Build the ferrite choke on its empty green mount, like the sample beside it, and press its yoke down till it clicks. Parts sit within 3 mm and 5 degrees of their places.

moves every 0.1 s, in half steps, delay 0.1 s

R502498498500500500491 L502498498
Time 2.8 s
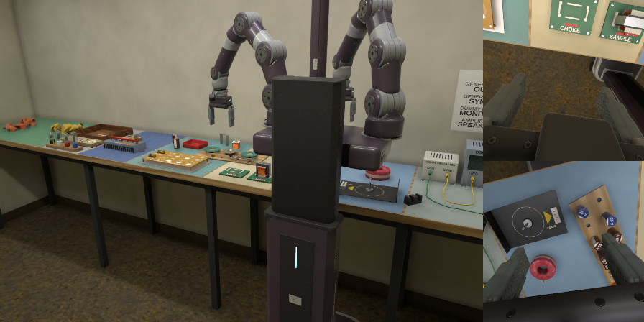C519 R600590626499600500414499551094e611486576 L476602666500600500587500450094e508495629

R510500492500506502500
R525502482501514504500
R549514464500528510500
R574528445499546515500
R586542436498562519500
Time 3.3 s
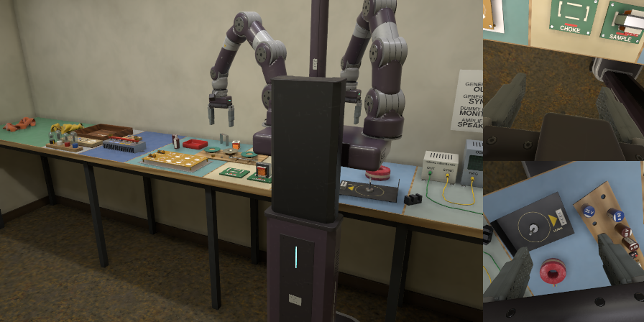C519 R609593619492600501426494567085e616485572 L476602666500600500587500450094e508495629

R588550433497572523500
R584556436499574523500
R579558441499574523500
R574560445499576523500
R573560449501576522500
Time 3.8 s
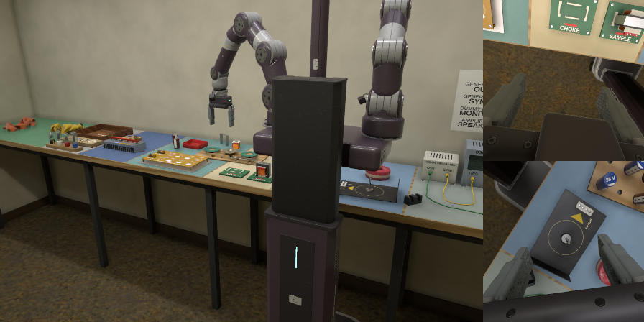C519 R630608604473596512486484598085e630490572 L476602666500600500587500450094e508495630

R573560451503574524500
R574562453505574523500
R574566453505574523500
R576568454508574525500
R578572456510574525500
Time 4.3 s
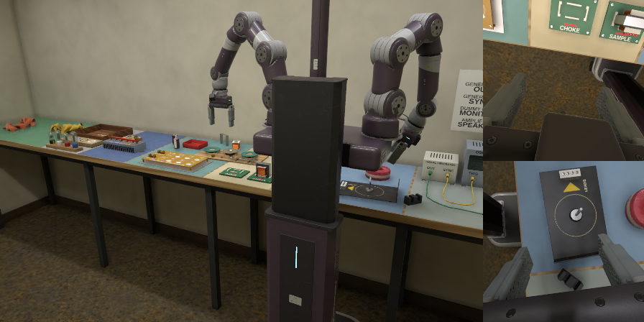C519 R650624592468587538554484583085e655507565 L476602666500600500587500450094e508495630

R580578456510574525500
R577580458509568523500
R570580466509558521500
R553576478506546519500
R533568491504534518500
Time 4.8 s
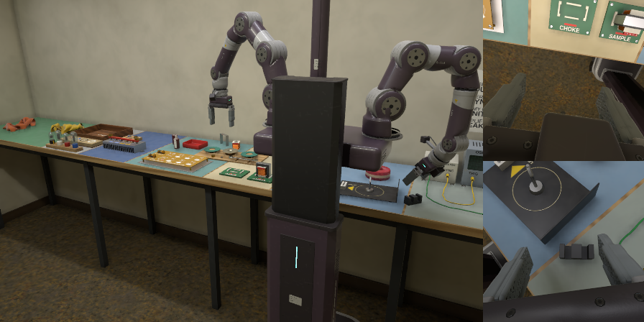C519 R668645583478576561591495540085e675532547 L476602665500600500587500450094e508495630

R516552498503522512500
R505534505501510506500
R501518504
R498506502
hold
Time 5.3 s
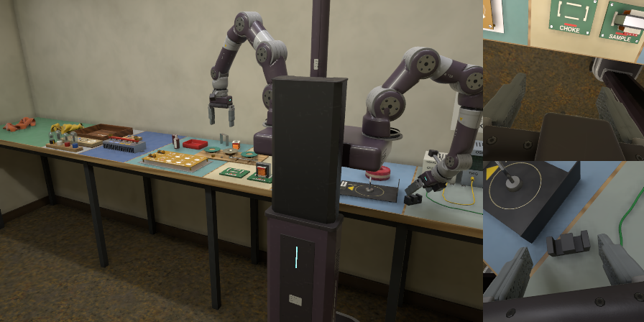C519 R670653583479574564595500531085e679541546 L476602666500600500587500450094e508495630

hold
R500500500
R501506504
R502512510
R502522516
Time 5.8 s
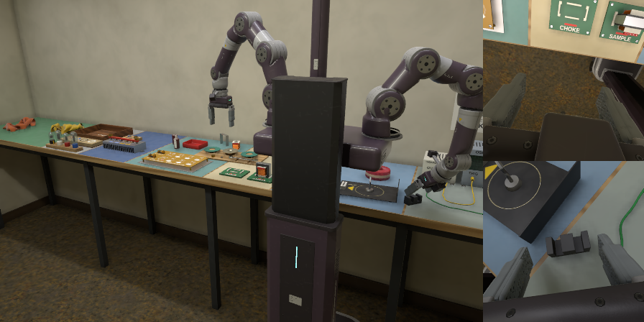C519 R670654584479574564595500531085e679543547 L476602666500600500587500450094e508495630

R500532518
R498536517
R497534513
R498524509
R499514504
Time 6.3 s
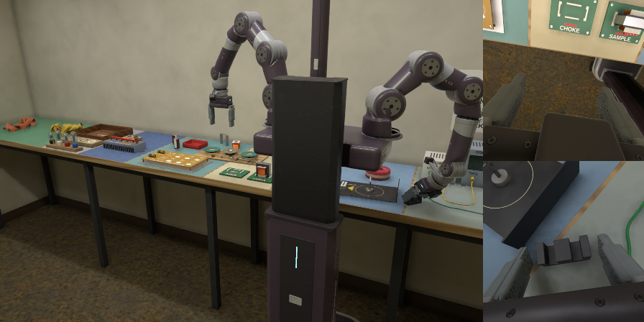C519 R670662588479574564595500531085e680550550 L476602666500600500587500450094e508495630

R498506502
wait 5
R500498498
hold
hold
hold
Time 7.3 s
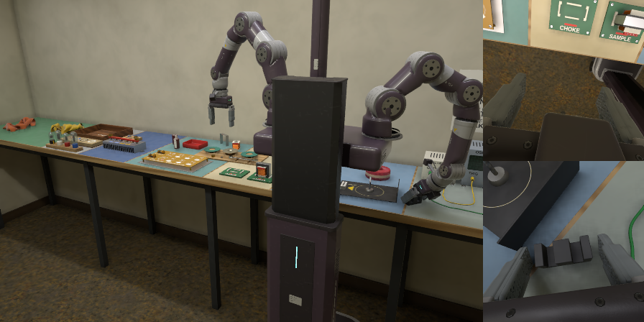C519 R670663589479574564595500531085e680552551 L476602666500600500587500450094e508495630

R500498500500500500471
hold
hold
hold
R500494498
R500486498
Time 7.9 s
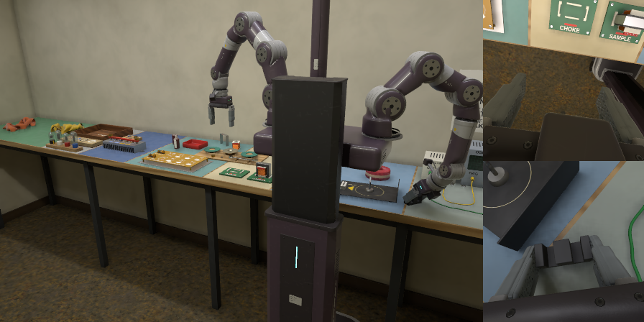C519 R670663589479574564595500531065e680552551 L476602666500600500587500450094e508495630

R500470500
R500450500498502500500
R512430499498510502500
R530418497499520506500
R550418485499528506500
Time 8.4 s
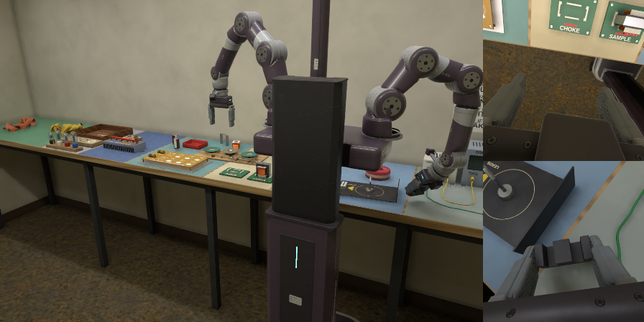C519 R673649588483575564597502524065e677537550 L476602666500600500587500450094e508495630

R562428466499536504500
R556448455500536502500
R532472458502526500500
R512488471502516498500
hold
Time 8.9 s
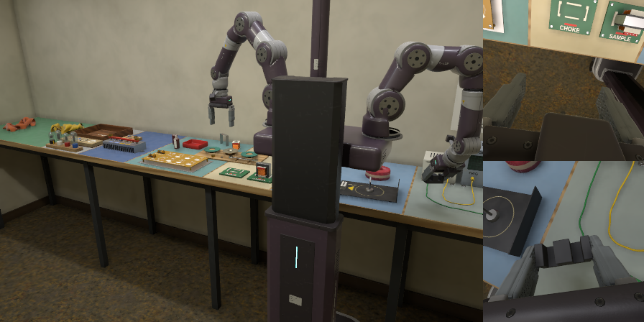C519 R683638579499574567600503498065e673527541 L476602665500600500587500450094e508495630

R499498496
hold
hold
B496500500
B485500500
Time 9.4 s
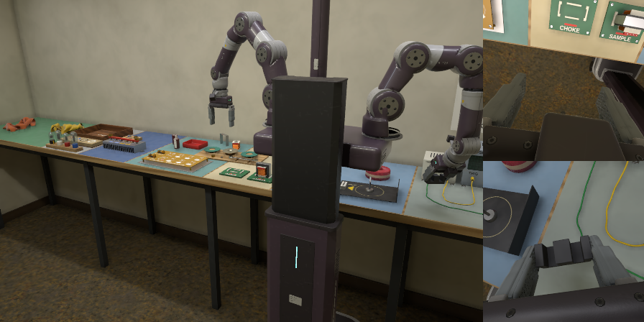C519 R683638578500575567600502498065e673526541 L476602666500600500587500450094e508495630

R500498498 B470499500
B456499500
B446499500
B442499500
B442499499
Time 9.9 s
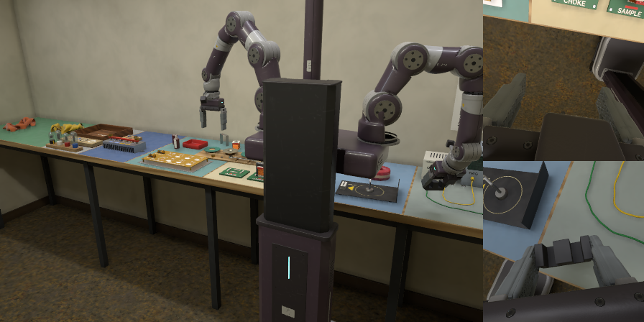C519 R672637558500574567600502498065e662526520 L464601644500600501587500450094e497495609

B448499499
B459499500
B473499500
B488500500
B498503500
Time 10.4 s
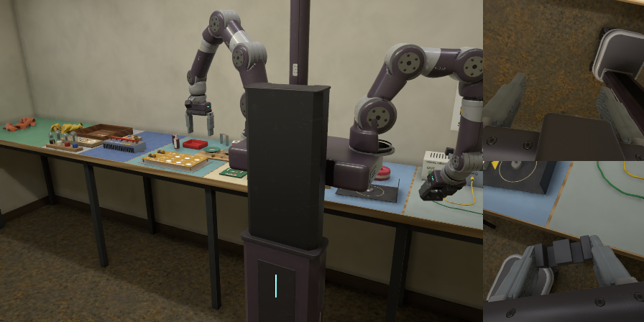C519 R662637541500574567600502497065e653527504 L455601628500600501587500450094e488495593

B501508500
B501513500
R493494497500500500500 B500519501
B500524501
B499530501
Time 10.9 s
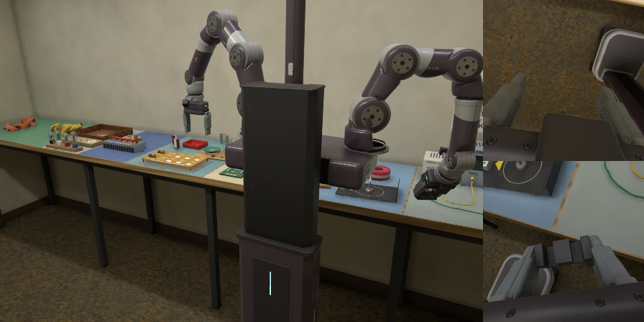C519 R658638545499575566600503498065e648526507 L451601632500600500587501450094e484495596

B499535501
B500540501
B500544501
B500549501
B499553501
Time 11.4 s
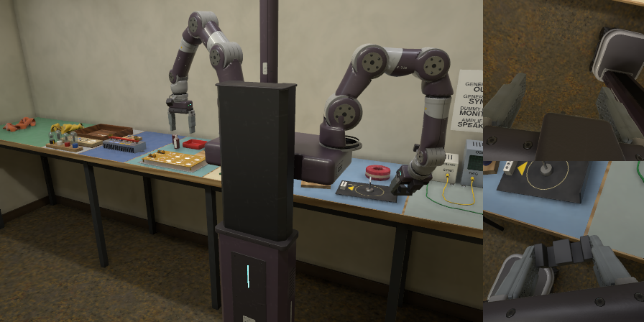C519 R640638556499575566600503498065e632526517 L433601642500600500587500450094e467495605

B499557501
B499561502
B500564502
B500567502
B499570501
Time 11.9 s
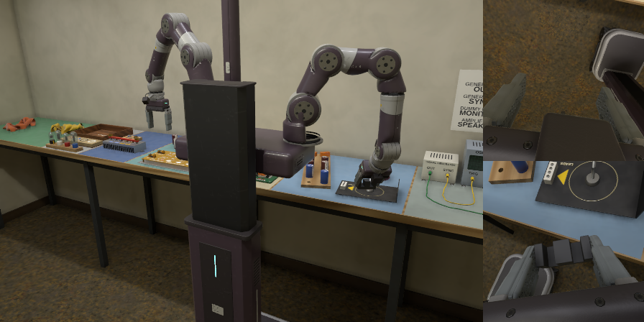C519 R609638574499575566600503499065e599526536 L401601659500600501587500451094e433495623

R498498500 B499572501
B499573502
B499575502
B499576502
B500577502
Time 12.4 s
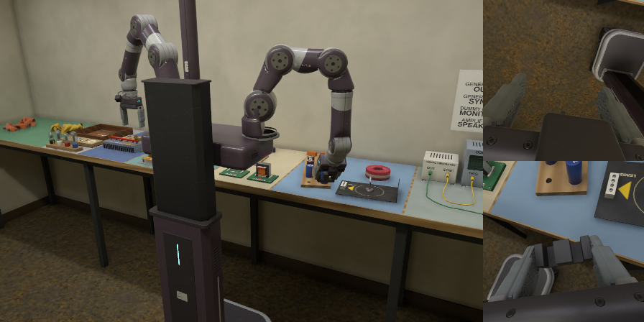C519 R575638593498575566600503499065e565526556 L366602677500600501587500451094e399495642

B500577502
B499577502
B499576502
B499575502
B499574502
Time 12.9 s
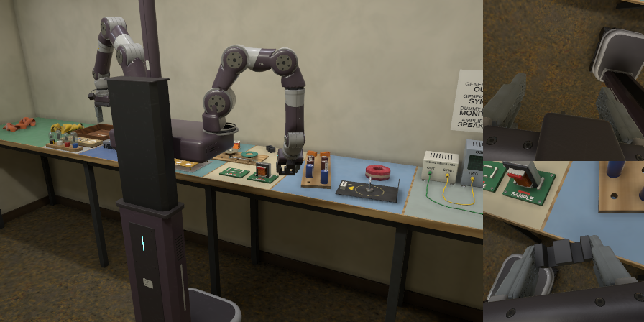C519 R539638614498575566600503500065e530526576 L330602696500600500588500452094e363495661

B499571502
B500569502
B500566501
B500564501
B499561501
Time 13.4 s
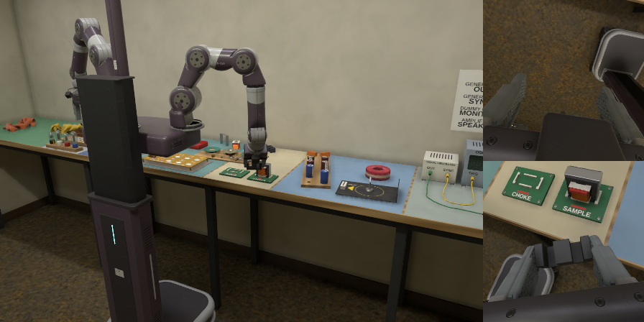C519 R510637630498575566600503500065e504526591 L301602711500600500588500453094e337495675

B499557502
B499552502
B500548501
B500544501
B500539501
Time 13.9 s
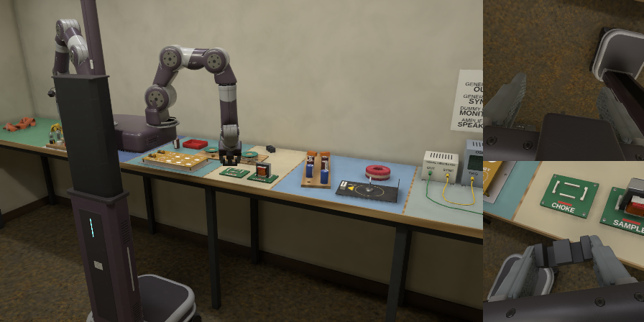C519 R483637645497575566600503501065e474526607 L273602725500600500588500453094e307495690

B500534501
B500529500
B500524500
B499518501
B499513501
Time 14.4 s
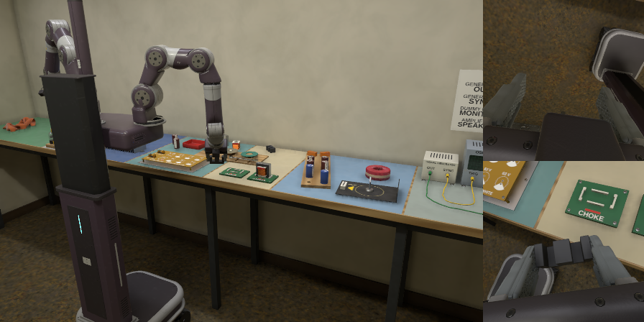C519 R471637652497575566600503501065e463526614 L261602732500600500588500453094e295495696

B500507500
B503502500
B510500500
B522500500
B535500499
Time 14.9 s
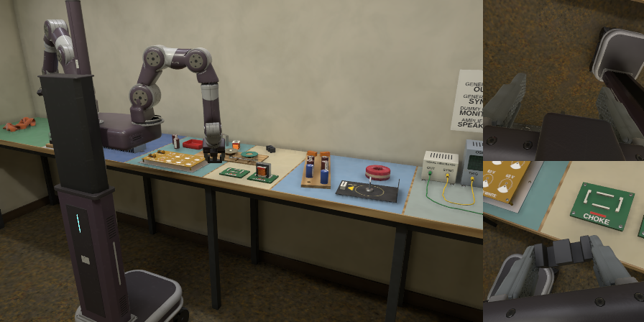C519 R470637656497574567600503501065e462526619 L260601735500600501588500453094e294495701

B547499499
B555500499
B562500499
B565500499
B566499499
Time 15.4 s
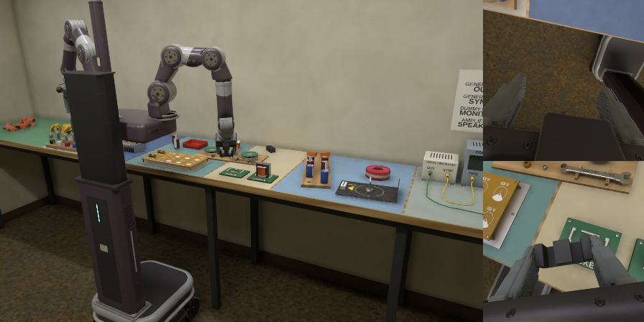C519 R485638682497575566600503501065e476526644 L275602762500600500588500453094e308495727

B565499499
B561500499
B554500500
B546500500
B535500500
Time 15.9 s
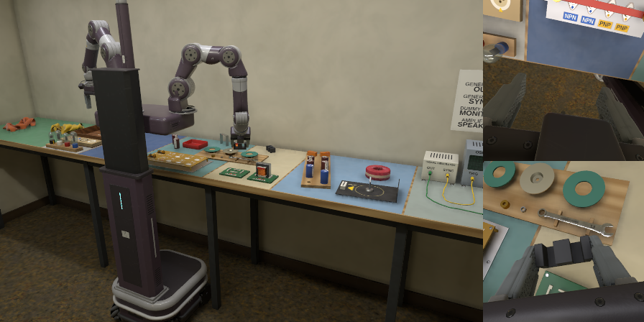C519 R500638709497575566600503501065e491526671 L290602790500600500588500453094e323495754

B523500499
B510500500
hold
hold
hold
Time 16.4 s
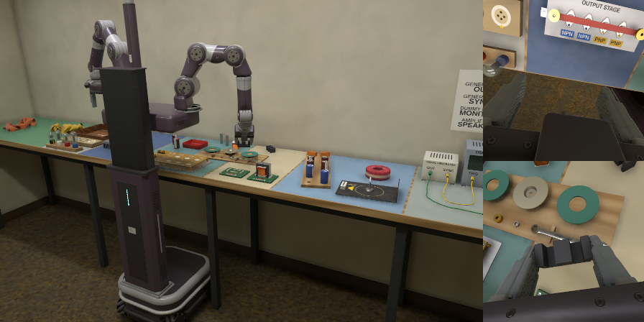C519 R502637713497575567600503501065e493526676 L293602794500600501588500453094e326495759

hold
hold
hold
hold
hold
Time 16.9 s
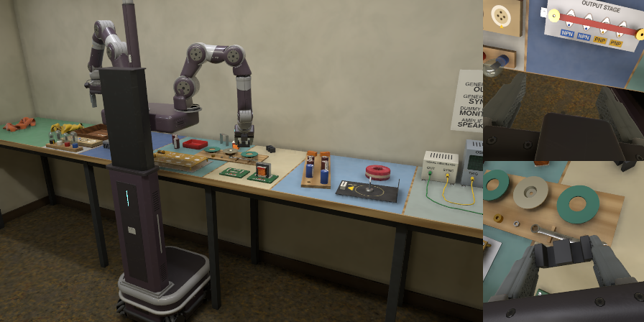C519 R503638714497575566600503501065e494526676 L293602794500600500588500453094e326495759

R497496484500506500500
R495498466500516500500
R482502438502528498500
R469508417502538498500
R458520411499544496500
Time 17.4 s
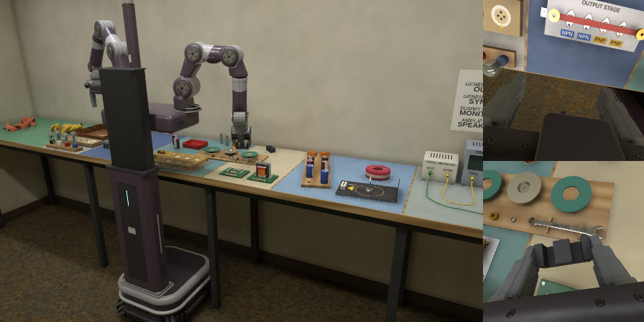C519 R499638702511574566598501482065e488527664 L293602794500600500588500453094e326495759

R455534416499542496500
R459544433500536498500
R467550454498528498500
R482554475498518500500
R492550490498510502500
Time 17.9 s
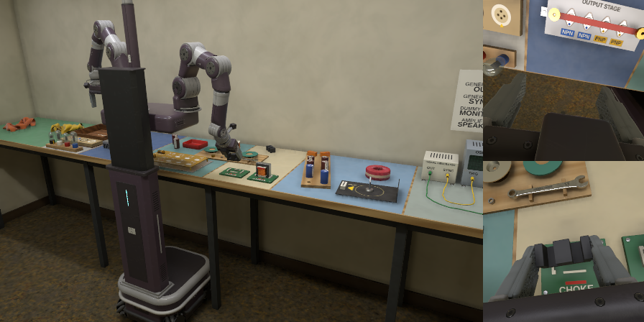C519 R490650686532574560589499454065e476539646 L293602794500600500588500453094e326495759

R497536497
R500522498500502500500
R500510500500502500500
hold
R500498500
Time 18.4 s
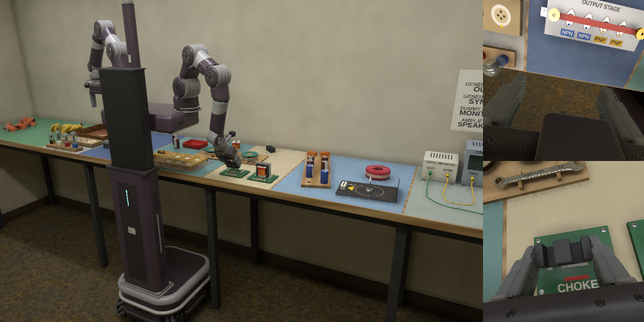C519 R489656685533574559588500452065e476545645 L293602794500600500588500453094e326495759

hold
hold
R506502499
R510506498
R514508497500502500500
R512508497
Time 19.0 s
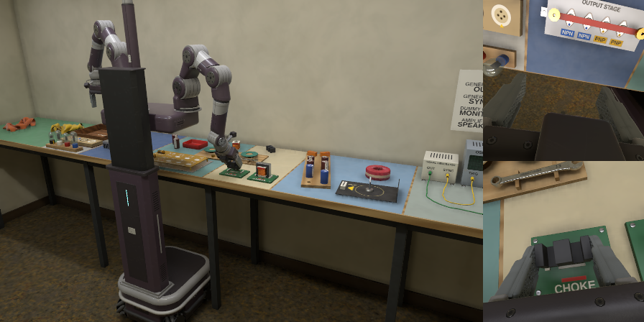C519 R491657685533574559587500451065e477546646 L293602794500600500588500453094e326495759

R508504498
hold
hold
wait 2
R500500500
R500504500
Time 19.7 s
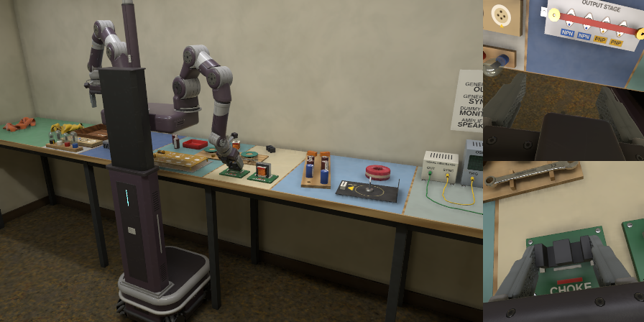C519 R492658685533574558587500451065e478547646 L293602794500600500588500453094e326495759

R500506500
R498508500
R500508500
R502506500
R502502502
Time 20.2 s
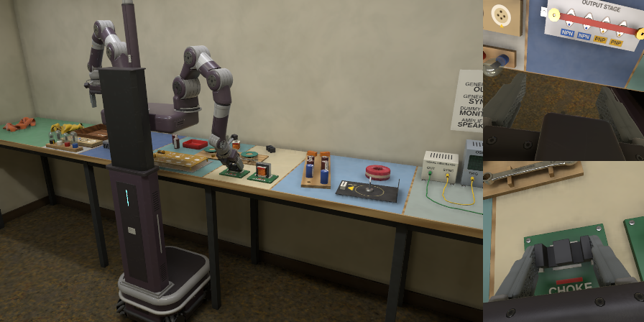C519 R492660685533574558587500451065e478549645 L293602794500600500588500453094e326495759

R500500502
R497500503
R496500501
R498500498500500500500
R499500496
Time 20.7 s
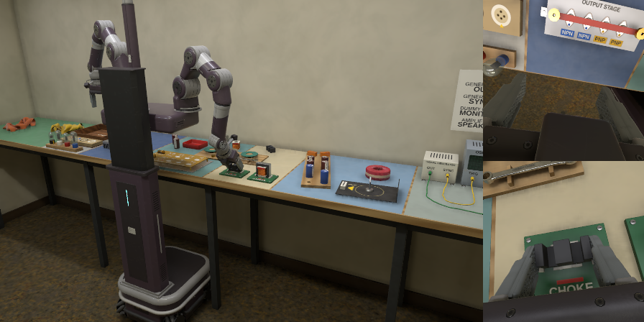C519 R492660685533574558587499451065e478549645 L293602794500600500588500453094e326495759

R503500497
hold
R502500502
R500504502
R500506500
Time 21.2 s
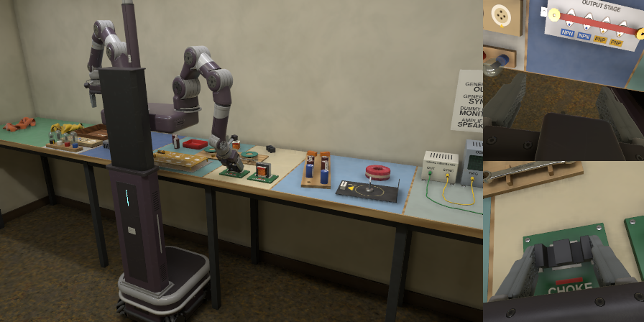C519 R492661685533574558587499451065e478550646 L293602794500600500588500453094e326495759

R500506500
R500502500
hold
hold
R500498500500500500500
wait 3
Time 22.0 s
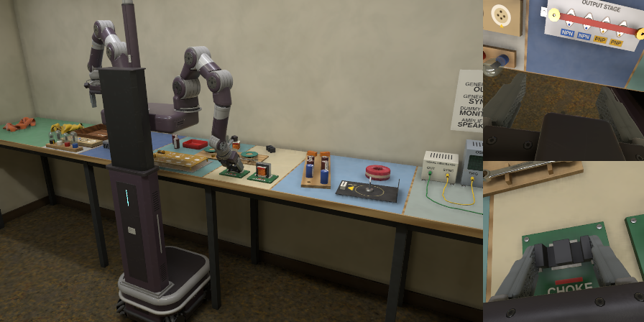C519 R492662685533574558587500451065e478550645 L293602794500600500588500453094e326495759

R500500500500500500520
hold
hold
hold
R500498500
R500490498
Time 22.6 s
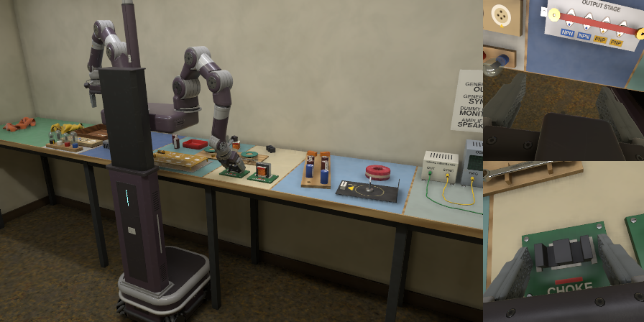C519 R492662684533574558587500451085e478550645 L293602794500600500588500453094e326495759

R496478493
R493458485
R490444490498494498500
R489440523490472494500
R488448558484448491500
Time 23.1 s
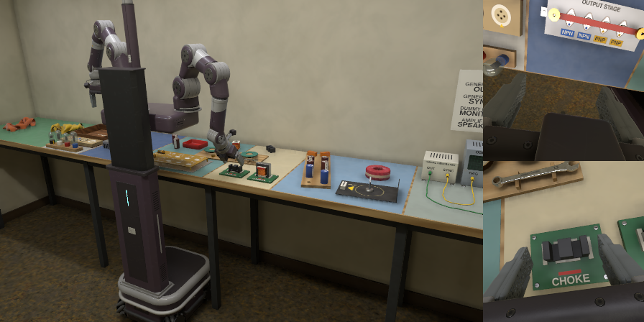C519 R490650684530575558591496458085e476538647 L293602794500600501588500453094e326495759

R490462584482434492500
R492476594481428490500
R494484592482424485500
R494488585484424483500
R498490582485426481500
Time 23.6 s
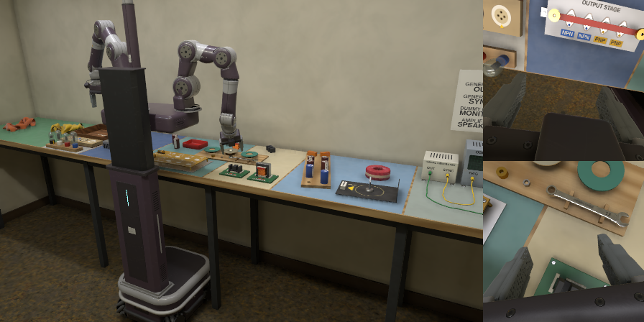C519 R488644705504584555598485515085e483528670 L293602794500600500588500453094e326495759

R499492580487426478500
R501494578489426476500
R502494575489426476500
R502496573490428475500
R504496575492426475500
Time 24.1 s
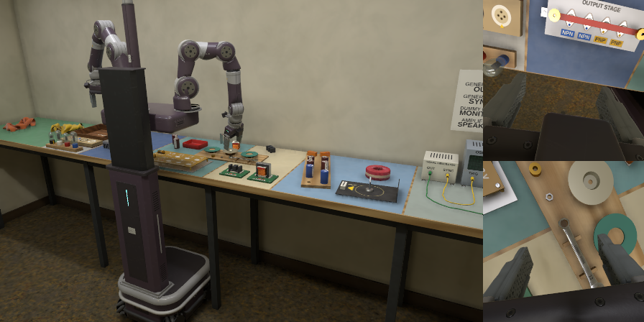C519 R488643728489592539558474577085e481522700 L293602794500600500588500453094e326495759

R506496572494426475500
R508498572495426477500
R506498574495426477500
R506498574495426479500
R506500574493426479500
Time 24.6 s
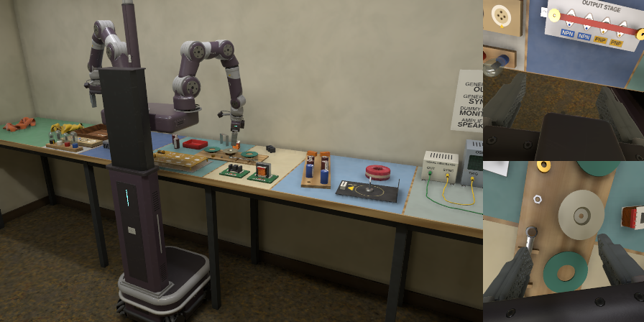C519 R489642747488596524491475596085e479521719 L293602794500600500588500453094e326495759

R507500576494426481500
R507500578494426483500
R507502578494426483500
R508504582494426483500
R508508584495426485500
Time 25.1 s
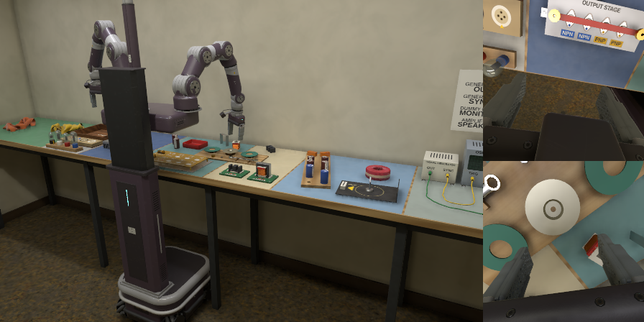C519 R490643768493599510429488569085e476524737 L293602795500600500588500453094e326495759

R509512586493428487500
R508520582491432488500
R506530564493444489500
R506536544496458493500
R502530520500476498500
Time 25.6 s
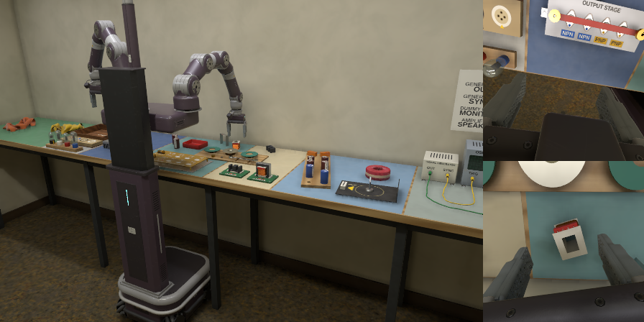C519 R492649787499600500403499524085e473535748 L293602795500600500588500453094e326495759

R501522504500492500500
R501510496
hold
hold
hold
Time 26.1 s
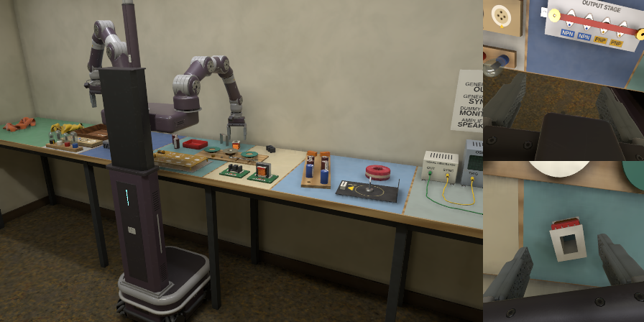C519 R492653788500600500402500518085e472541750 L293602795500600500588500453094e326495759

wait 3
R501498496
hold
hold
R502500498500500500479
R496506501500498500500
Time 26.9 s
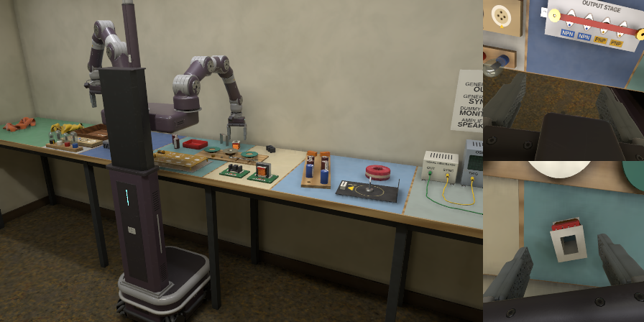C519 R492653788500600500402500518085e472541750 L293602795500600500588500453094e326495759

R491516504
R491530504502496500500
R494536501
R498532498
R500520498500500500500
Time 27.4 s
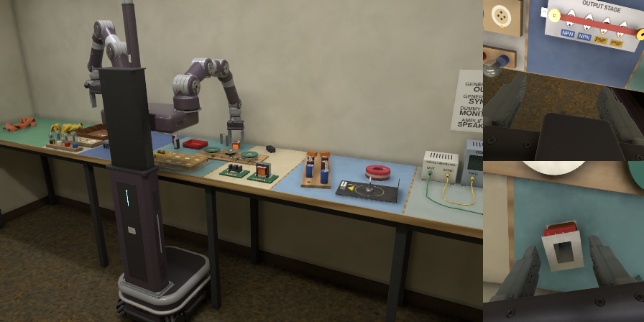C519 R491659789500600500401500515064e472546751 L293602795500600500588500453094e326495759

R500510498
hold
hold
hold
R502498498500500500471
hold
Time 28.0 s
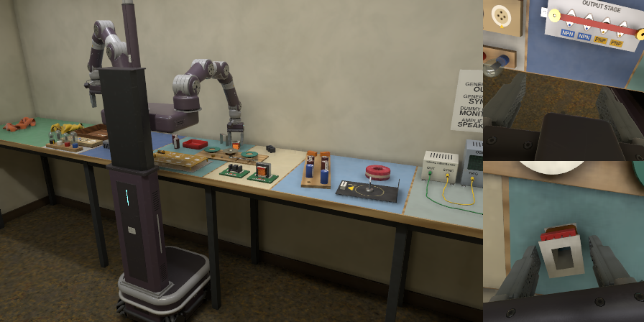C519 R490662789500600500401500515064e472549752 L293602795500600500588500453094e326495759

hold
hold
R500492498
R500482498
R503464497500500500490
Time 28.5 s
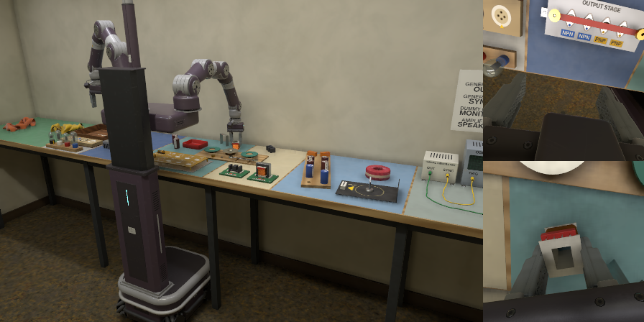C519 R490661789500600500401500516043e472548752 L293602795500600500588500453094e326495759

R507442494
R519430473500504500500
R536432443500506500500
R546444410500510500500
R545456388500512500500
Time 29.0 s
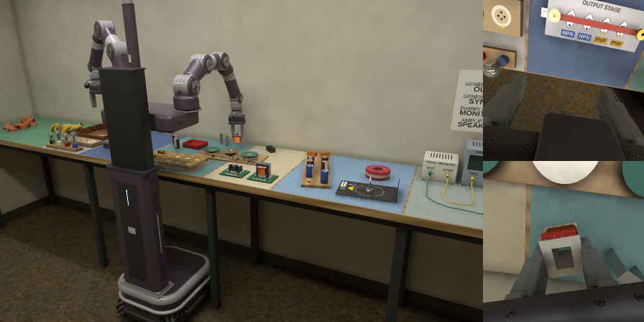C519 R496646781500600501402500518043e475531744 L293602795500600500588500453094e326495759

R535466371498512502500
R525474365498512502500
R514480362498514500500
R504484360498514500500
R496488362498514500500
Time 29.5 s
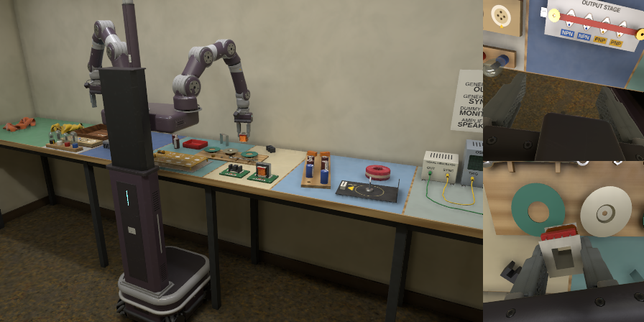C519 R503639748500600501405500530043e483518725 L293602794500600500588500453094e326495759

R492490362498514500500
R486494362498514500500
R479496361498514500500
R474500364498514500500
R471504369498512500500e504500407 Le500498500
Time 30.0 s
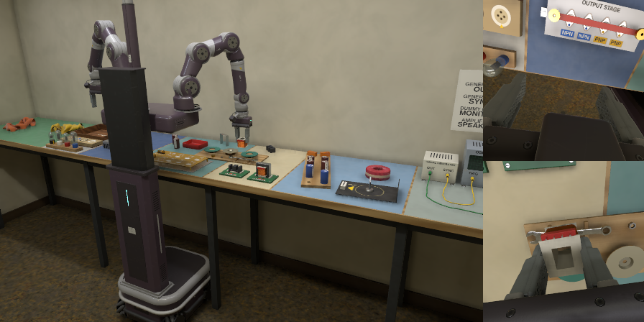C519 R499638713500600501409500541043e487512704 L293602794500600500588500453094e326495759

R472510381500510502500e483510405 Le500496500
R473514397500510502500e470518412 Le500496500
R479522423500508500500e491524432
R485534450500504500500e519534457
R494538473e528538477
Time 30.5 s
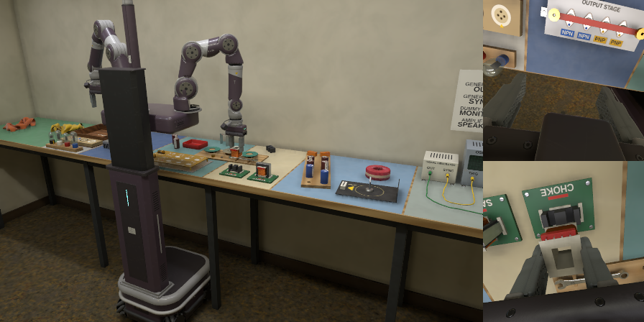C519 R492643686500600501413500548043e488517685 L293602794500600500588500453094e326494760

R500532490
R500518498
R500506500500502500500
hold
hold
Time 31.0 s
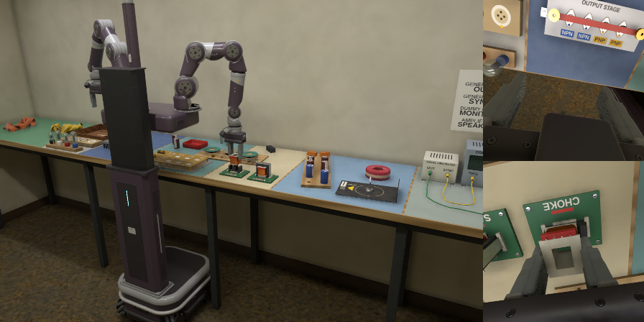C519 R492649684500600500413500549043e491522684 L293602794500600500588500453094e325494760

hold
hold
hold
R500498502
hold
hold
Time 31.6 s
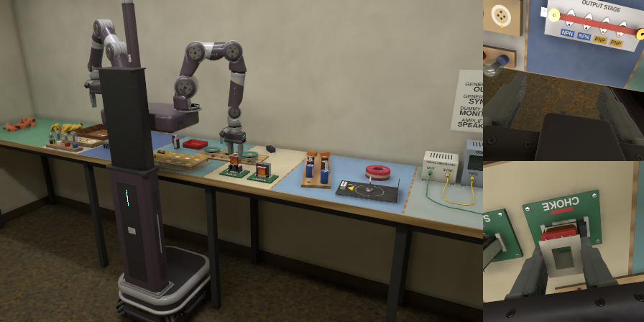C519 R492649684500600500413500549043e491522684 L293602794500600500588500453094e325494760

hold
R498500500500498500500
R497502503
R495502503500498500500
R497504503
R498506500
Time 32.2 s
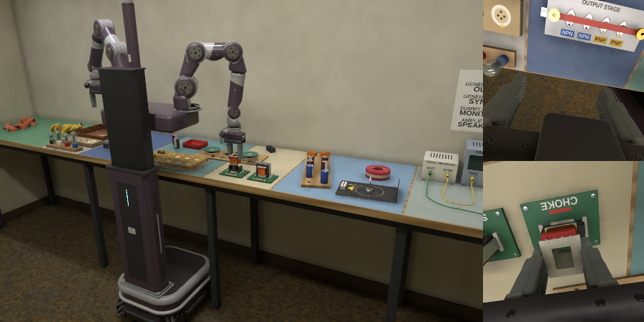C519 R491650685500600500412500548043e492523685 L293602794500600500588500453094e325494760

R500508500
R500508500
R500508500
R502506500
hold
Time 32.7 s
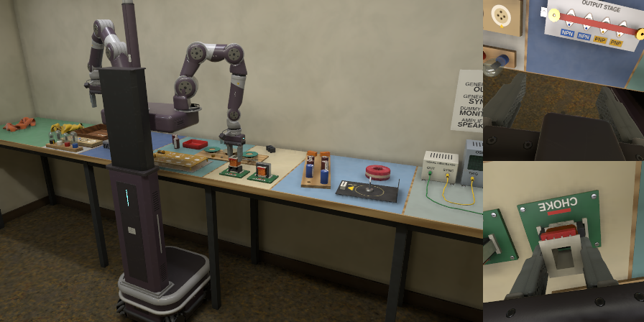C519 R491652685500600500412500548043e493525685 L293602794500600500588500453094e325494760

R502502502
R500502502
R498502500
R495502497
R497502497500500500500
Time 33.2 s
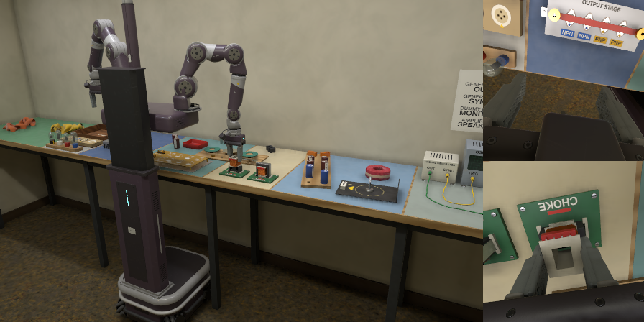C519 R491652685501600500412501548043e493525685 L293602794500600500588500453094e325494760

R499502496
R503502497
R504500501
R502500502
R500504502
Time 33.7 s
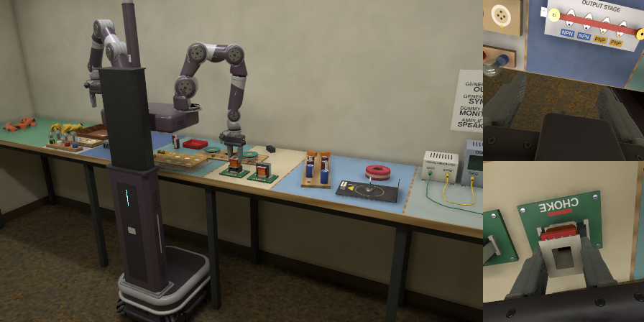C519 R491653685500600499412500548043e493526685 L293602794500600500588500453094e325494760

R500508500
R500510500
R500510500
R500510500
R500510500
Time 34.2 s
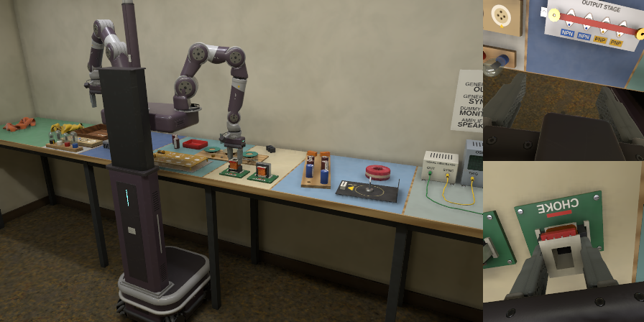C519 R491656685500600499412501548043e495529685 L293602794500600500588500453094e325494760

R500510500
R498510500
hold
R500502500
hold
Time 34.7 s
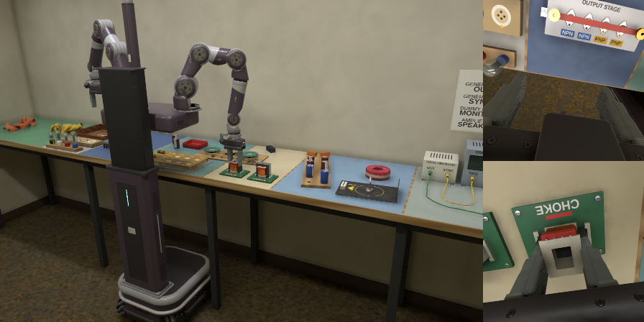C519 R491658685500600499412501548043e495531686 L293602794500600500588500453094e325494760

hold
R500498500
hold
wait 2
R502500500500500500540
R502500500500500500540
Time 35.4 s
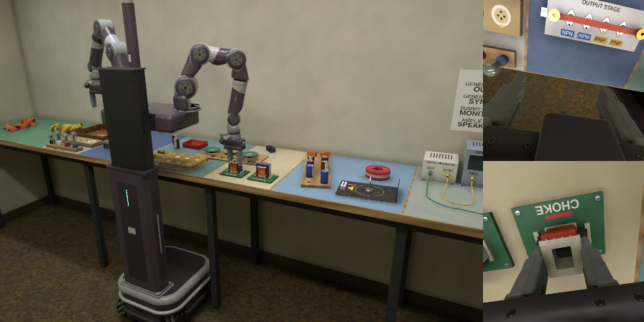C519 R491658685500600499412501548063e495531686 L293602794500600500588500453094e325494760

R500500500500500500522
hold
R500498498
R500488498
R500476500
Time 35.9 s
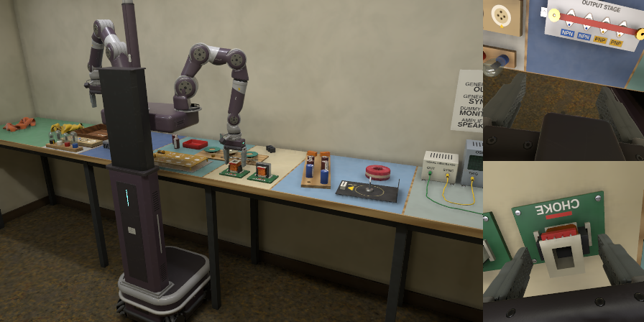C519 R491657685500600499412501548085e495530685 L293602794500600500588500453094e325494760

R501456504502494500500
R507440515502484500500
R526442545501464496500
R546456578500444492500e484460565 Le502500500
R557472598500430490500e498476576 Le500502500
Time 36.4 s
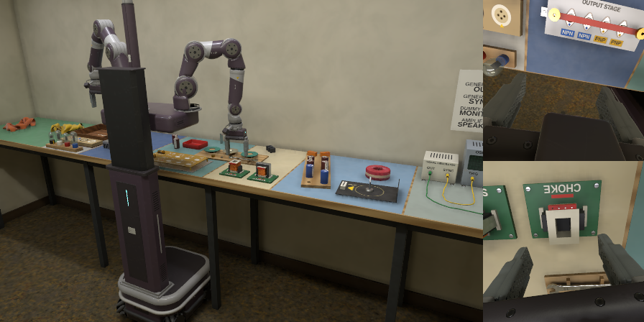C519 R496644694504600501403504526085e489517693 L293602794500600501588500453094e325494760

R560486603500422490500e509490576 Le500502500
R559494602502420489500e511500569 Le500502500
R557496600501420487500e505506558
R556498596501420487500e506508556 Le500502500
R552500595499420486500e504516554
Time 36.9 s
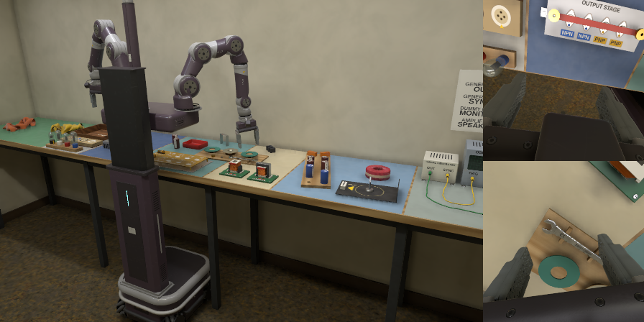C519 R511642720511599506411513457085e491517710 L293602794500600500588500453094e326494760

R552504595498420484500
R552506595496420482500e493528541 Le502498500
R552508595496420482500e497532540
R552510595494420483500e500538539 Le500498500
R554512597488422484500
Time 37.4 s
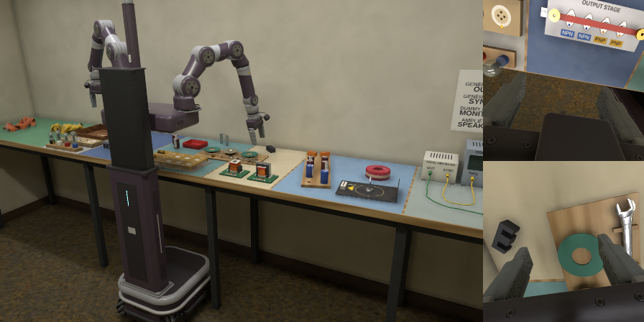C519 R525643745519598512464518408085e491524721 L293602794500600500588500453094e326494760

R556516596484424485500
R558522594482428485500
R554528588482436485500
R544538568485448489500
R531542546488462492500
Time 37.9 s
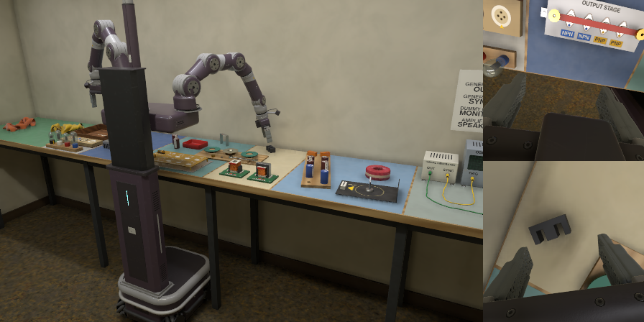C519 R539650768523597509524503403085e493541733 L293602795500600500588500453094e326494760

R517536523495478495500
R508526507
R504514499502498498500
hold
hold
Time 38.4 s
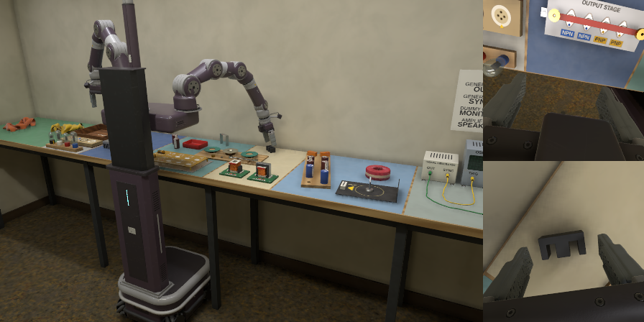C519 R542656771524597508533500406085e494548735 L293602794500600500588500453094e326494760

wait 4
R499498496
hold
R500498498
hold
hold
R498504498
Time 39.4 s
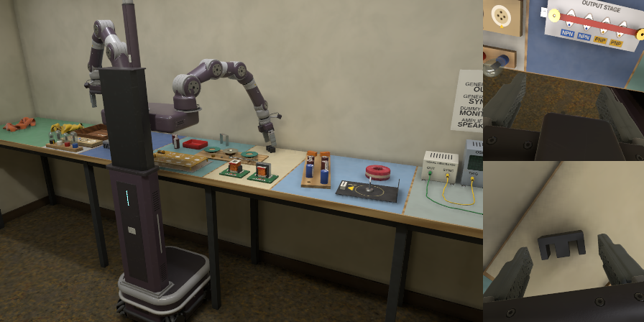C519 R541656771524597508533500406085e494548735 L293602794500600500588500453094e326494760

R496512501500502500500
R497522503
R498530502500502500500
R502532502
R502530500
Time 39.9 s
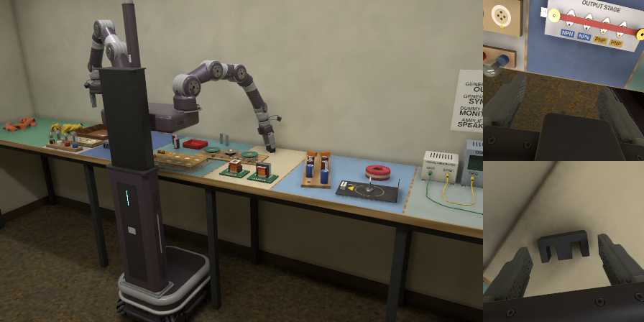C519 R541661772524597508532500405085e494554736 L293602795500600500588500453094e326494760

R502522498
R502514500
hold
hold
hold
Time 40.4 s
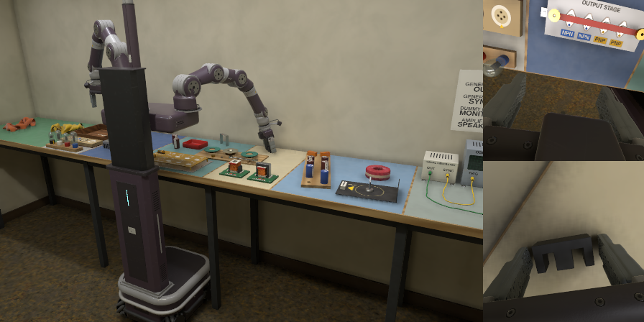C519 R541666772524597508532500405085e494558736 L293602794500600500588500453094e326494760

hold
R500498498500500500471
hold
hold
hold
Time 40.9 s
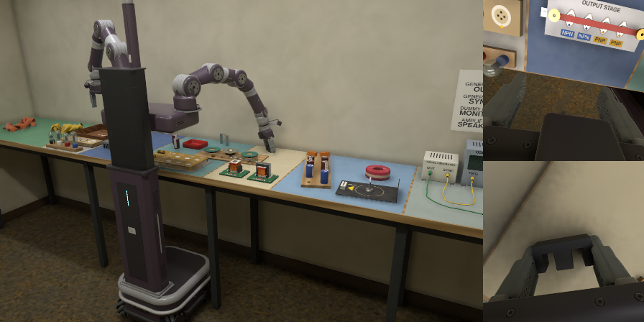C519 R541666772524597508532500405065e494558736 L293602794500600500588500453094e326494760

R500496498
R500488498
R502476498
R501456496502504500500
R501440487502512502500
R505438460501532504500
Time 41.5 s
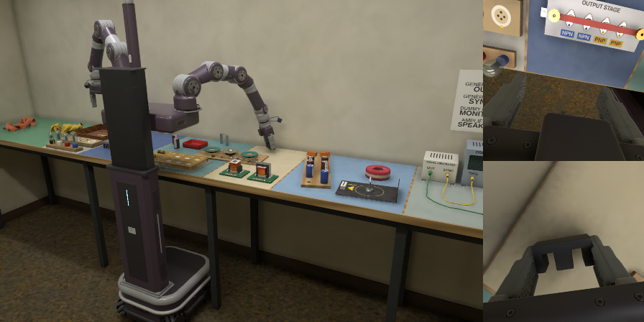C519 R542658771525597508528501404065e494550735 L293602795500600500588500453094e326494760

R513446428499552506500
R516460406499566506500
R519474400499572506500
R518484398499574504500
R517490400498574502500
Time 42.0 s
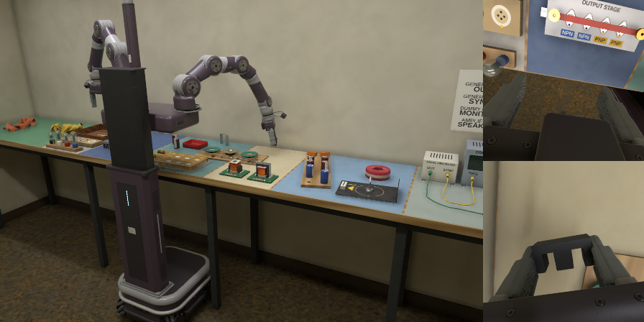C519 R546649749520598496472501404065e497540726 L293602794500600500588500453094e326494760

R516494404498574502500
R516496406498576500500
R516500404498576500500
R515504402496574499500
R515510400496574499500
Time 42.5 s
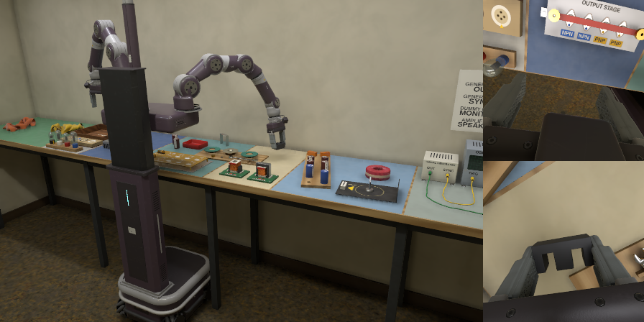C519 R550649724512598483418500442065e503539715 L293602794500600500588500453094e326494760

R515516400494572499500
R512524407493566497500
R511532420493556497500
R507542447495540497500
R502546473498524498500
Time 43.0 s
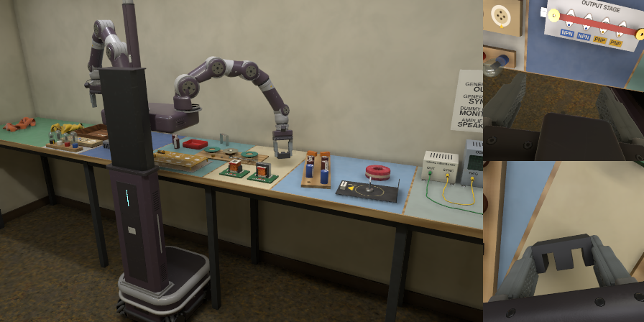C519 R553655704502597476401499490065e508546706 L293602794500600500588500453094e326494760

R500538490500512498500
R499522496500504498500
R498508498
hold
hold
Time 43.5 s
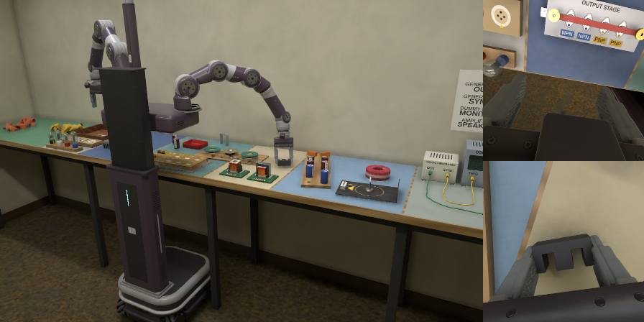C519 R553663702501597475400500498065e510554705 L293602794500600500588500453094e326494760

R500498500
hold
hold
R498500498
R498504498
R498506498
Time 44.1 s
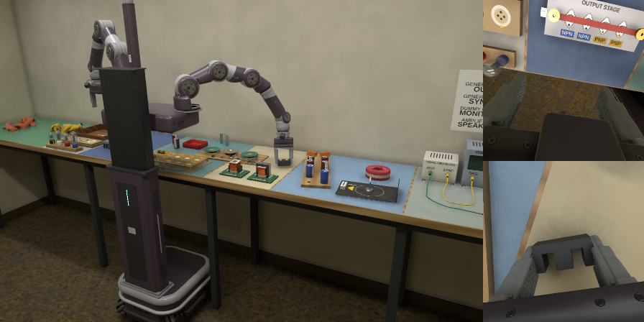C519 R553663702501597475400500498065e510554705 L293602794500600500588500453094e326494760

R500504500
R500504500
R500506498
R498506498
R498506498
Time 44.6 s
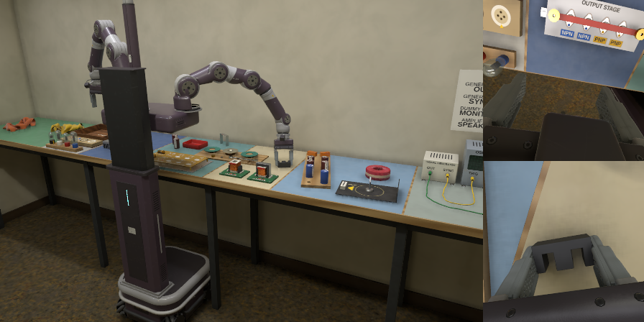C519 R553665702501597475400500498065e510556705 L293602794500600500588500453094e326494760

R498506500
R498508498
R500498498
hold
hold
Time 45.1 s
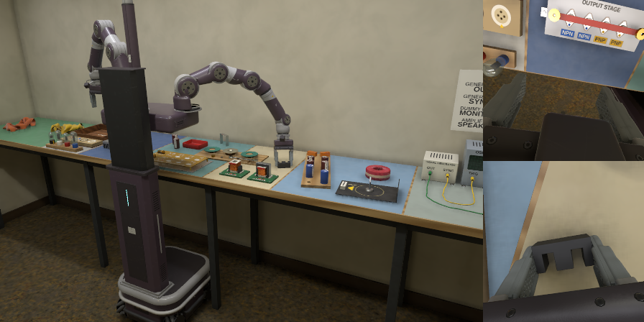C519 R553666702501597475400500498065e510557705 L293602794500600500588500453094e326494760

hold
hold
hold
R498498498500500500520
hold
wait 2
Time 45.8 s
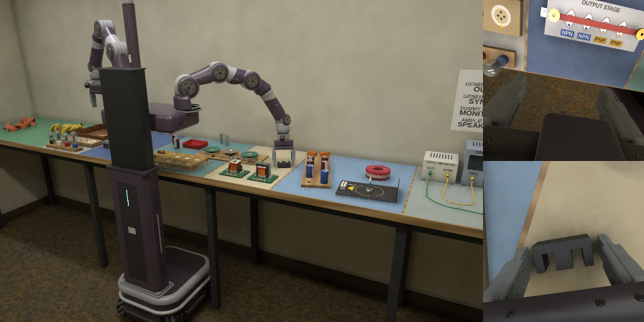C519 R553666702501597475400500498085e510557705 L293602794500600500588500453094e326494760

R498496500
R498488500
R498474502
R501456504502500500500
R499446504511500502500
R496454501534502505500
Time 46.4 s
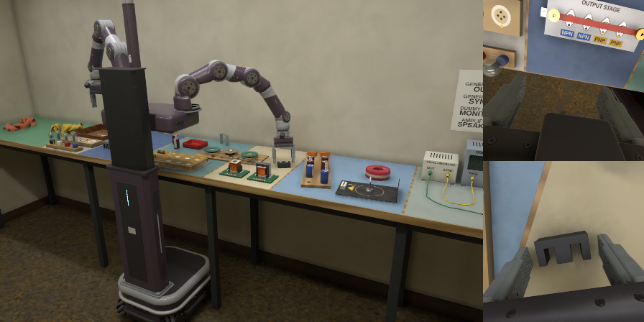C519 R553659703501597476400500497085e510549704 L293602794500600500588500453094e326494760

R494468493555502506500
R499478486563502507500
R500482484564500504500
R500486484568500503500
R500490484570502501500
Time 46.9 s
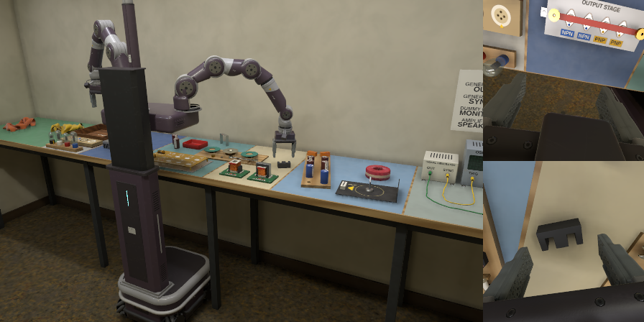C519 R552652701497597525400498497085e511543683 L293602794500600500588500453094e326494760

R501498487566502500500
R500508492553502498500
R500514498530502497500
R498514502
R499508504
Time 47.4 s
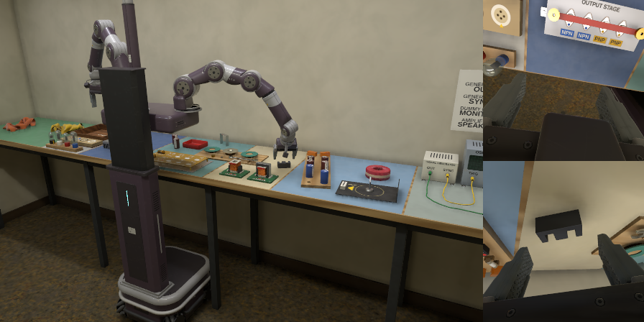C519 R553653699499578563400500498085e511555670 L293601794500600501588500453094e326494760

R498502502502500500500
hold
R500498498500500500500
hold
hold
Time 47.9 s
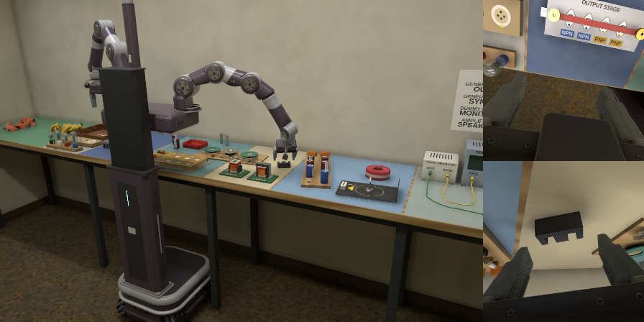C519 R553654699499577563400500498085e511556670 L293602794500600500588500453094e326494760

hold
hold
R498498500
hold
R498498500
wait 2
R501504504
R502512508
R503522512
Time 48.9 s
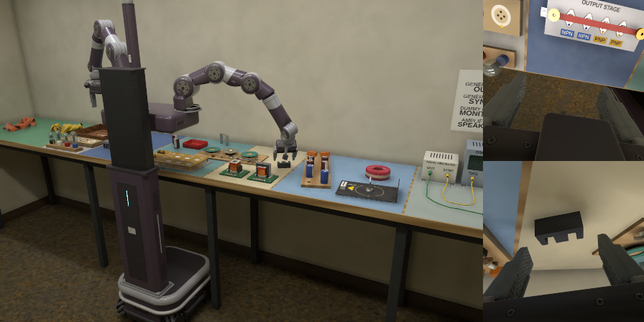C519 R553655700499578563400500498085e512557671 L293602794500600500588500453094e326494760

R501532514
R501534514
R501532512500500500500
R500522508
R497514505
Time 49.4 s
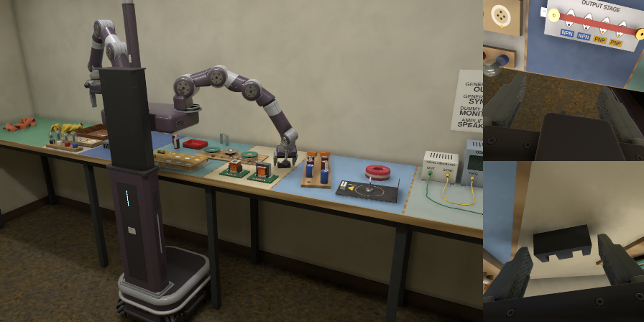C519 R554663704498577563400500497085e512565673 L293602794500600500588500453094e326494760

hold
R498500500
R500498500
hold
R500498500500500500471
hold
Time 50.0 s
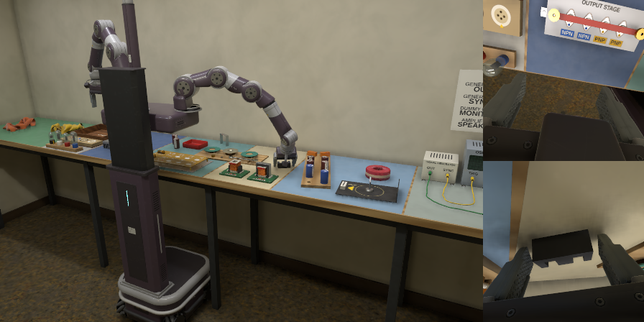C519 R554664704498578563400500498085e512566673 L293602794500600500588500453094e326494760

hold
hold
hold
R498488500
R498474498
R495452497495500503500
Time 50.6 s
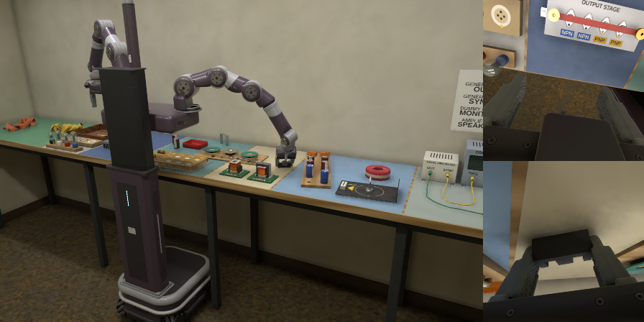C519 R554662704499578563400500498065e512563673 L293602794500600500588500453094e326494760

R487436495487502507500
R458430487468506513500
R427434477449510521500
R408446471436512524500
R403458470432514525500
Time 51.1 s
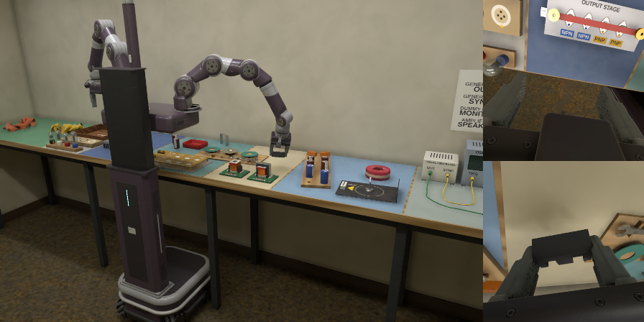C519 R540647700490593535401487508065e508536681 L293602794500600500588500453094e326494760

R408466471433514523500
R414472472436514518500
R411476470434514517500
R405476468430516516500
R398478465425516515500
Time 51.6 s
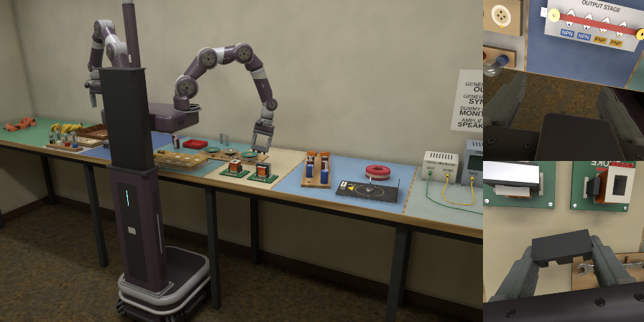C519 R516641692474594480407481532065e501525698 L293602794500600500588500453094e326494760

R396480466425514511500
R398492467430512509500
R410504473440510507500
R438524481456506504500
R466540487472504502500e517568539 Le500500498
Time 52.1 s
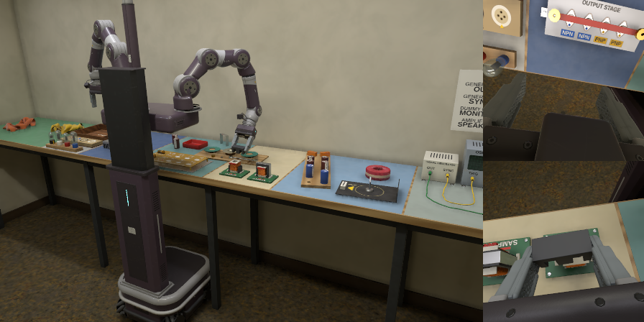C519 R493641686463568436412498548065e498536715 L293602794500600500588500453094e326494760

R486538493486502501500
R497526497
R500512498
hold
hold
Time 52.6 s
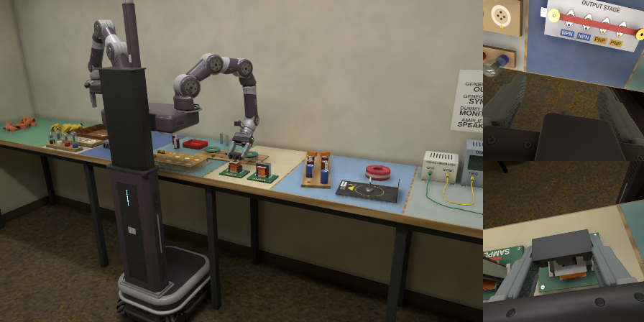C519 R491647685462563432413500549065e501543718 L293602794500600500588500453094e326494760

hold
hold
hold
R502498498
hold
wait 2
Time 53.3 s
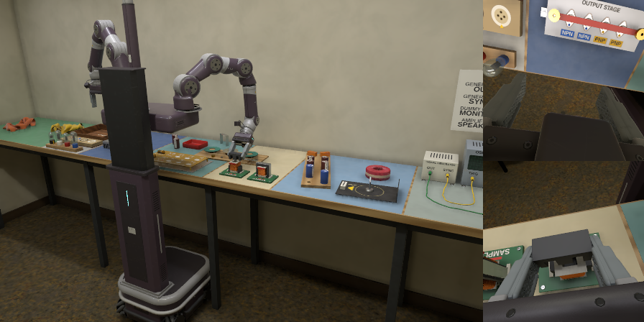C519 R491647685462563432413500549065e501543718 L293602794500600500588500453094e326494760

R498500500
R496502501
R496504501498500502500
R496508501
R498510500
R500510500
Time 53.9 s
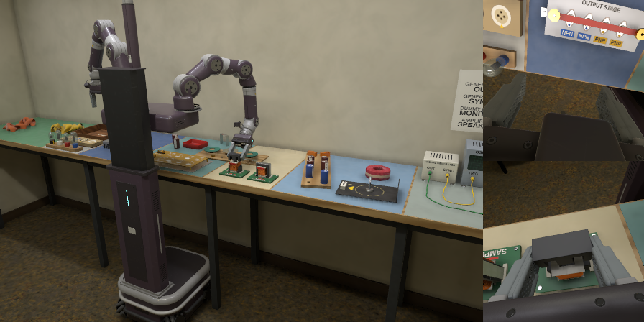C519 R490649685462562432413500549065e501546718 L293602794500600500588500453094e326494760

R502506500
R502502500
hold
R498500500
R496500501
R495500497
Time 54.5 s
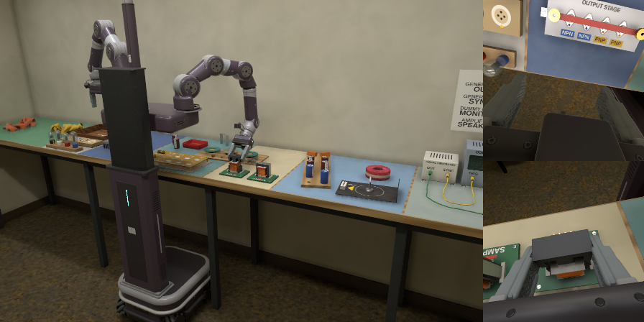C519 R490650685462562432413500549065e501547719 L293602794500600500588500453094e326494760

hold
R503498495
hold
R502498500
R500502502
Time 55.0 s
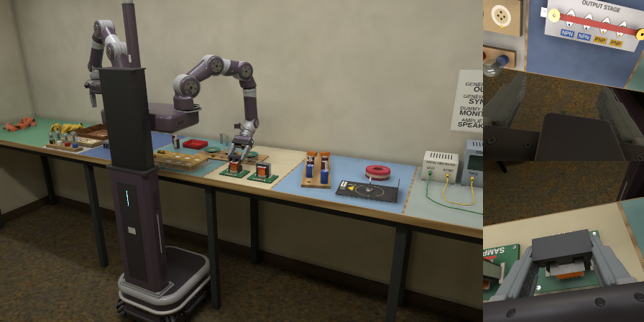C519 R491650685461563432413500549065e501547718 L293602794500600500588500453094e326494760

R500506500
R500510500
R500510498
R500510498
R500510498
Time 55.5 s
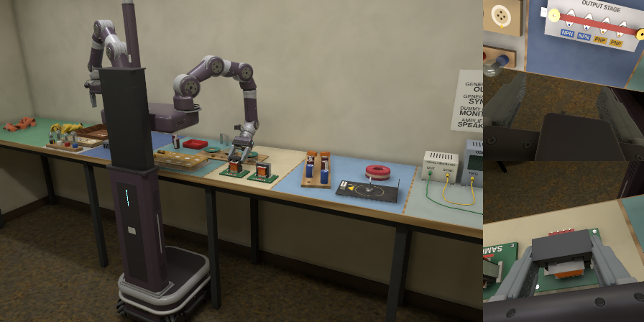C519 R491653685462562432413500549065e502550719 L293602794500600500588500453094e326494760

R500510498500502498500
R500510498
R498508498
hold
hold
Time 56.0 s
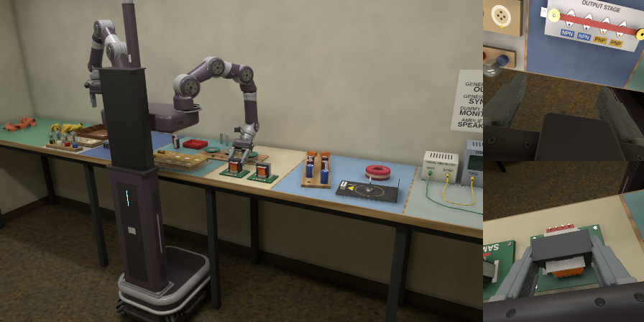C519 R491655685461562432413500550065e502552719 L293602794500600500588500453094e326494760

R500498498500500500500
hold
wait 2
R500500498500500500525
hold
hold
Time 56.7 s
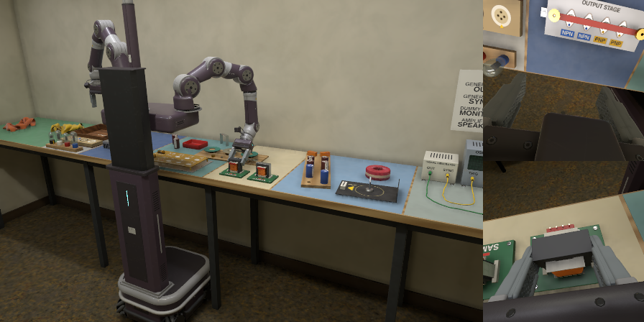C519 R491655685461562432413500550080e502552719 L293602794500600500588500453094e326494760

hold
R500496500
R501488504
R504476509
R510456518e505458513 Le500502500
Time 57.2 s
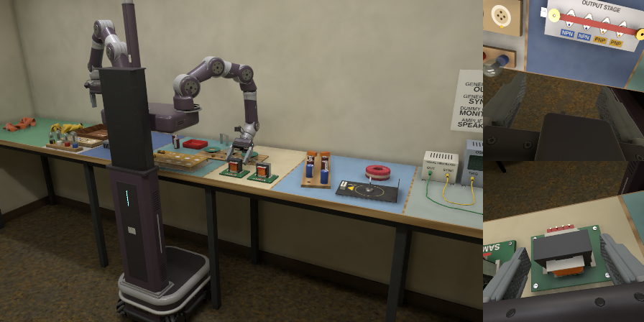C519 R491653686461562432413500550090e502549719 L293602794500600500588500453094e326494760

R515442530501500496500e506440525 Le500504500
R513440540501498487500
R507448560501496475500
R500458590502494463500
R491470615506494454500
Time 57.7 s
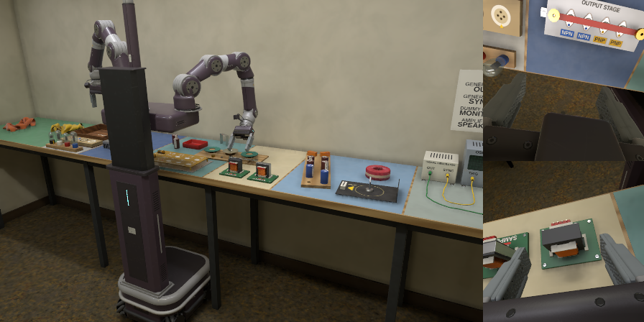C519 R494640697472567432413511548090e498536726 L293602794500600500588500453094e326495759

R485480628515496449500
R484486633523498454500
R482490633528502461500
R479494636534506468500
R477498638538508475500
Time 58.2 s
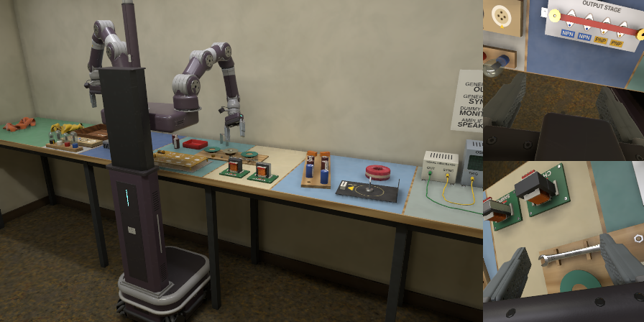C519 R490636732504583444423538551090e476525741 L293602795500600500588500453094e326495759

R475498637539512483500
R473500637539514489500
R472502639538514494500
R472504639536514498500
R471506638533514503500
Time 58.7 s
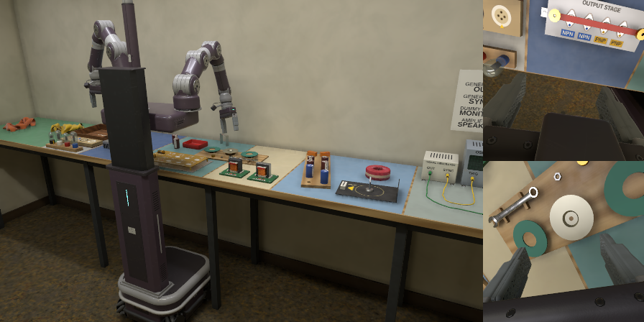C519 R482636772511596474435526571090e462524749 L293602795500600500588500453094e326495759

R471510636532514507500
R469514630529514510500
R473518617525512509500
R478524595520510508500
R485534569516506507500
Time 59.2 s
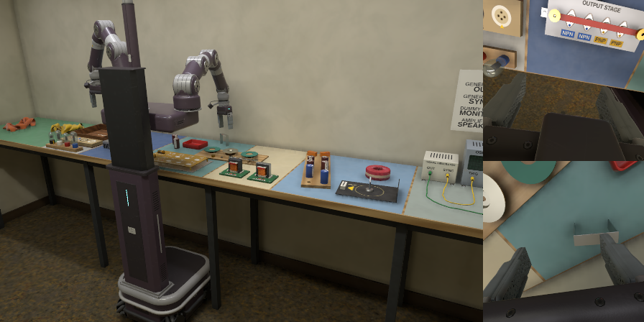C519 R475639802504600494442507581090e459534755 L293602795500600500588500453094e326495759

R492538545511504506500
R496532519
R501522504
hold
hold
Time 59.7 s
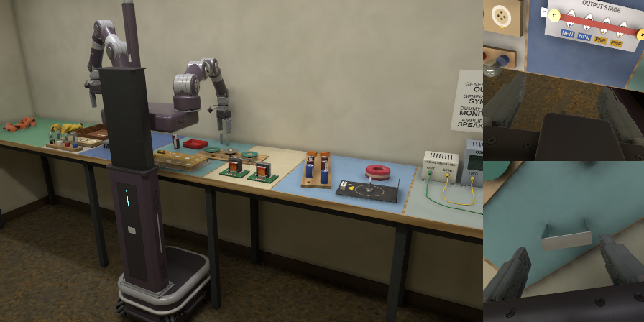C519 R473646810500600500444500583090e458545759 L293602795500600500588500453094e326495759

hold
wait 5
R500504498
R496512499500502502500
R494522499
R494530499
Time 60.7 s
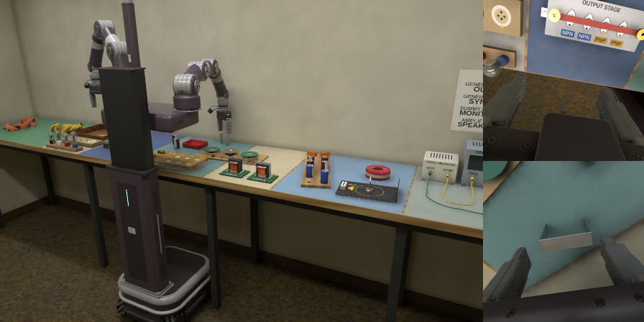C519 R472648810500600500445500583090e458547759 L293602795500600500588500453094e326495759

R496534501
R500532498
R502524498
R502514498
hold
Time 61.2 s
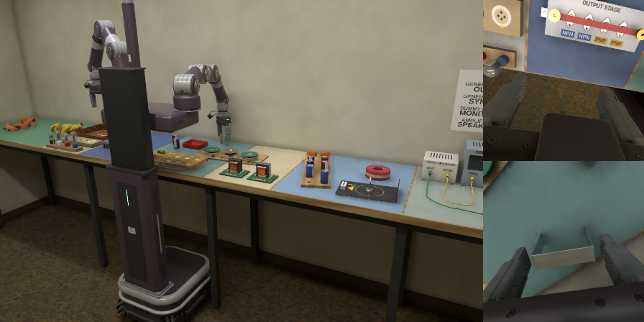C519 R472656811499600500445500583090e458554760 L293602795500600500588500453094e326495759

hold
hold
hold
R502498498500500500471
hold
hold
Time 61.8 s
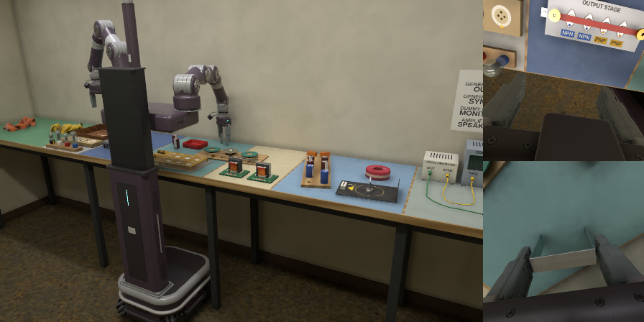C519 R472657811500600500445500583070e458554760 L293602795500600500588500453094e326495759

hold
R500496498
R500488498
R501474496
R503452493
R503432485500498500500
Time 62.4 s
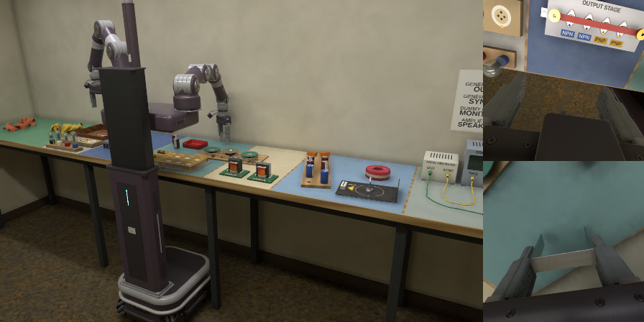C519 R472653811500600500445500583070e458552760 L293602795500600500588500453094e326495759

R505420458500496500500
R511416428500494500500
R515418402498490500500
R516424388496488501500
R518430379496488501500
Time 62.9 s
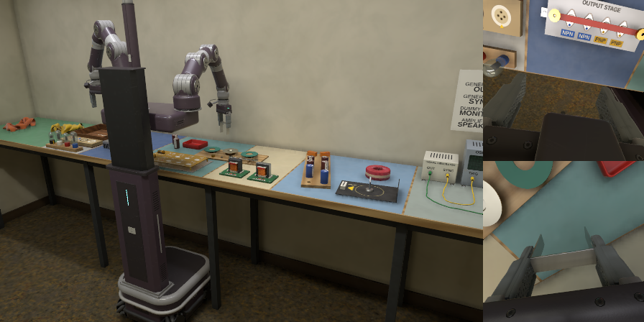C519 R474631792500600501439499579070e460522748 L293602794500600500588500453094e326495759

R520436377496488501500
R519440375496488501500
R519444373498488500500
R518446371498486500500e507428421 Le500502500
R520450369496486501500
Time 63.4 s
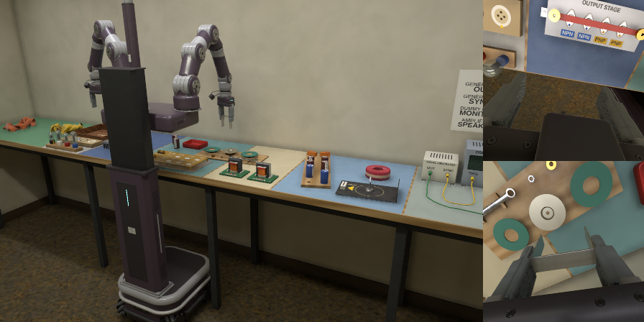C519 R479617763500600501432499573070e461504732 L293602795500600500588500453094e326495759

R520454369496486501500
R520460367498486500500
R520466367498486500500
R521472364496488501500
R521480364496488499500e484480420
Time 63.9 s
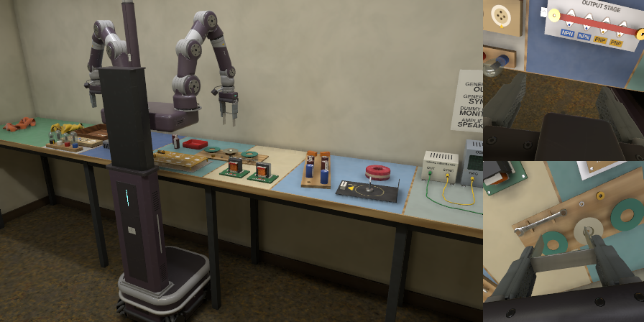C519 R484607730499600501423499564070e461489708 L293602794500600500588500453094e326495759

R521490364496488499500e483492424 Le500498502
R520510367496486501500e501502438
R518530371496488501500e530512452
R517558390498488500500e566528465
R515580413498490498500e588548470 Le502498500
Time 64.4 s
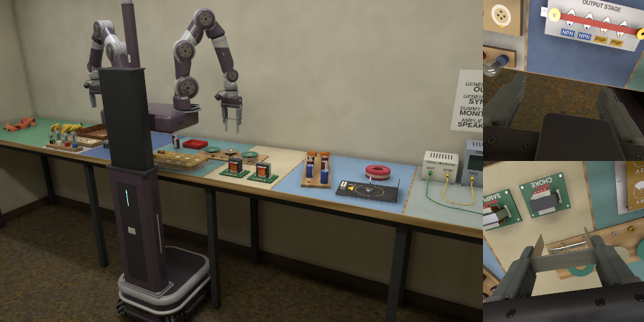C519 R489612693499600501416499554070e465490688 L292602794500600500588500453094e326495759

R510586444498492498500e589562478 Le500496500
R506582470498494500500e573566488 Le498496500
R501570487498494500500e544564494 Le498496502
R499560494
R500542498500498498500
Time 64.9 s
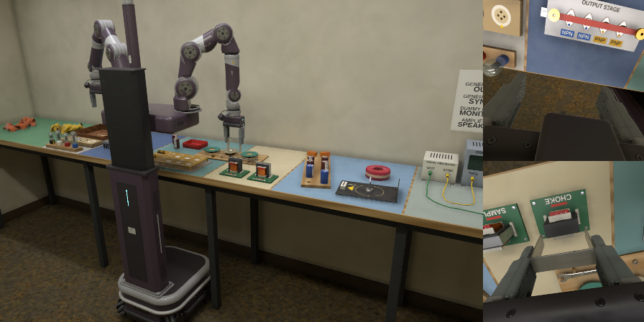C519 R490632685499600499413499549070e481506685 L293602794500600500588500453094e326494760

R500526498
hold
hold
R500500500
hold
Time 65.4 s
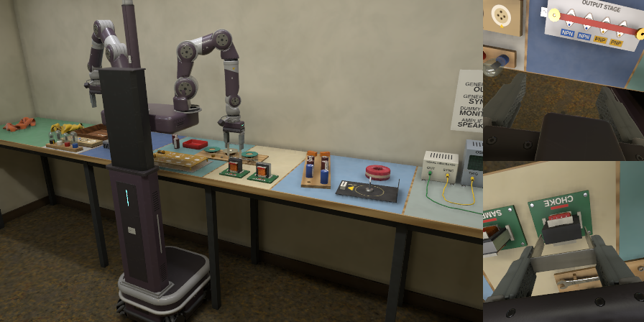C519 R490636685500600499413500549070e480510685 L293602794500600500588500453094e326494760

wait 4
R500500500
hold
hold
R502500500
R504500499
R508502498500498500500
R506506499
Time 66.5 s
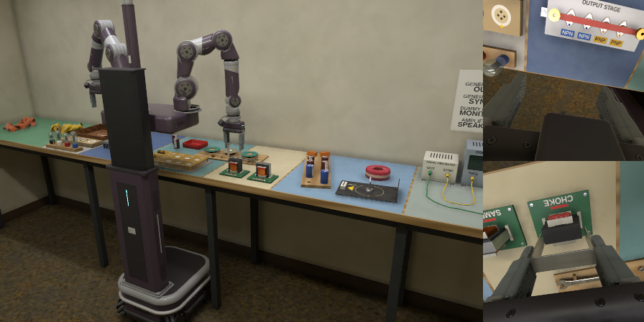C519 R491636685500600499413500549070e481510685 L293602794500600500588500453094e326494760

R502508500
R500508500
R502508500
R502508500
R500508500
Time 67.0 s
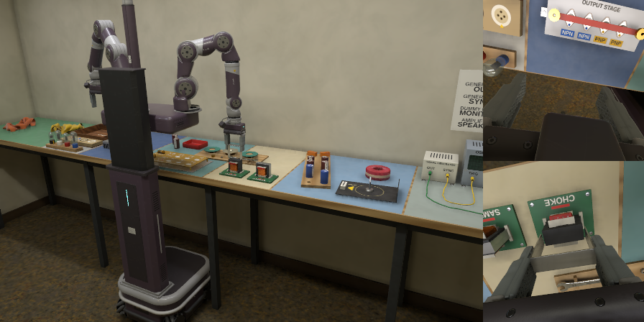C519 R491638685500600499413500548070e481512685 L293602794500600500588500453094e326494760

R500508500
R500508500
R500510498
R500510498
R500510500
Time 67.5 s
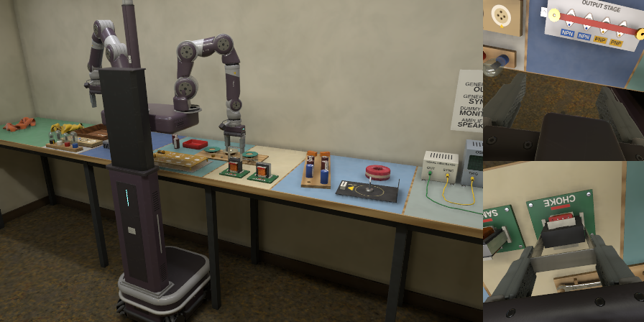C519 R491641685500600499412500548070e482515685 L293602794500600500588500453094e326494760

R500510500
R502510500
R500512500
R500510500
R500510498
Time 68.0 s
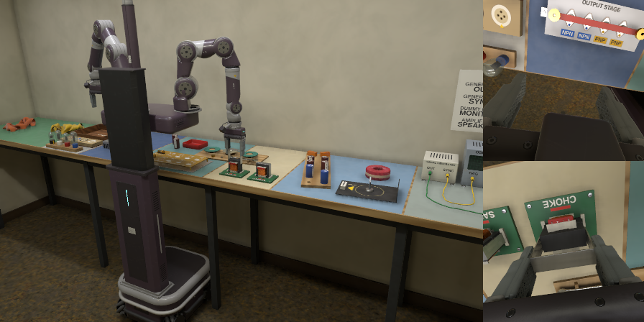C519 R491644685499600499413500548070e481518685 L293602794500600500588500453094e326494760

R502510500
R500510500
R500510500
R498510498
R500510500
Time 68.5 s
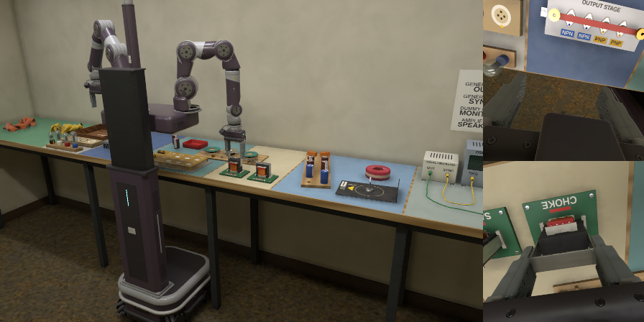C519 R491647685499600499412500548070e482521685 L293602794500600500588500453094e326494760

R500510500
R502510500
R500512498
R502510500
R500510500
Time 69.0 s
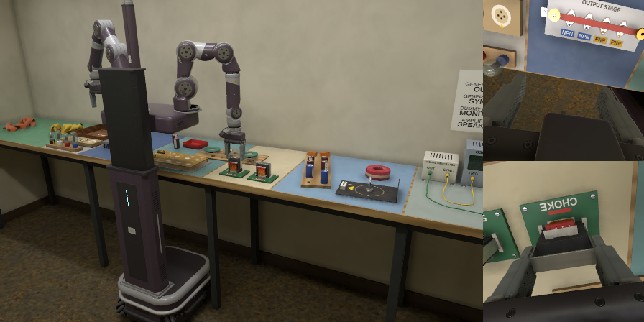C519 R491650685500600499412500548070e482525685 L293602794500600500588500453094e326494760

R500510500
R500510500
hold
hold
R500500498
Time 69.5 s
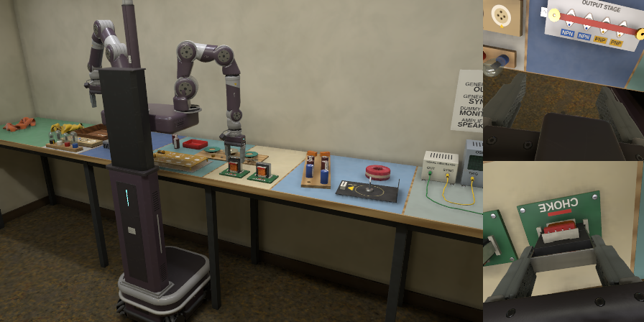C519 R491653685500600499412500548070e482527685 L293602794500600500588500453094e326494760

hold
hold
R500504500
R500508500
R502506500
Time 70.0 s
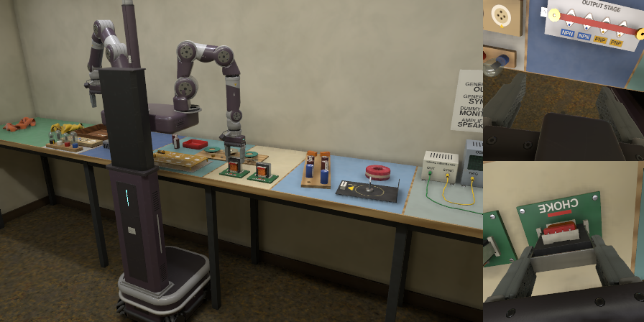C519 R491654685500600499413500548070e482528685 L293602794500600500588500453094e326494760

R504502501
R500500502
R498498502500500498500
R496498499
R497500497
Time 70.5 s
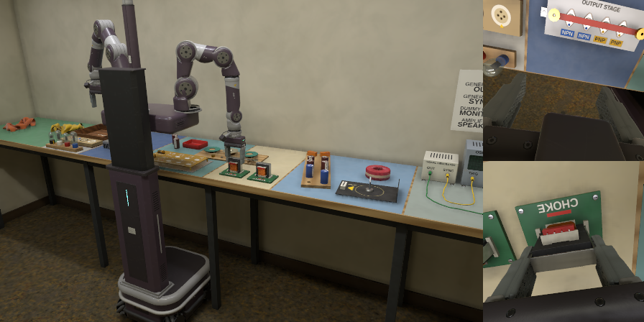C519 R491654685500600499413501548070e480528685 L293602794500600500588500453094e326494760

R499500494
R503500495
R504500499
R504500501
R502502502500500500500
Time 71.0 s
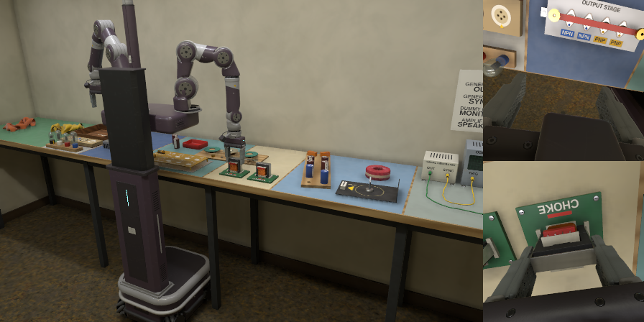C519 R491654685500600499413501549070e481528685 L293602794500600500588500453094e326494760

R500504500
hold
hold
R500504498
R500508498
R500512500
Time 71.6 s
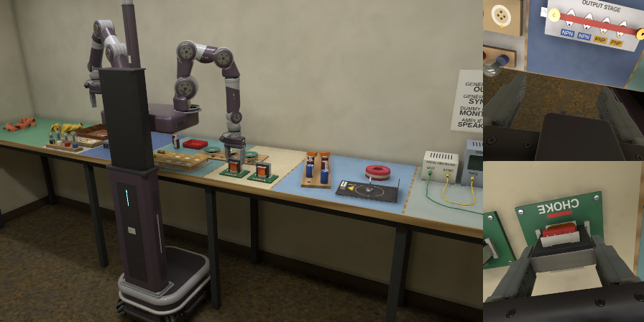C519 R491655685500600499413501549070e481529685 L293602794500600500588500453094e326494760

R500516500
R502516500
R502518500
hold
hold
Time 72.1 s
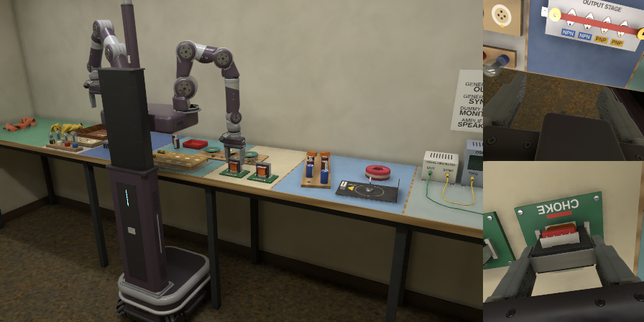C519 R491655685501600499413501549070e481529685 L292602794500600500588500453094e326494760

R502510500
R500502500
R500498500
R502496500
hold
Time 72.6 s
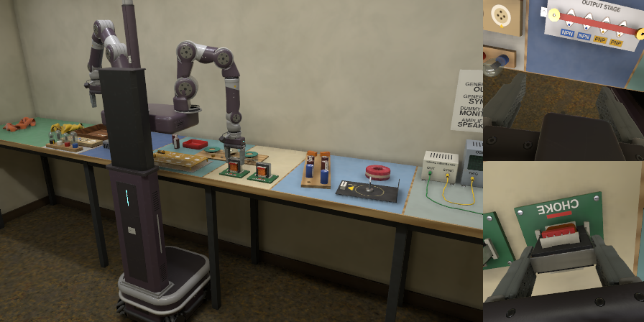C519 R491655685500600499413501549070e481529685 L293602794500600500588500453094e326494760

hold
hold
hold
R500500500500500500500
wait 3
R500500500500500500520
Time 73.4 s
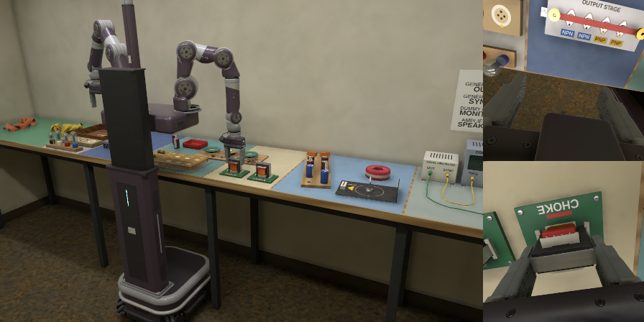C519 R491655685500600499413501549070e481529685 L293602794500600500588500453094e326494760

hold
hold
hold
R502494500
R502482500
R500466498
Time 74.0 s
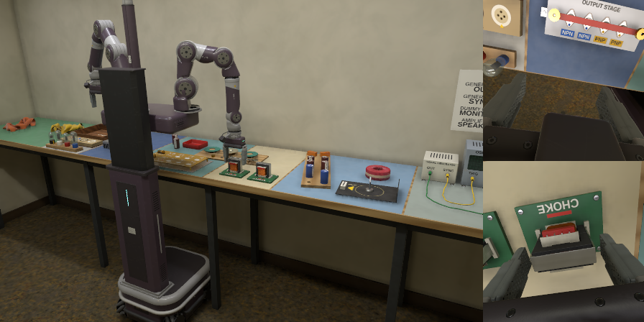C519 R491654685500600499413501549090e481528685 L293602794500600500588500453094e326494760

R502446498
R500426500
R500408500
R502394500
R502386498498500502500e471392500 Le500502500
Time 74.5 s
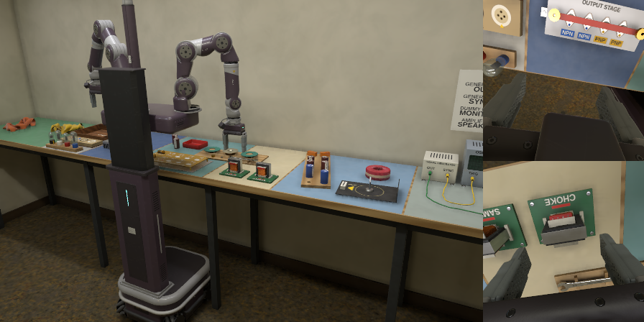C519 R491633685501600499413501549090e480507685 L293602794500600500588500453094e326494760

R500392498
R498418500
R498450498
R500478500
hold
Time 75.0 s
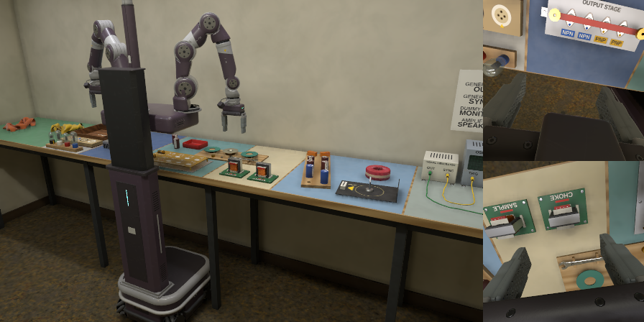C519 R491614685500600499413501549090e467492685 L292602794500600500588500453094e326494760

hold
hold
hold
hold
hold
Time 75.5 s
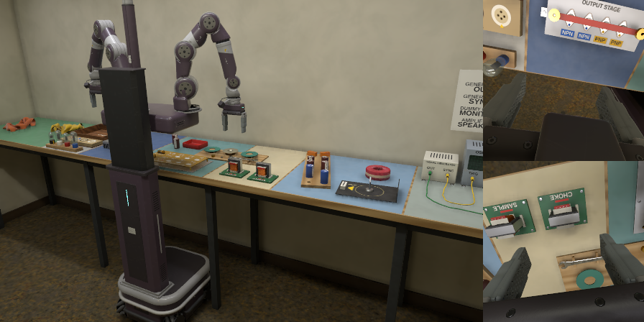C519 R491615685500600499413500549090e468492685 L293602794500600500588500453094e326494760

hold
hold
hold
hold
hold
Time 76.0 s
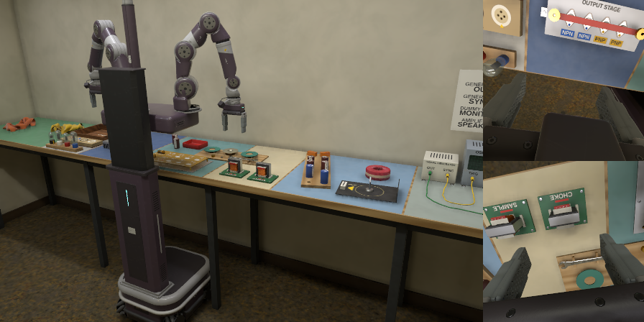C519 R491615685500600499413500549090e468492685 L293602794500600500588500453094e326494760

hold
hold
hold
hold
hold
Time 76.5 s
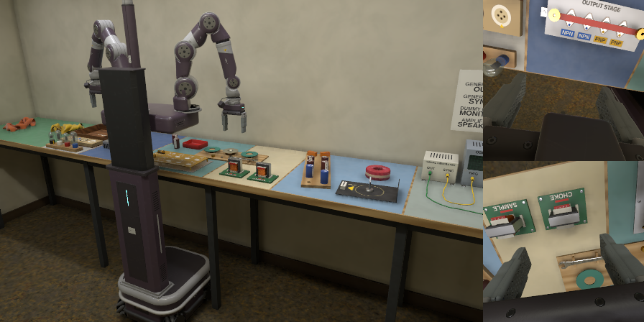C519 R491615685500600499413500549090e468492685 L293602794500600500588500453094e326494760

done
